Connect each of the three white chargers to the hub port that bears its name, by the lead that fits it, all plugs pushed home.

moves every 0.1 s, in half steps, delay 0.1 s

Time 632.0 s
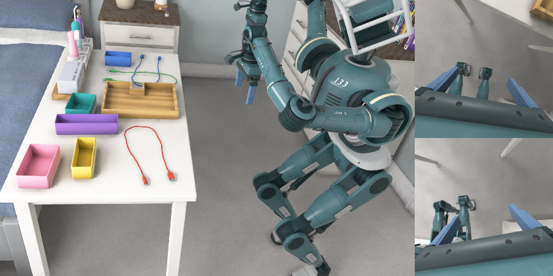C536 R567651632500600500476500597110e633606668 L554663539500600500477500597110e583640477

hold
L504500485e505494482
L510500462e516478452
L519500435e531466422
L526498413e546460404
L531498400e560454397
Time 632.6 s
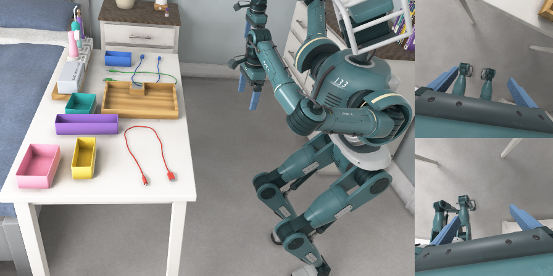C536 R567651632500600500476500597110e633606668 L556663531500600500476500597110e586636467

L532500393e574448401
L533500390e579464407
L534498392e576488418
L532498393e579494425
L531500391e581500433
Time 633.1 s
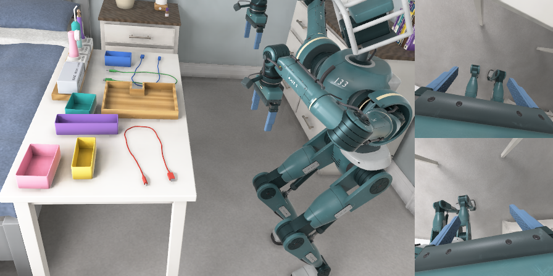C536 R567651632500600500476500597110e633606668 L564663502500600501476499597110e605627440

L533500390
L532500393
L532500393
L532500393
L533500390
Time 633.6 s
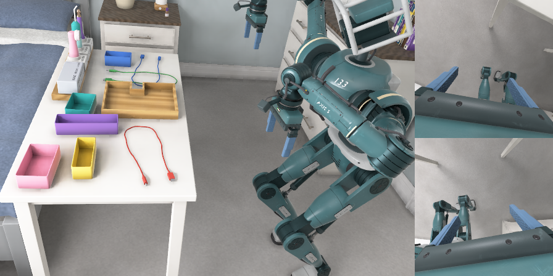C536 R567651632500600500476500597110e633606668 L573663469500600501477499597110e627631424

L533500390
L532500397e566516481
L529500405
L522500422
L515502444
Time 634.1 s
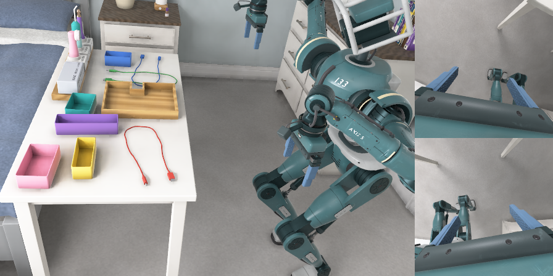C536 R567651632500600500476500597110e633606668 L581663441500600501476499597110e646637417

L509500469
L505500488
hold
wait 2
R499502503
R496504506496504502500
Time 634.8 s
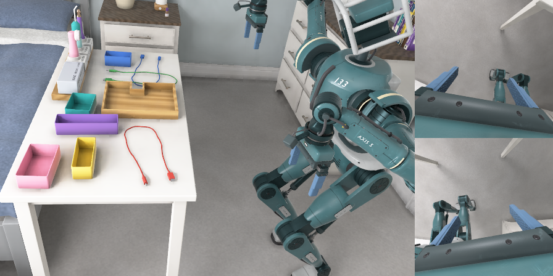C536 R567651632500600500476500597110e633606668 L583663435500600500476500597110e650639416

R494508510495506503500e500526518
R491512513493508504500e497542526
R487518515489510505500e496552529
R483524515487512504500e491562531
R477528512487510504500e482570531
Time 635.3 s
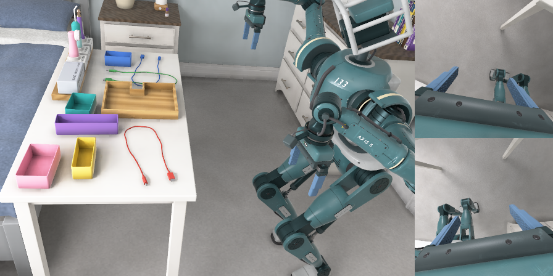C536 R565654635496600494482506598110e633614673 L583663435500600500476500597110e650639416

R471534505487510504500e471576528
R464536495487510504500e461580524
R459536485488506504500e448580517
R453534472491504504500e436574507
R447528457494502505500e426568499
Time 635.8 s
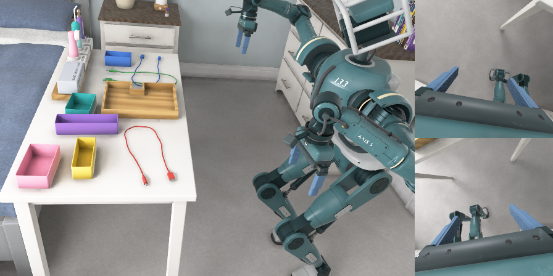C536 R557663635491598481491518598110e623635680 L583663435500600500476500597110e650639416

R445520447496500506500e416558488
R443512439499498507500e411548477
R444502432504496509500e409530469 Le501498502
R447492428508496512500e412512461 Le498500501
R449482425510496515500e414500458
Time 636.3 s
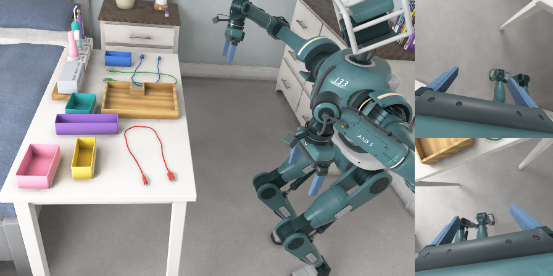C536 R543668623487597478490521597110e601649676 L583663435500600500476500597110e650638416

R457476427512496514500e424488455 Le498498501
R464474435512496514500e438476455
R470470444512498516500e448472459
R476472452512498516500e456476461
R482474460509498513500e465480466
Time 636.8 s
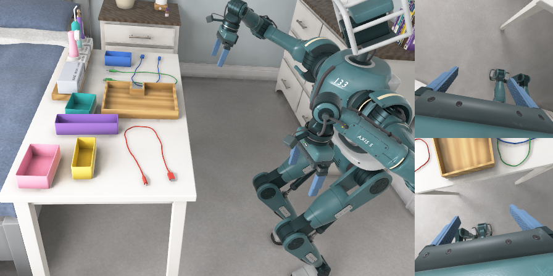C536 R530662602474596489485508599110e581645663 L583663435500600500476500597110e650639416

R487480469507500510500e477480476 L500500500
R493486481504500509500e488482484
R497492490503500505500
hold
hold
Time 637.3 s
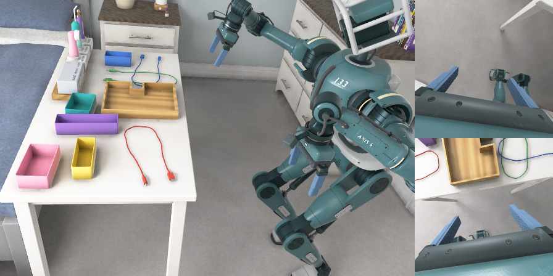C536 R527658595466594495484500599110e575641657 L583663435500600500476500597110e650638416

hold
B501499500
B506497499
B515494498
B524491498
B532487497
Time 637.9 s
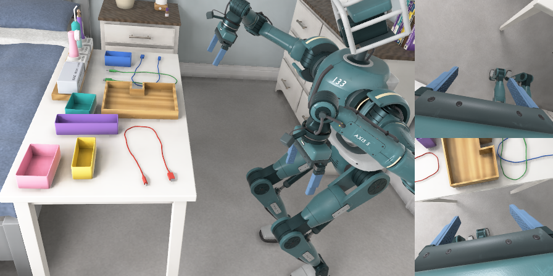C536 R524657596466594495484500599110e572641658 L580663435499600500477500597110e647638417

B539483496
B546480496
B551479495
B556477494
B559475494
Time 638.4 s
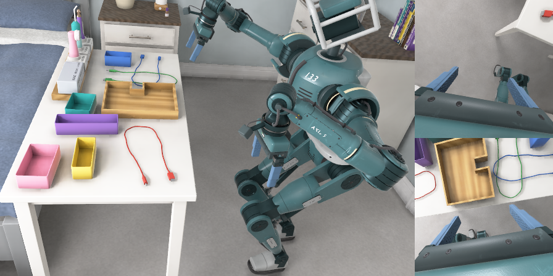C536 R501658602466594495486500599110e549641663 L554663440500600500478500598110e621638421

B561474494
B562474494
B562473494
B561474494
B558475494
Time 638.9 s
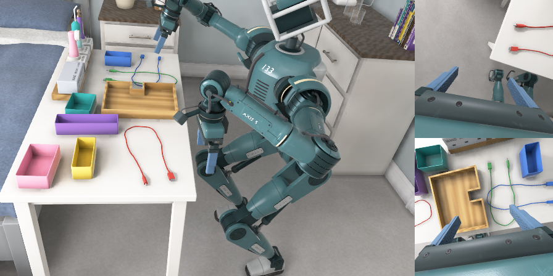C536 R465658611466594496488500599110e516641671 L515663449500600500480500598110e581638428

B555477495
B550479495
B544482495
B537484496
B530487497
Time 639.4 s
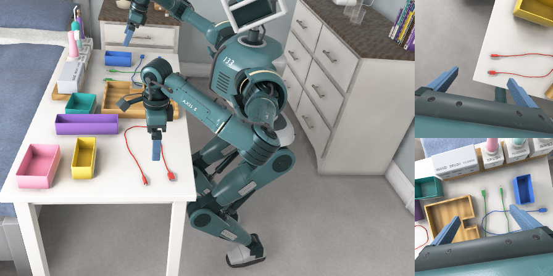C536 R435658620466594497490500600110e487641679 L481663457500600500482500598110e547638434

B522491498
B514495499
hold
hold
hold
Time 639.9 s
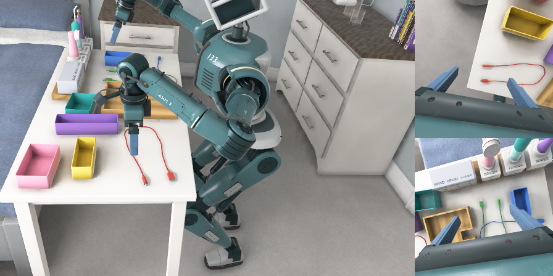C536 R424658623466594497491500600110e476641682 L469663459500600500483500599110e535638437

hold
hold
hold
R493522495500500500460
R487550491500498500460
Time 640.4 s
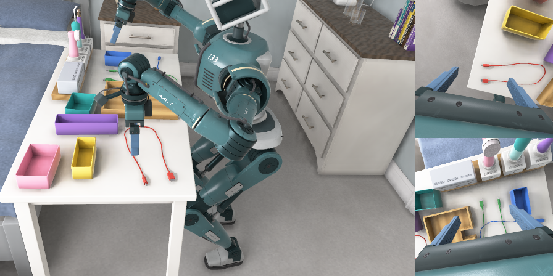C536 R425658623466594497491500600110e477641682 L470663459500600500483500599110e535638437

R480576487500498500460
R480592487500498500460
R486596489498498501460
R490588494498500501460
R496568497500500500460
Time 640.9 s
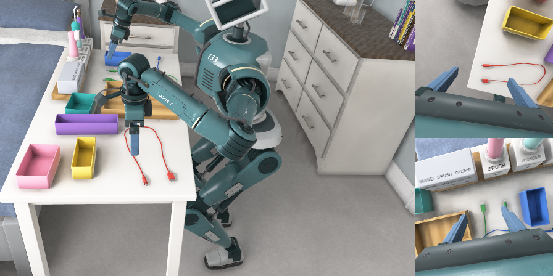C536 R420678620466594497490500599071e477648683 L470663459500600500483500599110e535638437

R500548500500500500466
R500524500
hold
hold
hold
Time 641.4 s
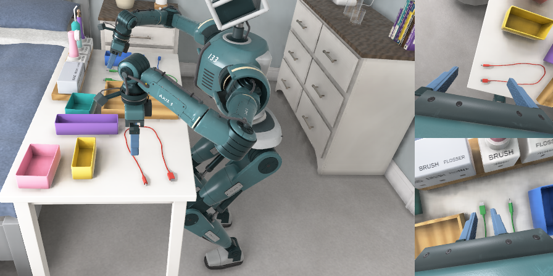C536 R420690620466594497490500600028e478652684 L470663459500600500483500599110e535638437

hold
R499514498
R497532495499502498500e500506500
R496546493499506498500e496508496
R496552491500508500500e496514496
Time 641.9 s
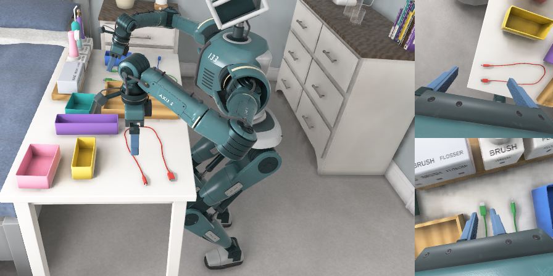C536 R419694619466594497491500600028e478653684 L470663459500600500483500599110e536638437

R496550493500506500500e496516496
R497542495
R498532496
R500522500
hold
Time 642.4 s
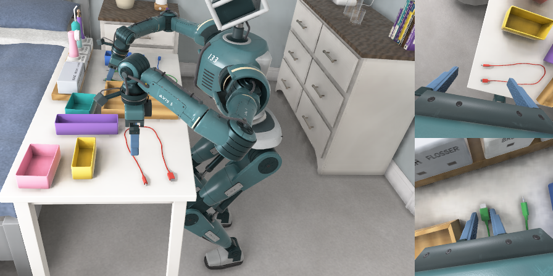C536 R418706618466594498495500600028e476657682 L470663459500600500483500599110e535639437

R500504500
hold
R500504500500502500472
hold
hold
R500504504
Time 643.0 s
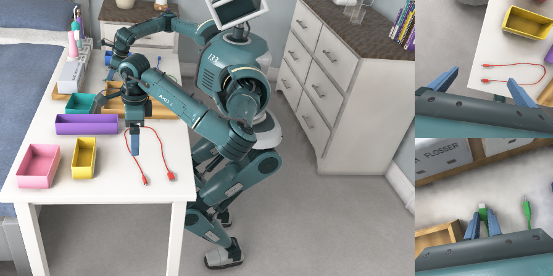C536 R419706617466594498496501600018e477657682 L470663459500600500483500599110e535639437

hold
hold
hold
hold
R500480504
R500452504
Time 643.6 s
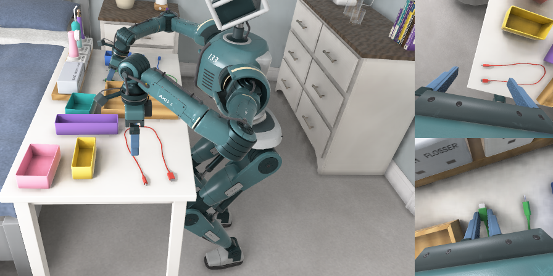C536 R418706618466594498496501600017e477657682 L470663459500600500483500599110e535639437

R498420501
R498402496500498500500
R499398485
R502406468502498499500e470462470 Le500498500
R506438435500496500500e455470449
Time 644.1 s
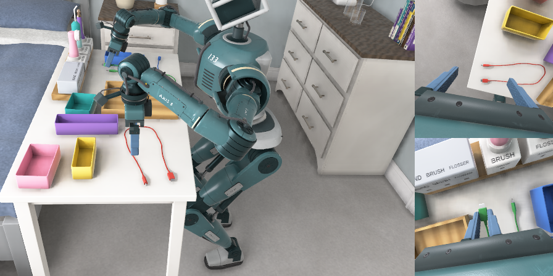C536 R418685617466594497495501600017e474651681 L470663459500600500483500599110e535639437

R507470405e447480433
R504494391501498502500
R499506389501496502500
R480524405
R461544426498498501500
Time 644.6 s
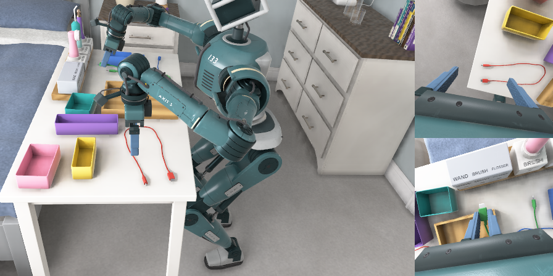C536 R419677592466594497491500600017e460646662 L470663459500600500483500599110e535639437

R449562456498498501500
R451570482
R467562496
R482546500
R492524502
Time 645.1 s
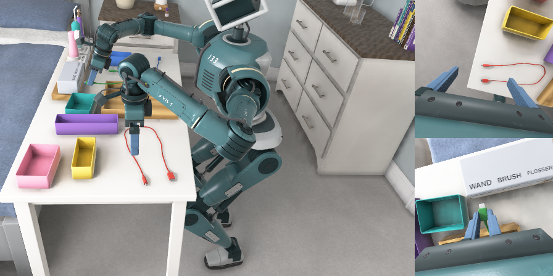C536 R408692581466594496491501600017e455653651 L470663459500600500483500599110e535639437

hold
hold
hold
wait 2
R498502501
R497504504498498501500
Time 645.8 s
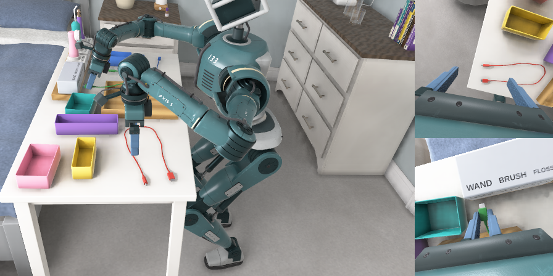C536 R407695581466594496491501600017e455654651 L470663459500600500483500599110e535639437

R494506505496498502500
R492504506496500502500e505500511
R493504504496500502500e504496507 Le500496500
R492502502
R489502501
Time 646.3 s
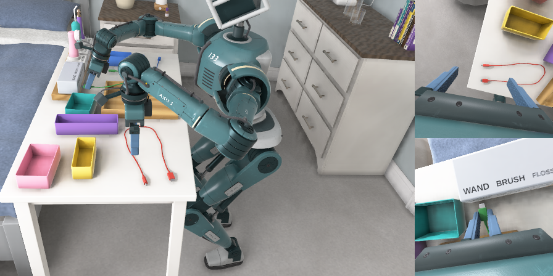C536 R406697582465593493490503599017e456654653 L470663459500600500483500599110e536638436

R488498499
R491500500
R490500498
R490502498
R488502499
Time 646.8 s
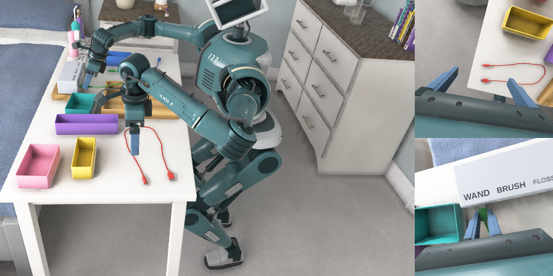C536 R403696582465593493490503599017e456654652 L470663459500600500483500599110e535639437

R486502498
R484502499
R481502498
R481502498
R498502501500500500500
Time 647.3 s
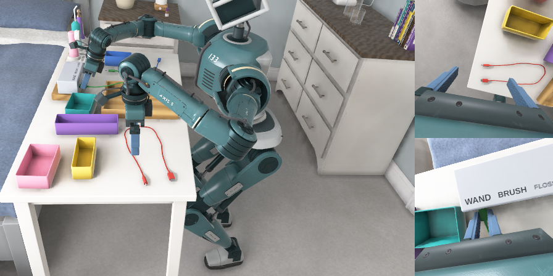C536 R401696582466594493490503599017e455654651 L470663459500600500483500599110e535639437

R498502501499500503500
hold
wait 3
R500502500
R503502501
hold
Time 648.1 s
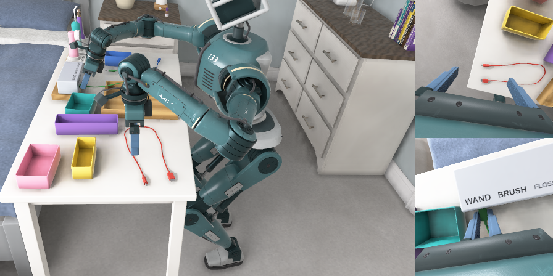C536 R401696582465594493490503599017e455654651 L470663459500600500483500599110e535639437

hold
R502502499500500500515
R500498500500500500511
R503478501
R511454504
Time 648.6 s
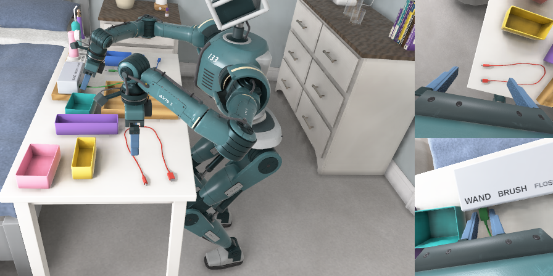C536 R402696582465593493490504599028e455654651 L470663459500600500483500599110e535639437

R534436506
R556430510502500499500
R571440525
R573456544502498499503
R553472572e536484569
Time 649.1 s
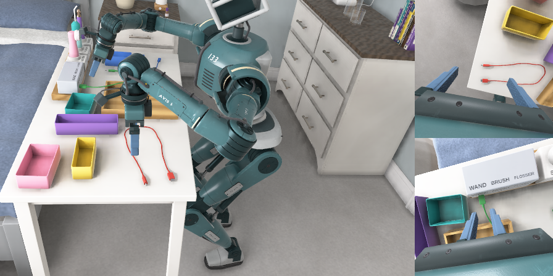C536 R413680585465593494489503599028e457648656 L470663459500600500483500599110e535639437

R529486595 Le500500500
R508494607503498496495
R499498610
R496504609504498498500
R493502608
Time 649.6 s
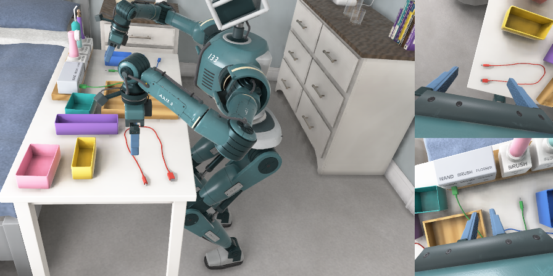C536 R420676610465594494487502599026e471647677 L470663459500600500483500599110e535639437

R493510608
R494524601502500499500
R496546578
R497562548
R498560523
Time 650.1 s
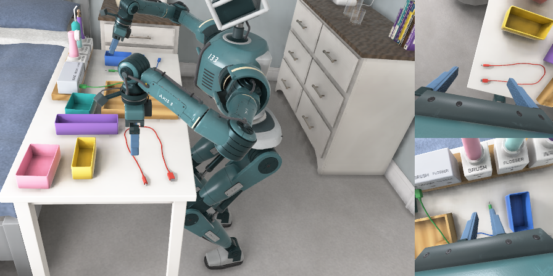C536 R419682637465594495487500599026e488650691 L470663459500600500483500599110e535639437

R499544507500500500500
R500522500
R502506499
hold
R500500500
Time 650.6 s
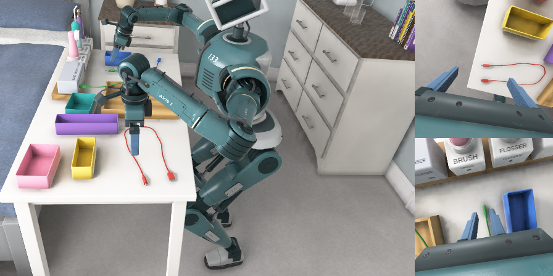C536 R419691640465594496487500599026e492652693 L470663459500600500483500599110e535639437

hold
hold
R497520499499500498500
R495542498499502498500
R493554499
R495554498499502498500
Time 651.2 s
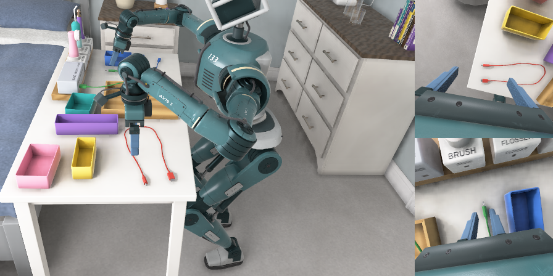C536 R418697640466594496488500599026e491653693 L470663459500600500483500599110e535639437

R497544499
R500530500
R500516500
R500504500
hold
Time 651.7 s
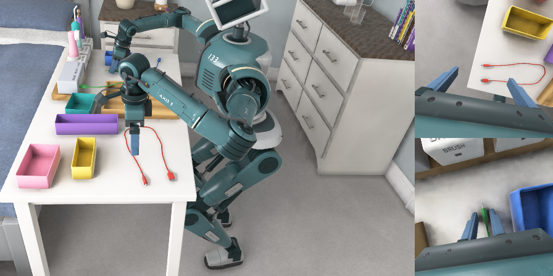C536 R417706640467594496488501599026e491655693 L470663459500600500483500599110e535639437

R500502500500500500474
hold
hold
hold
R499502503
hold
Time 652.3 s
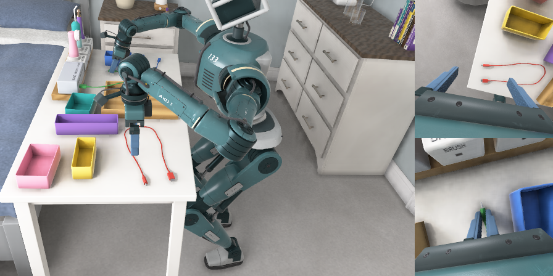C536 R417706640466594495488501599011e491655693 L470663459500600500483500599110e535639437

hold
R498480501
R498454501
R500426500
R499410503e492476497
R497402508502502499500e489474496
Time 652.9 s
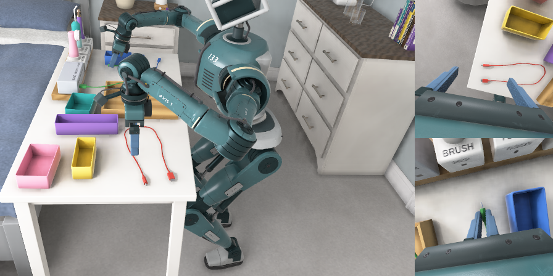C536 R417697640466594495488501599011e491653693 L470663459500600500483500599110e535639437

R496406520e494478496
R493434553
R489466586
R486490603
R485500605500502500500
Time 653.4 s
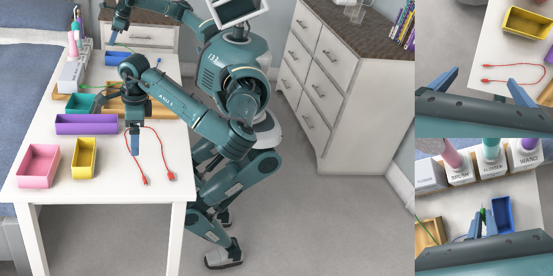C536 R416677651467594496489501599011e493648694 L470663459500600500483500599110e535638437

R483506605
R475514599500502500500
R459530574
R443548546
R444562521
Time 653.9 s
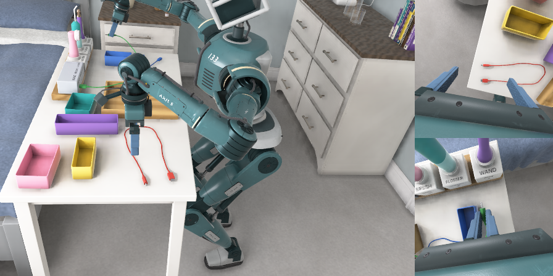C536 R410680678467594495490502599011e498649696 L470663460500600500483500599110e535638437

R454568502
R471558496
R487542495
R496520497
R499506498
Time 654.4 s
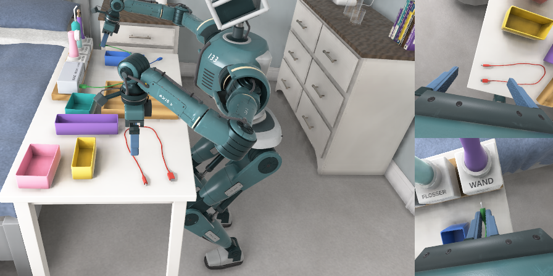C536 R399695680467594496490501600011e491653693 L470663459500600500483500599110e535638437

hold
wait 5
R498500501
R495500503498500501500
R494500505
R494500505497500504500
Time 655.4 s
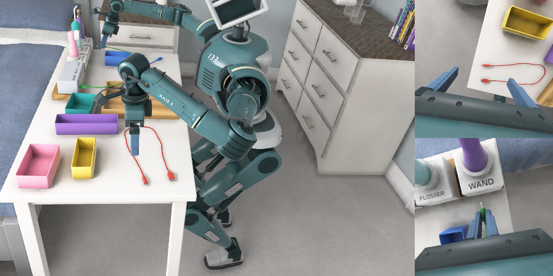C536 R399696681467594495490502600011e491653693 L470663459500600500483500599110e535638437

R491500504
R492500506e495496498
R492500506e495490498
R491500504e494494496
R490500503e490504494
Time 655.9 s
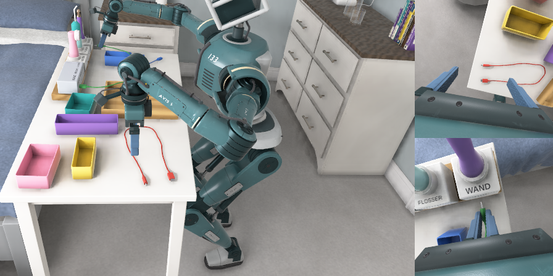C536 R397696682465594494490502600011e490652692 L470663459500600500483500599110e535639437

R492500502e491502495
R492500502
R489498501
R490500498
R490500498
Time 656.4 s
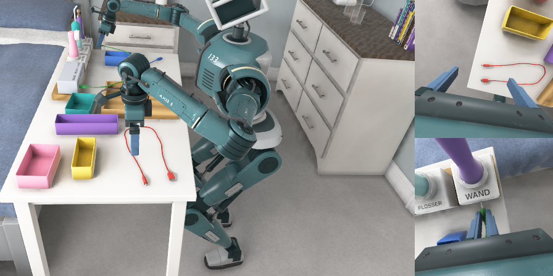C536 R394696682465594494490503600011e488652691 L470663459500600500483500599110e535639437

R490500498
R488500499
R488500499
R487500500
R487500500
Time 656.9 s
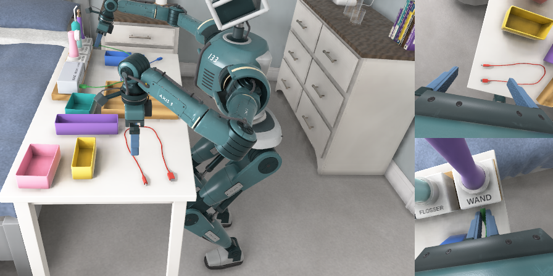C536 R392696682466594494490503599011e485652689 L470663459500600500483500599110e535638437

R485500501
R484500499
R482500500
R484498499
R498502501501500502500
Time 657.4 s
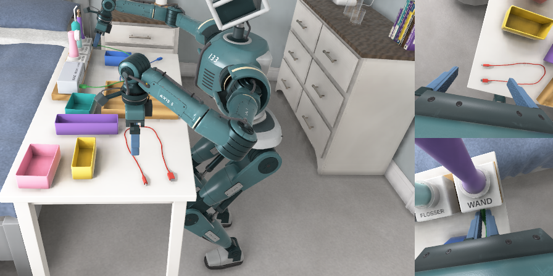C536 R390696682467594494490503599011e483653688 L470663459500600500483500599110e535638437

R498500501
R498500501
hold
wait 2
R501500502500500504500
R503500501
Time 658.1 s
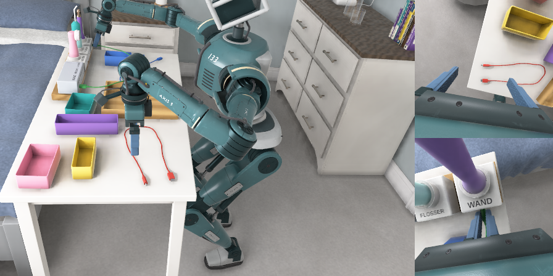C536 R390696682466594494490503599011e483653688 L470663459500600500483500599110e535638437

hold
hold
R503500501499500498518
R501494502
R505474502
R513452503500504500500
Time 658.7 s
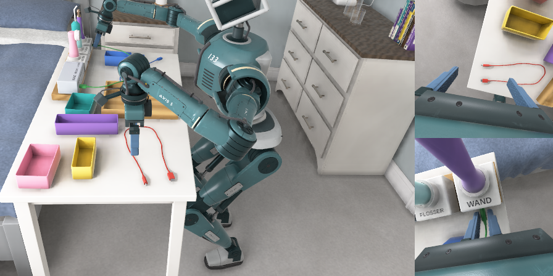C536 R391696682465594494490503599022e484653689 L470663459500600500483500599110e535638437

R536436505500518500500
R560434508500536500500
R571448507500554500500
R572464507500568500500
R572478505500572500503
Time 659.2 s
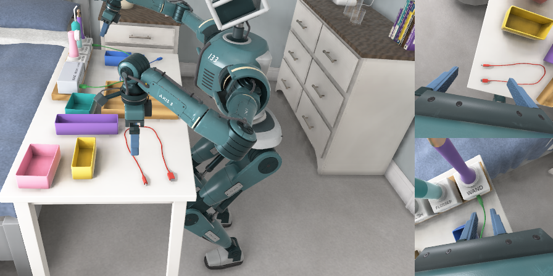C536 R402680683465593503515503599029e493649694 L470663459500600500483500599110e535638437

R569486504498572501500
R565492501497572499495
R563496500499574498500
R563500500499574498500
R563502500499572498500
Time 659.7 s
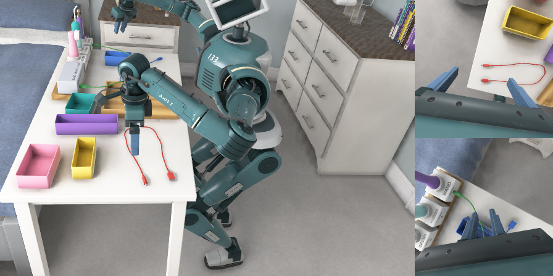C536 R421676684475594524575503567026e500648697 L470663459500600500483500599110e535638437

R562502499499572498500
R557502498497570499500
R544500498498550501500
R527500500500530500500
R518500500499522498500e505488502 Le501500502
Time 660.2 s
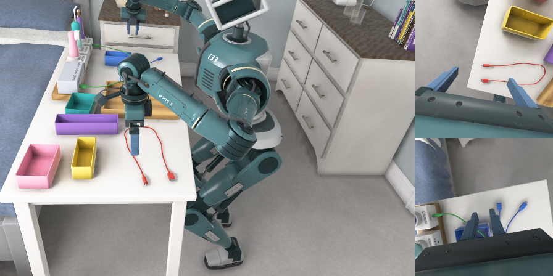C536 R435676684493594533599503514026e502648698 L470663459500600500483500599110e535638437

R518500500499520498500e507480501 Le501500502
R518498500500520500500e509484500
R520500499500520500500e508484503 Le501498502
R521502501500520500500e510482502 Le501498502
R521500501500520500500e510484502 Le501500502
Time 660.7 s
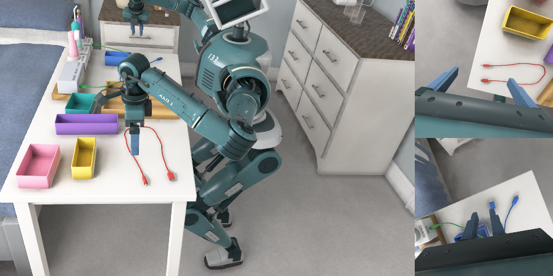C536 R441676683500594534600502492026e504645699 L470663459500600500483500599110e535638437

R521500501499522498500e512484501
R521500503500522500500e514484502
R519500502500518500500e510490502
R513502498500512500500e504492500
R504502500499506498500
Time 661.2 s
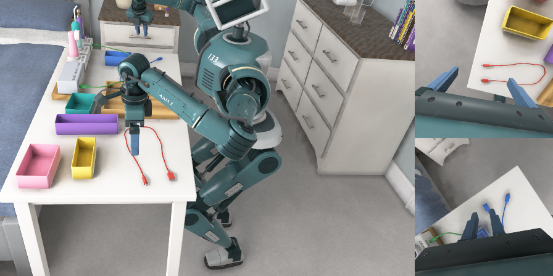C536 R447676683507594533596502472026e507641699 L470663459500600500483500599110e536638437

hold
hold
R500518500500490500500
R497538499502480499500
R497552499501470497500
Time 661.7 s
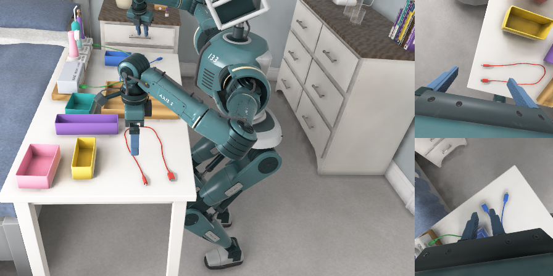C536 R447678683508594532596502472026e508641699 L470663459500600500483500599110e536638437

R498556501501464497500
R498548501502470499500
R498534501500482500500
R498516501500492500500
hold
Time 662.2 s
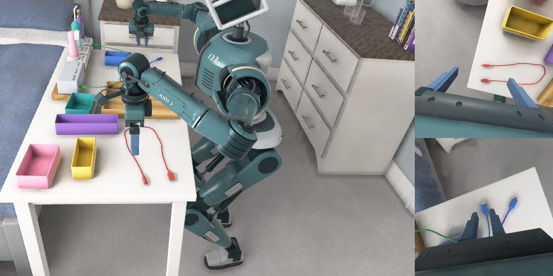C536 R447691683501594535600500497026e511651701 L470663459500600500483500599110e536638437

R500500500
hold
hold
R499520503499500498500
R501542506
R500554509
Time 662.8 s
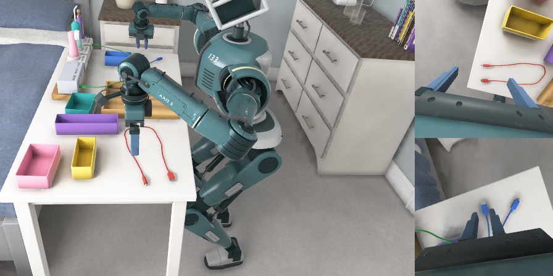C536 R446695684501594535600500498026e511651701 L470663459500600500483500599110e536638437

R501554506498498501500e509506505
R500544504
R500530500
R499514498
hold
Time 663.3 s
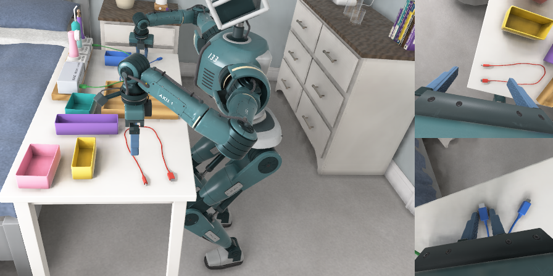C536 R447706685501594534600500499026e513653701 L470663459500600500483500599110e536638437

hold
R500502500499500498474
hold
hold
hold
hold
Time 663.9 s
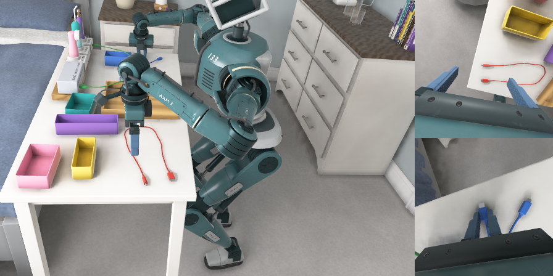C536 R446706685501594534600500499017e512652701 L470663459500600500483500599110e536638437

hold
R501476502
R501448502500500500500
R500420500500492500500
R497404495500482500500
R489412470500472500500
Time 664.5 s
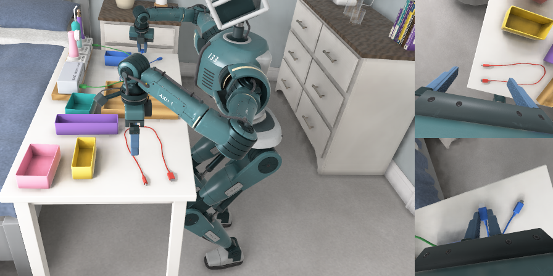C536 R447696685500594534600500501017e513652701 L470663459500600500483500599110e536638437

R481436440502462499500
R475464414502454499500e459456489
R472488398500448500500e451460482
R468500391499444498500e446458477
R468500391497442499500e446454471
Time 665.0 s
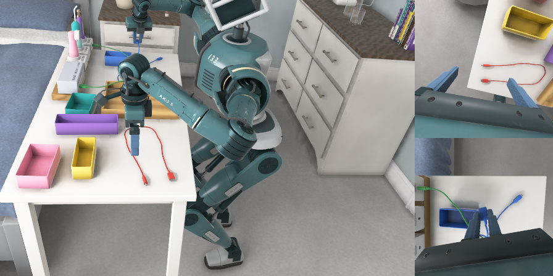C536 R441681667487594532592499539017e504642698 L470663459500600500483500599110e535638437

R468502391498440501500e448456468
R468502391498440501500
R467500392499440498500
R467500392499440498500
R467500392498442501500
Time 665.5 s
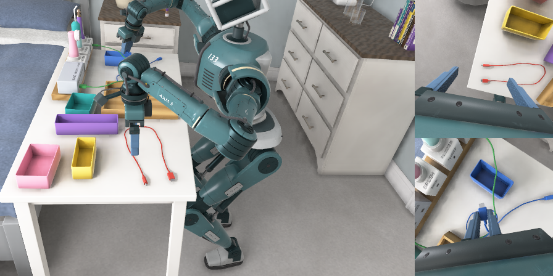C536 R432681637473594520557499582017e488630689 L470663459500600500483500599110e536638437

R467502392498444501500e448470445
R465502393498446501500e448472439
R460502392498450501500e448480436
R449508402500456500500
R436518416500462500500
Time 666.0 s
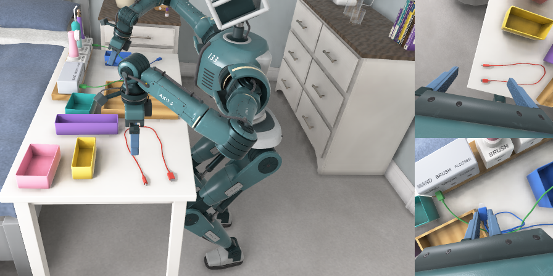C536 R422681607467594503508500600017e473623673 L470663459500600500483500599110e536638437

R431538447498478501500
R435554481
R454554498499500503500
R477542503
R490522503
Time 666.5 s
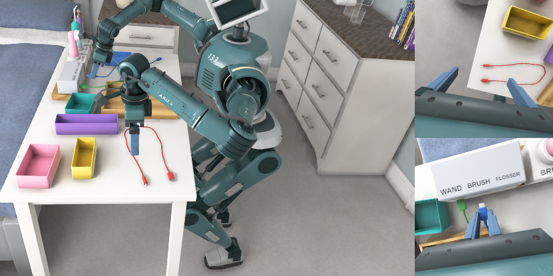C536 R407692594467594497490500600017e463628660 L470663459500600500483500599110e536638437

R496508502
hold
hold
hold
R499500503
R495502503498500501500e503494501
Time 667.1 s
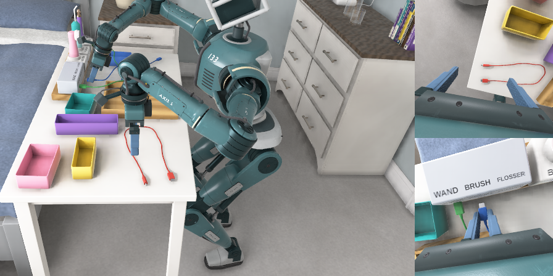C536 R406695595466594497491500600017e462629660 L470663459500600500483500599110e536638437

R491504504
R491504504496500502500
R492504502
R491502500
R490500498
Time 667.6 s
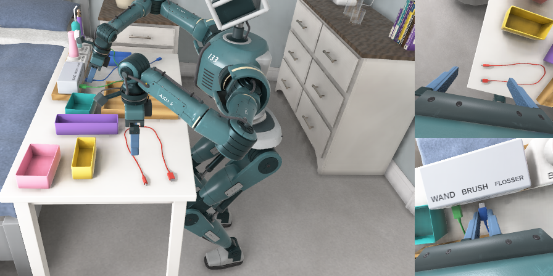C536 R404696596466594495491502600017e462630660 L470663459500600500483500599110e536638437

R490500498
R491500500
R491500500
R488500499
R487500500
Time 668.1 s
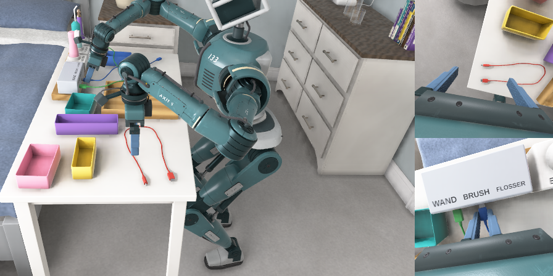C536 R402696595466594495490502600017e462630659 L470663459500600500483500599110e536638437

R485502501
R482502500
R480502501
R480502501
R498502501500500500500
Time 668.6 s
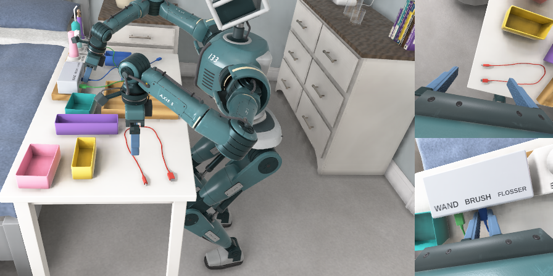C536 R400696595467594495490502600017e461630658 L470663459500600500483500599110e536638437

R498502501499500503500
hold
hold
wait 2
R501502502501502502500
R504502503
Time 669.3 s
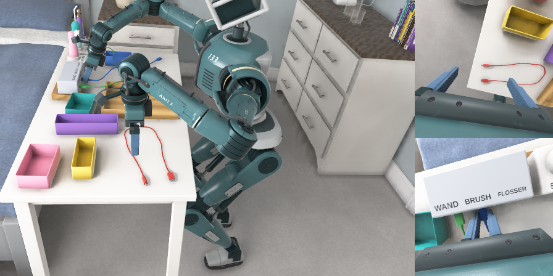C536 R400696595466594495490502599017e461631658 L470663459500600500483500599110e536638437

R504502503501500502500
hold
hold
R502502504501500497515
R502496504501500497511
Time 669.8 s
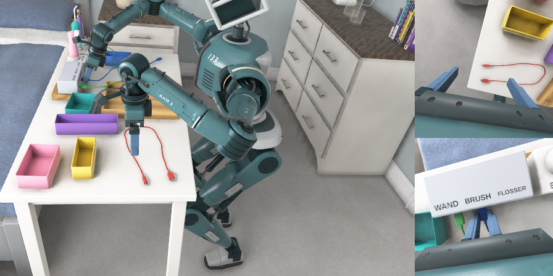C536 R400696595464593495490502600017e461630659 L470663459500600500483500599110e536638437

R505474502500502500500
R514452502500504500500
R545442505500516500500
R571444512500532500500e526460521
R580460536500550500500e531462527
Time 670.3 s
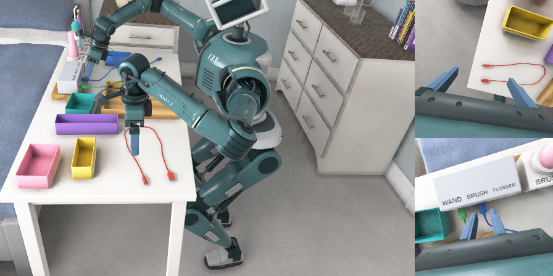C536 R405687596465594497496502600028e463627661 L470663459500600500483500599110e536638437

R576480558500566500503
R555492575498572501500
R534498583500574500497
R523500587500574500500
R517500585500574500500e522500527
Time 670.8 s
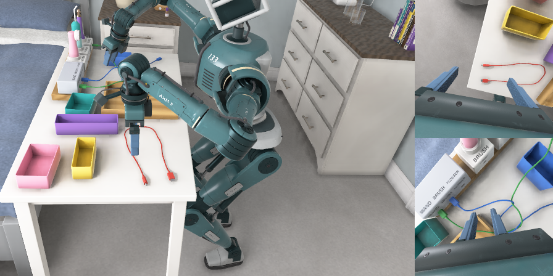C536 R422681611469594517552502585027e471622670 L470663459500600500483500599110e536638437

R517500583500574500500e521500525
R514500582500574500500e520506526
R515500584500572500500e520510528
R515500584500572500500e523512529
R516500586500572500500e526514530
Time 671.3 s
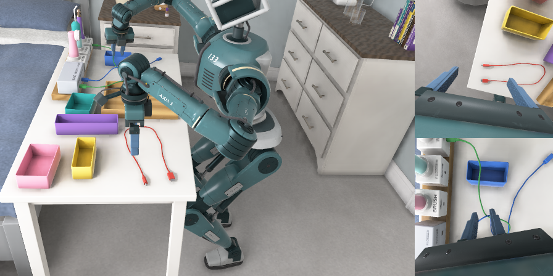C536 R426681632485594531592502538026e477623678 L470663459500600500483500599110e536638437

R516500590500572500500
R516500595500566500500
R516500590500558500500
R513500572500544500500
R509500549500528500500
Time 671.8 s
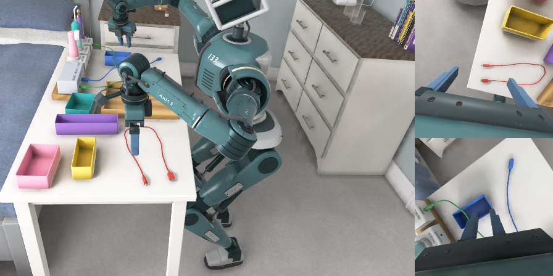C536 R431681660510594533595501468026e486629687 L470663459500600500483500599110e536638437

R505500524500512500500
hold
hold
hold
B500500499
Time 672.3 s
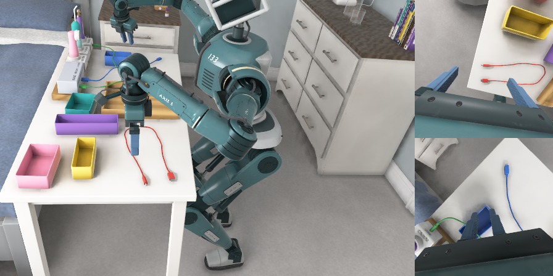C536 R433681666514594531590501456026e489631689 L470663459500600500483500599110e536638437

B498503490
B495509473
B493515456
B491518444
B491519441
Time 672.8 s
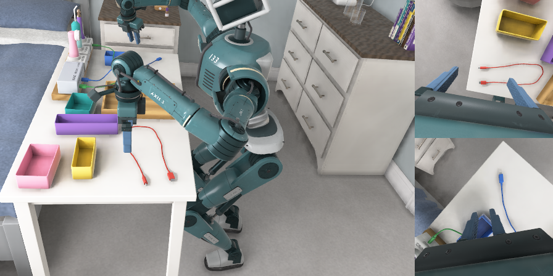C536 R442681672516594530587501450026e500631690 L464663463500600500491500600110e528638435

B491518446
B493514457
B496508474
hold
hold
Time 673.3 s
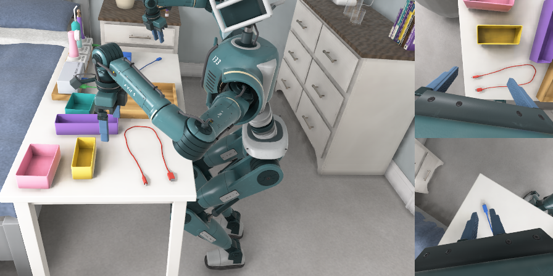C536 R467681681521594527576501435026e527631690 L451663472500600500508500600110e509638434

hold
hold
hold
R502522504499500498500
R505546506
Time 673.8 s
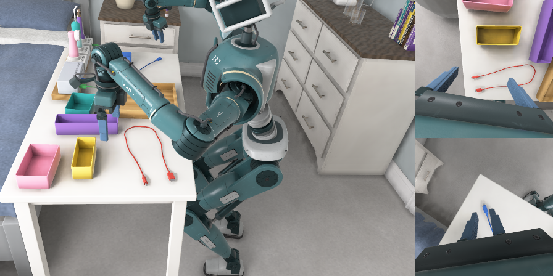C536 R467682682521594527576501436026e527631690 L451663472500600500508500600110e509638434

R504550504
R501542502
R500524500500500500500
hold
R499500498
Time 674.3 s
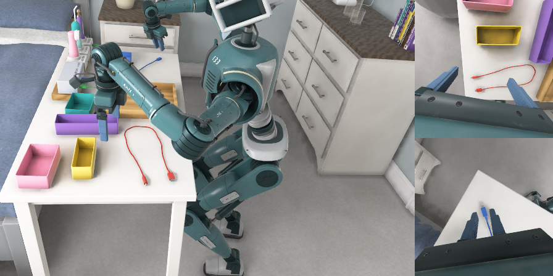C536 R468692683522594526576500435026e527634691 L451663472500600500508500600110e509638434

hold
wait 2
R498520501500496500500
R496540502500490500500
R499552503499488498500
R498552501500490500500
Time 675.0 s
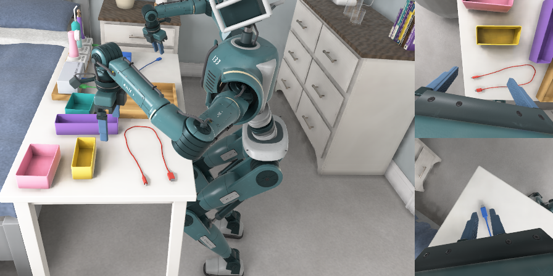C536 R467696683521594527578500438026e526636691 L451663472500600500508500600110e509638434

R498544501498494501500
R498530501
R500516500
hold
hold
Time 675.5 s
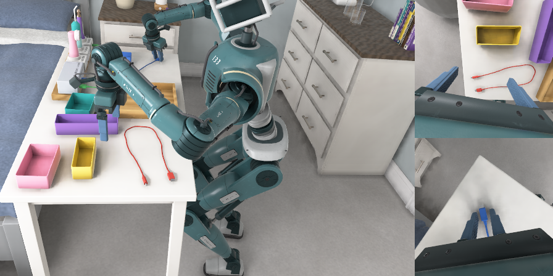C536 R467706683520594527581500442026e526638691 L451663472500600500508500600110e509638434

R500502500500500500474
hold
hold
hold
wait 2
R498476501
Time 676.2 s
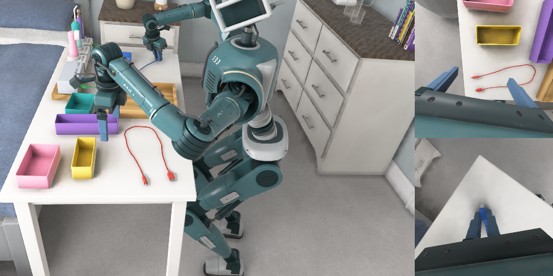C536 R467706683520594527581500442013e526638691 L451663472500600500508500600110e509638434

R498448501500498500500
R500418500500486500500
R498404496502470499500
R480414481502452499500
R461436461501438497500
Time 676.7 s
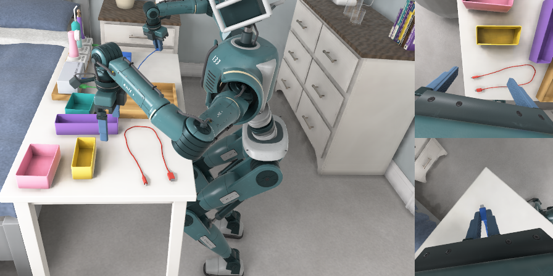C536 R467690683516594530588500452013e528636691 L451663472500600500508500600110e509638434

R447464446501430497500
R439486441500430500500
R439498441500430500500e466480481
R440502442499428498500e471482483
R443500443497428499500e471488483
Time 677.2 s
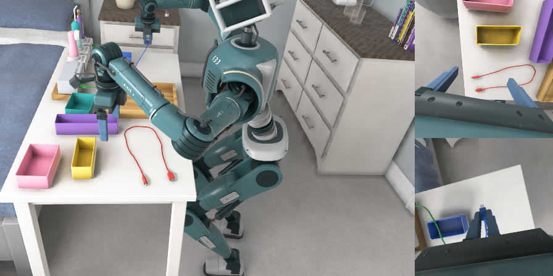C536 R452681669496594534599499514013e520630687 L451663472500600500508500600110e509638434

R443502443498430501500
R443502443500430500500
R443500443500428500500
R442500442499428498500
R439502441499430498500e470496479
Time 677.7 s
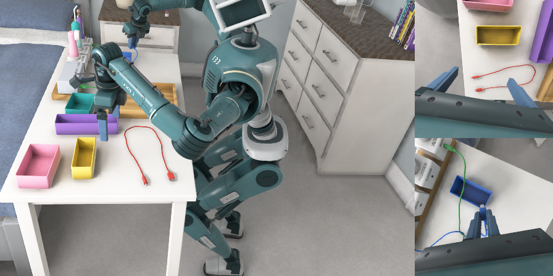C536 R436681653475594523568500573013e512628682 L451663472500600500508500600110e509638434

R434502439500430500500e462496472
R431504436500430500500e455502467
R421508439500430500500e447510459
R411518446500438500500e439518450
R418538465500462500500e441526449
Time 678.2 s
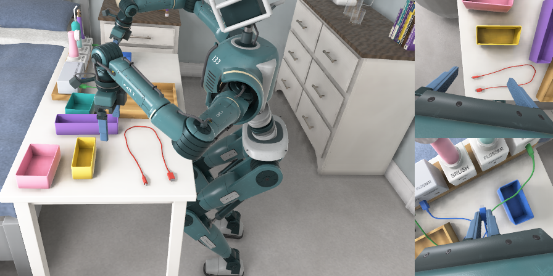C536 R417682636467594503507500600013e500628674 L451663472500600500508500600110e509638434

R432554484e452532457
R458554496501498502500e472528474
R481544498e485520487
R494524501
R499508503
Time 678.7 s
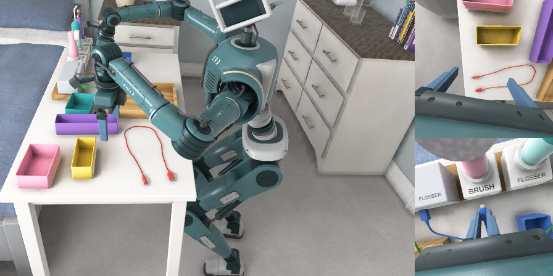C536 R402694631466594497490500600013e489635664 L451663472500600500508500600110e509638434

hold
hold
hold
R498500501498500501500
R495502503
R493504504496500502500
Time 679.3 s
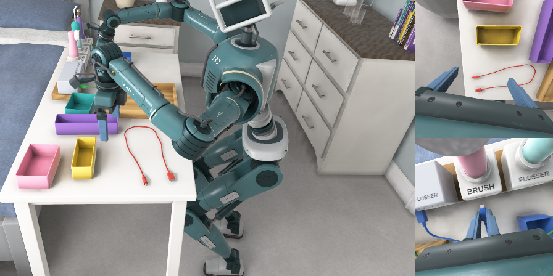C536 R402695632466594497490500600013e489636664 L451663472500600500508500600110e509638434

R493504504
R491502504498500501500
R490502503
R490502503
R491500500
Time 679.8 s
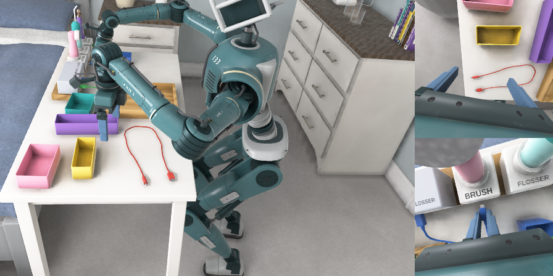C536 R400696633465594495491502600013e488637663 L451663472500600500508500600110e509638434

R490498498
R490500498
R490500498
R490502498
R488502499
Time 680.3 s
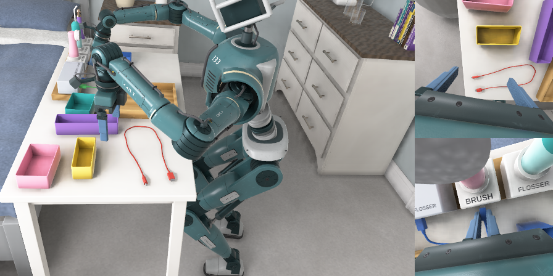C536 R397696633466594495491502600013e486638661 L451663472500600500508500600110e509638434

R487502500
R484502499
R481500498
R498502501500500500500
R498502501499500503500
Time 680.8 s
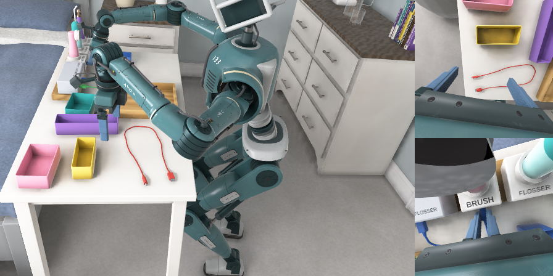C536 R396696632467594495490502600013e485639659 L452663472500600500508500600110e509638434

hold
hold
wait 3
R500502500
R503502501
R504502500
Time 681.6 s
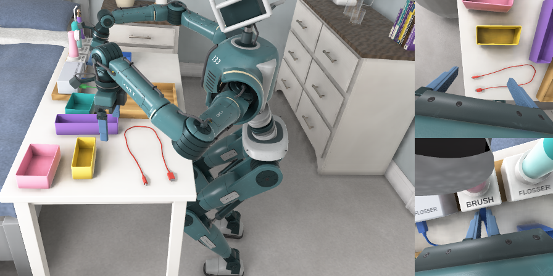C536 R396696632466594495490502600013e485639660 L451663472500600500508500600110e509638434

R504502500500500500500
hold
hold
R502500499499500498515
R502496499
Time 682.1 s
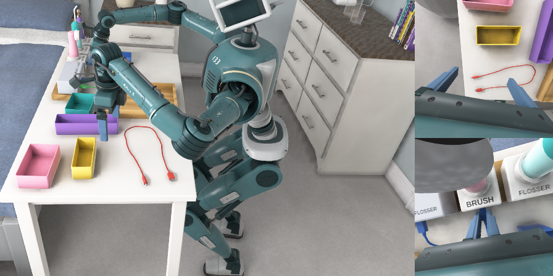C536 R396696632465593495490502600013e486639661 L451663472500600500508500600110e509638434

R505476502
R513452503
R536436505502496499500
R561430506502490499500
R582442495500484500500e556466555
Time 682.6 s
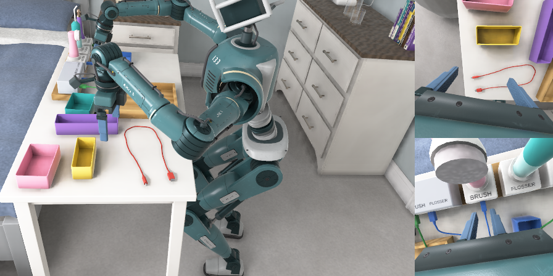C536 R402685633465594494488502599028e489635664 L451663472500600500508500600110e509638434

R592458474499478498500
R586476444501474497500
R573488417501472497500
R561496403499470498500
R555502399500468500500e487488482
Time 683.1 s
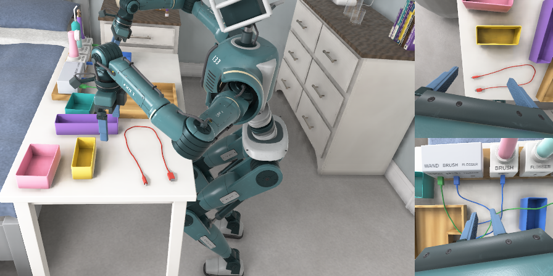C536 R423676619467594487466501594028e499629674 L451663472500600500508500600110e509638434

R551504396502466499500e480484474
R550502397501464497500e476486469
R548500398499464498500
R551500399500464500500
R551502399500464500500
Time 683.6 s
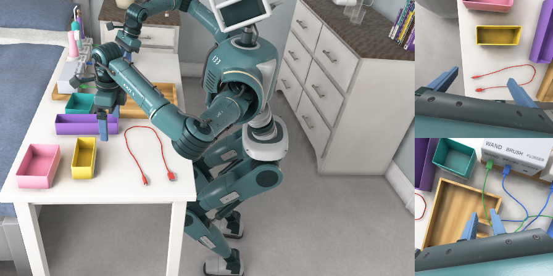C536 R435676594473594479440501580028e494626666 L451663472500600500508500600110e509638434

R550502397500466500500
R550502397500466500500e466488441
R551502399500466500500e468486435
R549500400500466500500e470490430
R549502400500468500500
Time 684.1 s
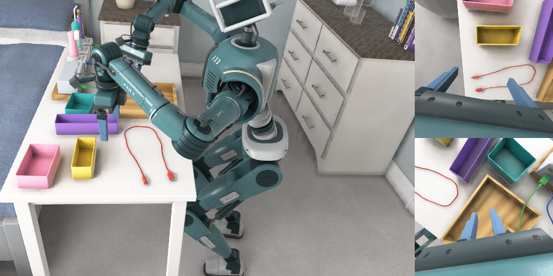C536 R449676565481594471417500556028e485623651 L451663472500600500508500600110e509638434

R548500398500470500500
R549500400500472500500
R545500406500478500500e484494419
R541502415500482500500e491492424
R531500436501486502500
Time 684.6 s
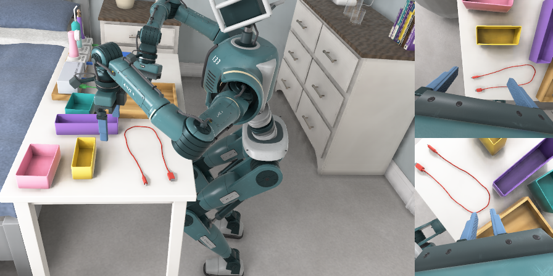C536 R464676535490594468405500530028e478622629 L451663472500600500508500600110e509638434

R521500456498490501500
R510500479
hold
R500500500
hold
B500500501
B499503508
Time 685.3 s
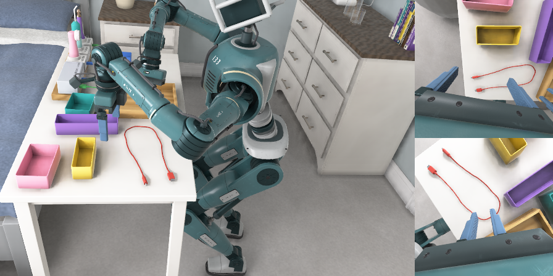C536 R467676527491594466403500524028e477622620 L451663472500600500508500600110e509638434

B499509523
B498515539
B497520552
B496524561
B496526567
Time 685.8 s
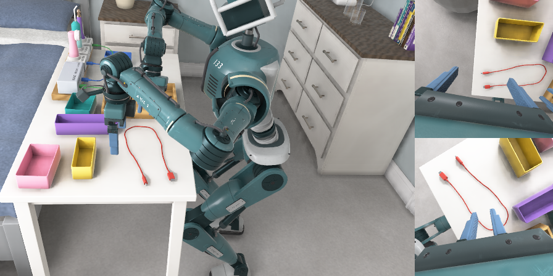C536 R472676512495594465401500514028e471622605 L462663455500600500497500600110e524638423

B496526568
B496524564
B496521556
B497517545
B498512531
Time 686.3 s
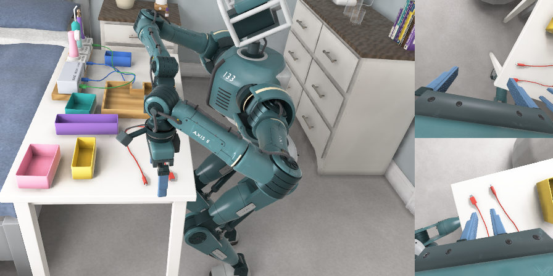C536 R489676478503594466401500489028e465622569 L492663421500600500473500596110e560638406

B499506515
R498500501500500500500
hold
hold
hold
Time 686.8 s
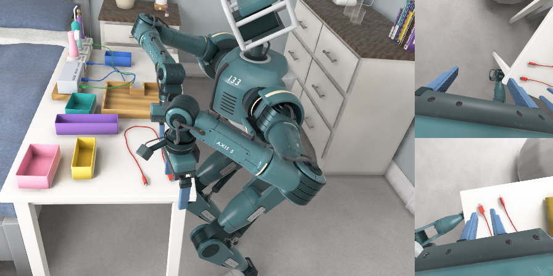C536 R494676471505594466401500483028e465622560 L501663415500600500468500595110e569638403

R505516502500498500500
R509534505
R508550503502498499500
R504558500
R500550500
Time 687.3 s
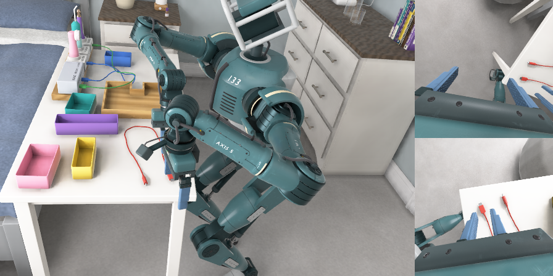C536 R495683472506594467402500482028e464625560 L501663415500600500468500595110e569638403

R500534500
R500518500
R500506500
hold
hold
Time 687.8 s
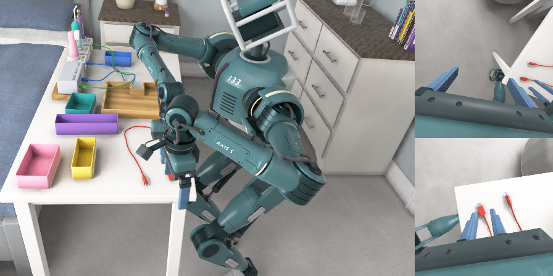C536 R495691472506594467402500482028e463629558 L501663415500600500468500595110e569638403

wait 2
R504512498499494498500
R508526498499488498500e498512496
R508536498500484500500
R510536497498482501500
R508538498500486500500
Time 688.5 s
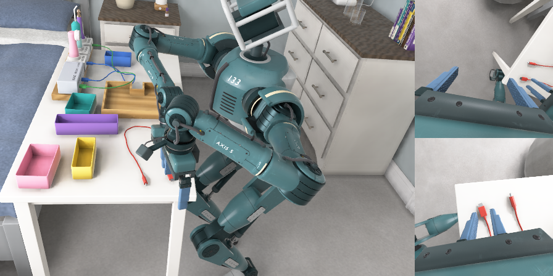C536 R496696471509594467403500475028e463632558 L501663415500600500468500595110e569638403

R506538499500490500500
R504532500
R503524501500498500500
R500512500
hold
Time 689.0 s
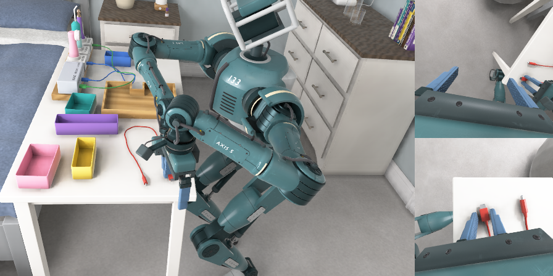C536 R498705471511594467406500467028e462638556 L501663415500600500468500595110e569638403

hold
R500504500500500500472
hold
hold
hold
hold
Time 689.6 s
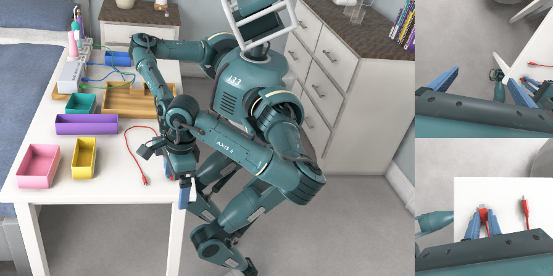C536 R498705471512594467406500466017e462638556 L501663415500600500468500595110e569638403

hold
R497480499
R497452499
R497422499500506500500e506454508
R496404502500512500500e508446512
R491400513500518500500e507444523
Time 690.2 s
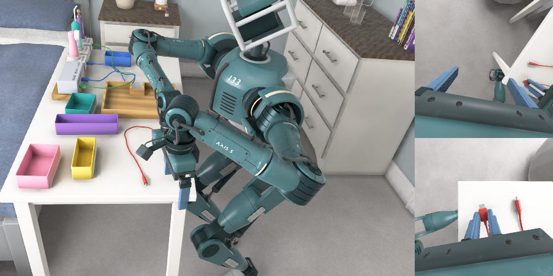C536 R498698471512594467406500467017e463633557 L501663415500600500468500595110e569638403

R484412530500522500500e502446541
R467440559500526500500e491460567
R452472584499528498500e482478594
R442492595499530498500
R441500598502532499500
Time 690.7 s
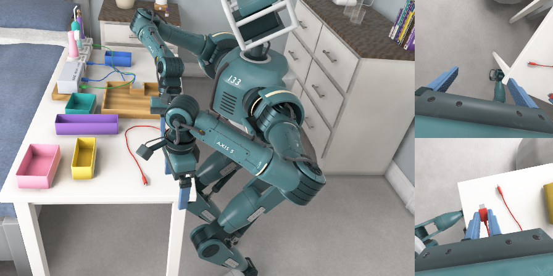C536 R490676483504593465401500489017e462621573 L501663415500600500468500595110e569638403

R443502597502532499500
R445502596500534500500e505500605
R443502597500536500500e514500605
R443502597502538499500e518508600
R442502595502538499500e524514598
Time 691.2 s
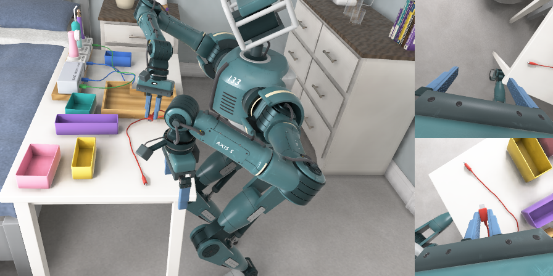C536 R475676510493593465402501521017e462621603 L501663415500600500468500595110e569638403

R442502595500538500500e530518597
R443500597500538500500e536520591
R444500595500538500500
R444502595502538499500
R442502595502538499500
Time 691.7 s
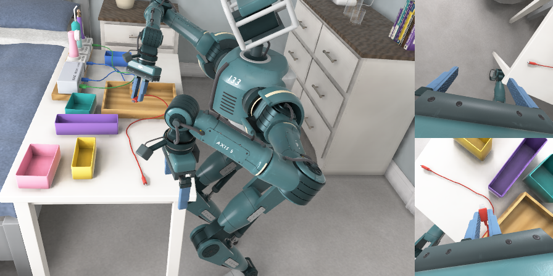C536 R459676537482593470416501555017e471627629 L501663415500600500468500595110e569638403

R442500595500538500500
R441500594501538502500
R441500594501538502500e544524548
R444502595502536499500e544520543
R442502595502536499500
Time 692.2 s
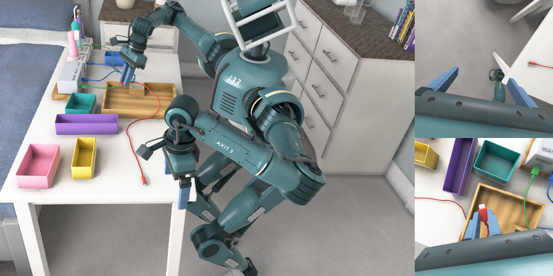C536 R443677564472594478442501581017e483635646 L501663415500600500468500595110e569638403

R442500595500534500500
R442500595501532502500
R441502594501530502500
R439504593500528500500
R435508590500528500500
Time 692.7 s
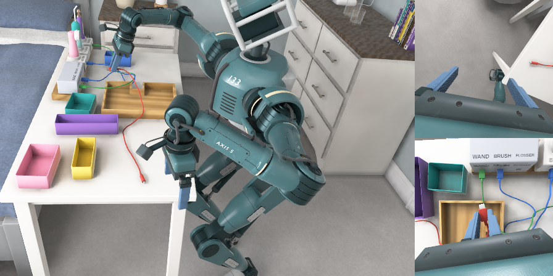C536 R428677591467594488470502595017e492642654 L501663415500600500468500595110e569638403

R428524571503526501500
R423542547503522501500
R430560521e470490479
R445570502
R468560494499500503500
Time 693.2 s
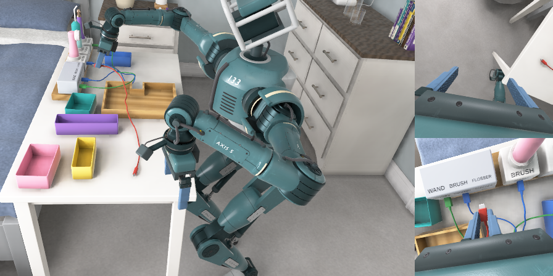C536 R409687608467594496490501599017e489642652 L501663415500600500468500595110e569638403

R486546494
R496524496
hold
hold
hold
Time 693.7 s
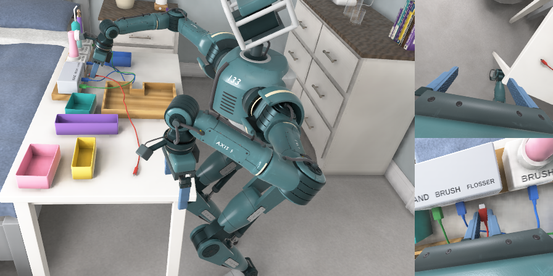C536 R404697607466594495490501600017e486643650 L501663415500600500468500595110e569638403

hold
R498498501
R495498503
R494498505499502503500
R494500505
R493498508
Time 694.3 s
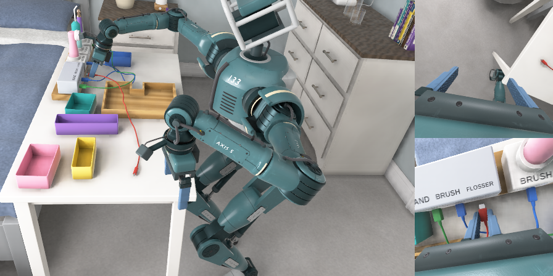C536 R403696608465594495491501600017e486643650 L501663415500600500468500595110e569638403

R492498506
R493498504
R492500502
R491500500
R491500500
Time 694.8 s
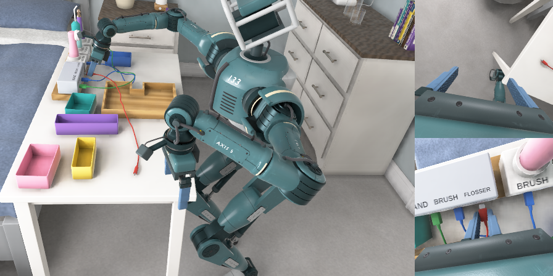C536 R401696609465593495491502600017e486643649 L501663415500600500468500595110e569638403

R491500500
R491500500
R488500499
R486500498501500502500
R486500498
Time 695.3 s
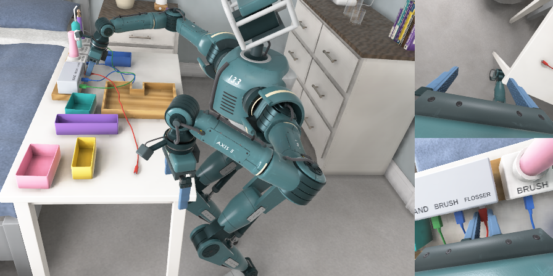C536 R399696609465594495491502600017e484642648 L501663415500600500468500595110e569638403

R483500497
R481500498
R481500498
R498502501499500503500
hold
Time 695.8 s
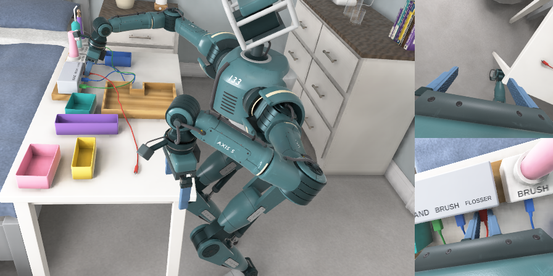C536 R398696609467594496491501600017e482642646 L501663415500600500468500595110e569638403

hold
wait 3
R500500500
R504500500
hold
R504500500500500500500
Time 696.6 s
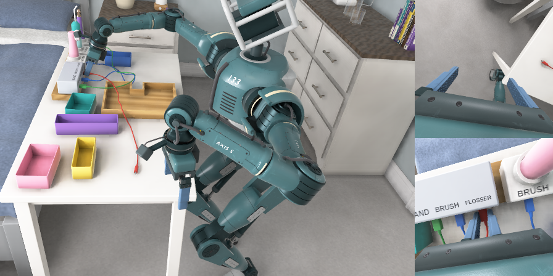C536 R398696609465593495491501600017e483642647 L501663415500600500468500595110e569638403

hold
hold
R502500499500500500515
R502496499500500500511
R505474502
R514450502
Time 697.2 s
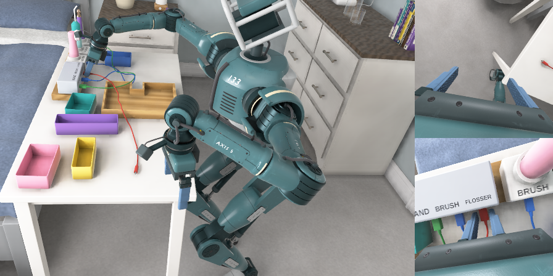C536 R398696609464593496491501600025e484642648 L501663415500600500468500595110e569638403

R540434505500494500500
R566430503500488500500
R585444487501482497500
R591460462501476497503
R578476432502472499500
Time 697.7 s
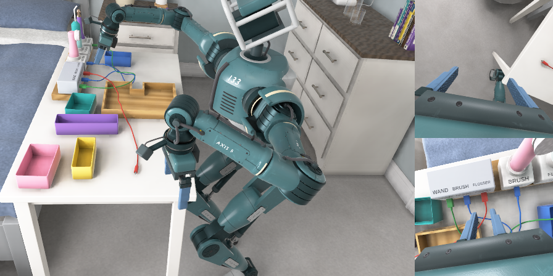C536 R412680609465593493483501598028e492643654 L501663415500600500468500595110e569638403

R564490408502468499500
R552498394501466497500
R546502390499464498503e464476473
R543502389499462498496e463466469
R544500391500462500500e455470460
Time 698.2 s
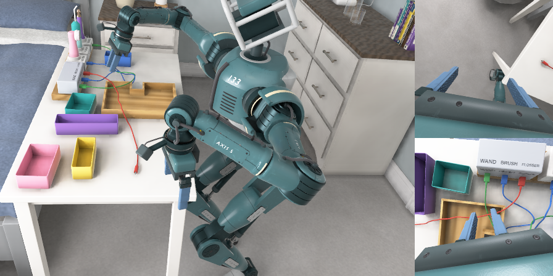C536 R429676584468593483454500589031e490641652 L501663415500600500468500595110e569638403

R544502391502462499500e451474455
R543502392501460497500e450472449
R542500390499460498500e450470440
R543502392500460500500
R543502392500460500500
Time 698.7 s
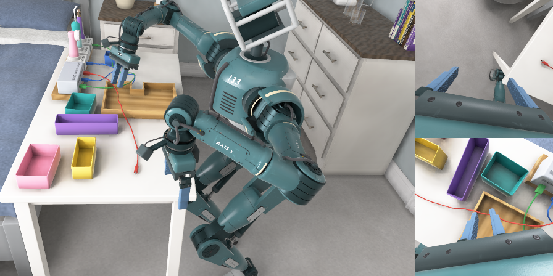C536 R440676553477594474425500566026e476632638 L501663415500600500468500595110e569638403

R540500391500462500500
R540500391500462500500e457478414
R543500392500462500500e464478409
R543502392500464500500e468484404
R542502390500466500500e474490397
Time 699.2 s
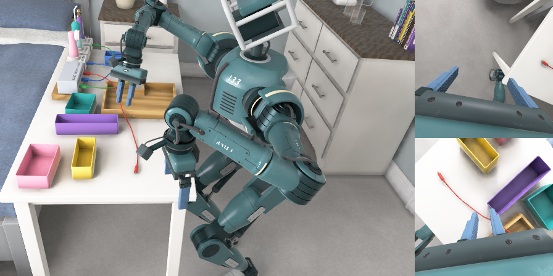C536 R451676526487594469407500538026e464626615 L501663415500600500468500595110e569638403

R542500390500470500500e480494396
R540500391498472501500e488498394
R541506393498474501500e495502395
R541518397500476500500e501510394
R531544418500484500500e503520416
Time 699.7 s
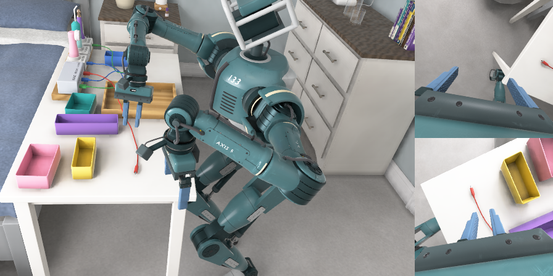C536 R462677495497594466400499508026e459625586 L501663415500600500468500595110e570638403

R521564443
R508562471
R501546493
R498526501
hold
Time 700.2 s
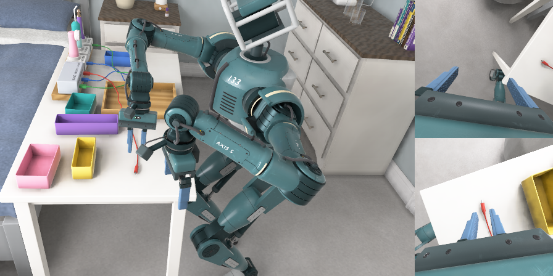C536 R468690479500594466400500499026e459631571 L501663415500600500468500595110e569638403

hold
hold
hold
R500518496
R504538489500502500500
R505550488500504500500
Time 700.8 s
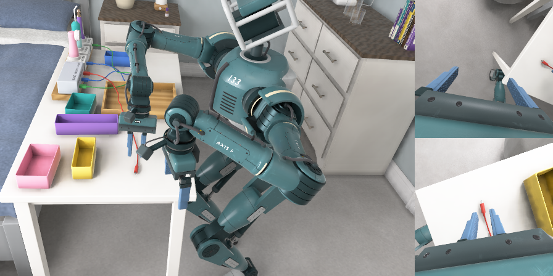C536 R468693478500594466400500499026e458633571 L501663415500600500468500595110e569638403

R504550489
R504540494498502501500
R501528497e500508496
R500514500
hold
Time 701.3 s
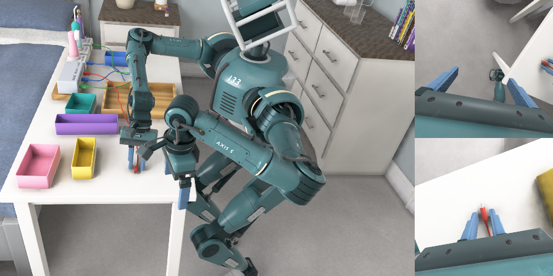C536 R469705476499594465400499502026e458638568 L501663415500600500468500595110e569638403

hold
R500500500500500500474
hold
hold
hold
hold
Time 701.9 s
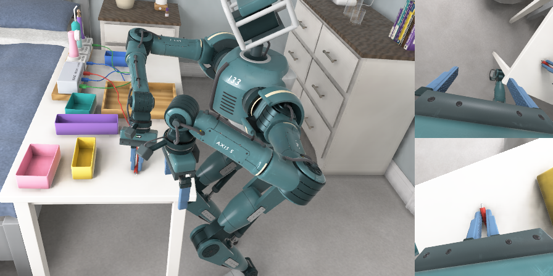C536 R469705476499594465400499502011e458638567 L501663415500600500468500595110e569638403

hold
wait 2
R500476500
R500448500
R500420500502504499500
R499404503500508500500e510448506
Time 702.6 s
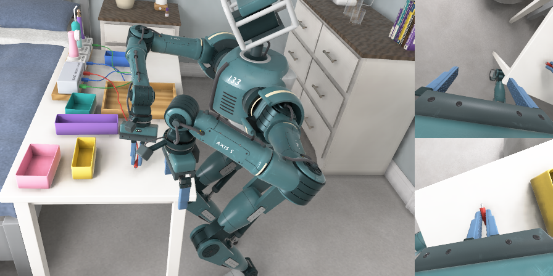C536 R469698476499594465400499502011e459636568 L501663415500600500468500595110e569638403

R495402516500512500500e509444522
R489412537500516500500e506450539
R478442569500518500500e499466570
R471474595500520500500e493486595
R468494607499520498500e496496605
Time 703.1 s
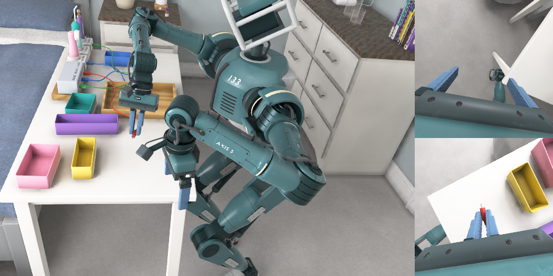C536 R466676487494594466401499516011e460623578 L501663415500600500468500595110e570638403

R466500608502520499500e503500606
R466502608502522499500e511504604
R466502608502524499500e516510606
R466500608500526500500e524512602
R466502608500526500500e532514600
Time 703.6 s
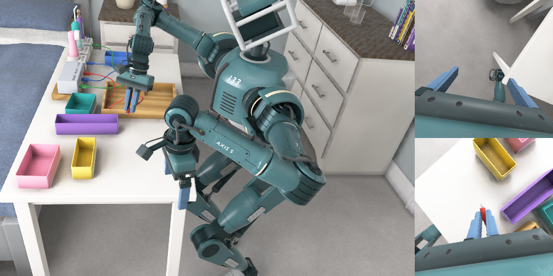C536 R457676517487594468407499536011e462623607 L501663415500600500468500595110e569638403

R466502608502526499500
R466502608502526499500
R466500606500526500500
R466500606500526500500
R466500606500528500500
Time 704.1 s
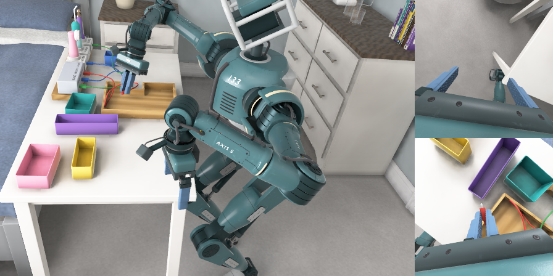C536 R448676544480594471417500556011e473630634 L501663415500600500468500595110e570638403

R467500605500528500500e559528565
R466500606502528499500
R466500606503528501500
R466500606501526502500
R466500606500526500500
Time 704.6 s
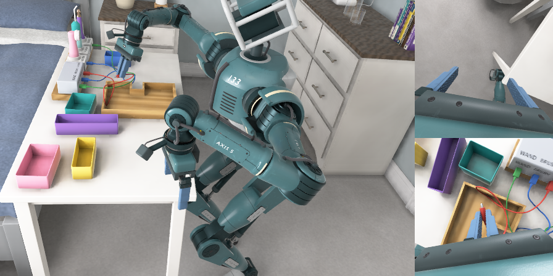C536 R438676577472594478437499578011e489639651 L501663415500600500468500595110e570638403

R464502607502528499500
R466502606502526499500
R466500606501526502500
R466500606501526502500
R464500607500524500500
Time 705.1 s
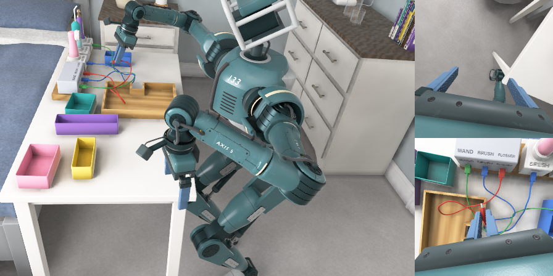C536 R429676607468594486458500591011e502647659 L501663415500600500468500595110e570638403

R464500607500522500500
R466500606503522501500
R466500606503522501500
R463500605500520500500
R458504605500520500500
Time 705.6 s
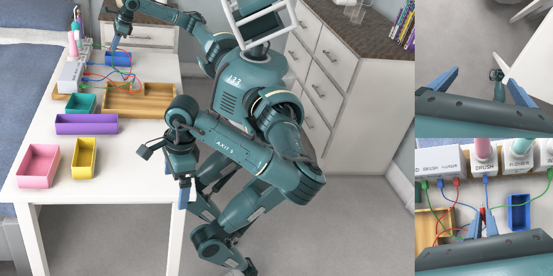C536 R421676634466594492476499597011e507650661 L501663415500600500468500595110e570638403

R448516593503518501500
R438530573503514501500
R437552540503508501500
R442564509
R462558494501500502500e476490487 Le501500502
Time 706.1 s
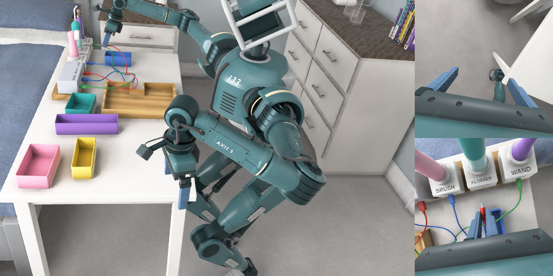C536 R406685657466594497490499600011e499647658 L501663415500600500468500595110e570638403

R484544495
R496522496
hold
R499502498
hold
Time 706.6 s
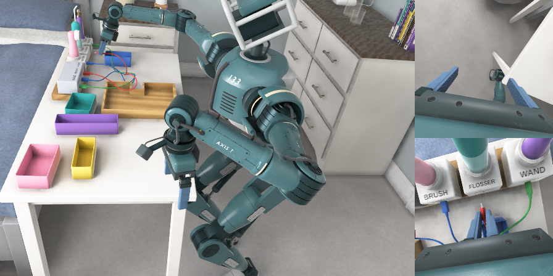C536 R402693656465594498490499600011e496646656 L501663415500600500468500595110e570638403

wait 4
R496500502
R491500504
R489500505499502498500
R491502504
R491502504
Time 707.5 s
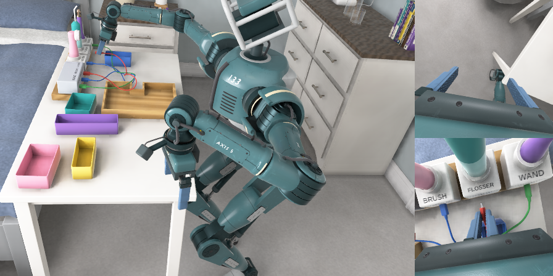C536 R400693657466594497491500600011e494645655 L501663415500600500468500595110e570638403

R491502504
R491502504
R491504504499500498500
R492506502
R494508501
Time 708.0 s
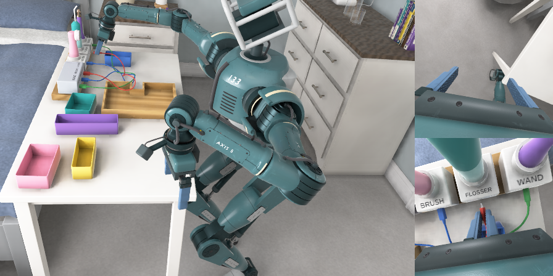C536 R398694658467594497491500600011e491645653 L501663415500600500468500595110e570638403

R494506501
R491504500
R490502498
R490500498
R488500499
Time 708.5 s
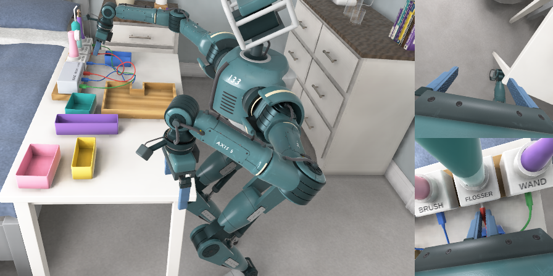C536 R396695657467594497491500600011e489644652 L501663415500600500468500595110e570638403

R488500499
R487500500
R486500498
R484500499
R479500499
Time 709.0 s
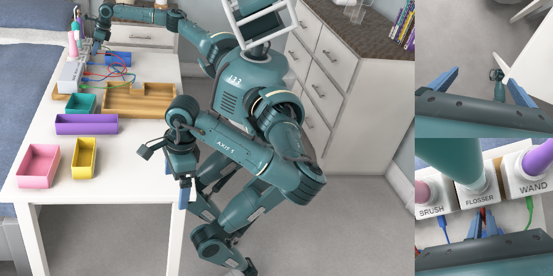C536 R394695657468595496491501600011e486644650 L501663415500600500468500595110e569638403

R498502501500500500500
R503500501501500502500
hold
hold
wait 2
R503498501499502503500
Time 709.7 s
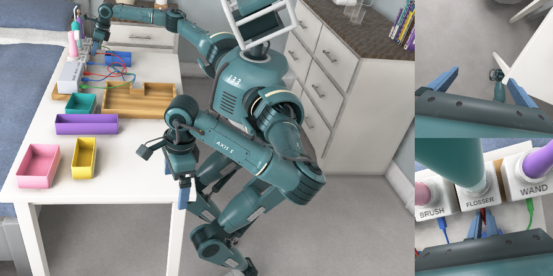C536 R394696657467594497491500600011e486644650 L501663415500600500468500595110e570638403

R504498500
hold
hold
R503498501502500499518
R503494501
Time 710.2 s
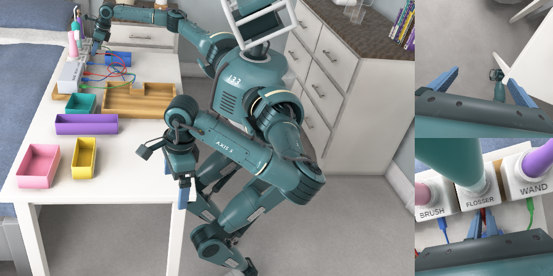C536 R394696657466594497492500600011e487644650 L501663415500600500468500595110e570638403

R503476501
R509458500
R528442502
R550436506
R571442507
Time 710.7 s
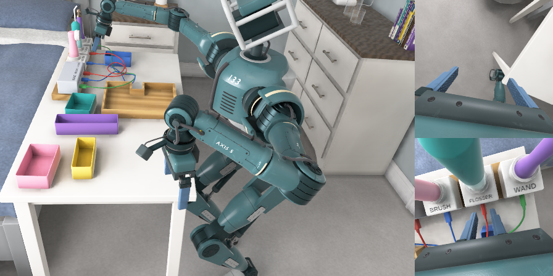C536 R397687657466594497492500600029e490643652 L501663415500600500468500595110e569638403

R587452508498500501500
R593458508
R591460508
R584464508500500500500
R575468508
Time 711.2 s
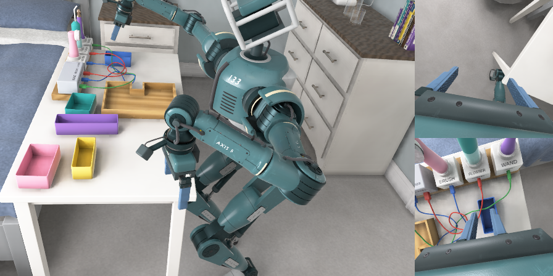C536 R420673660465594497492500600029e508650661 L501663415500600500468500595110e569638403

R556476506e529526506
R538484504
R518492500
hold
hold
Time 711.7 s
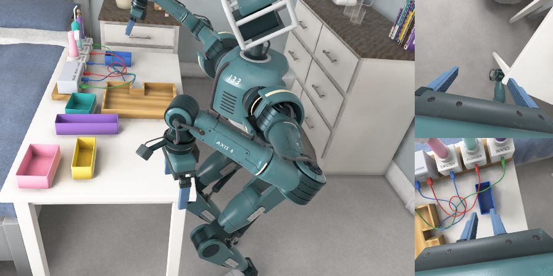C536 R433667661465594497492500600029e516656663 L501663415500600500468500595110e570638403

hold
hold
hold
hold
hold
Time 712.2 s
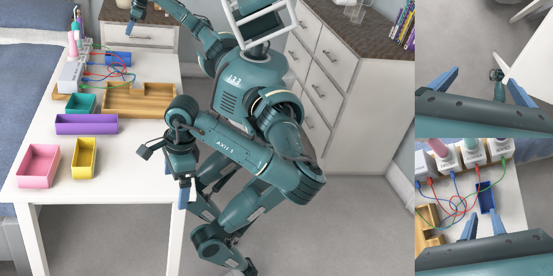C536 R433667661465594497492500600029e515656663 L501663415500600500468500595110e570638403

hold
hold
hold
hold
hold
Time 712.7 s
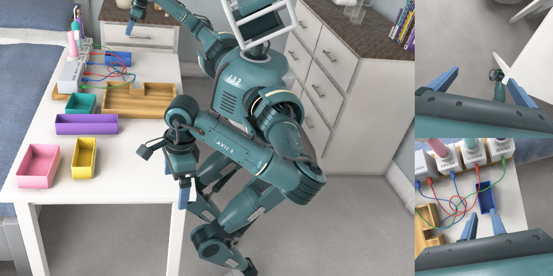C536 R433667661465594497492500600029e515656663 L501663415500600500468500595110e570638403

done
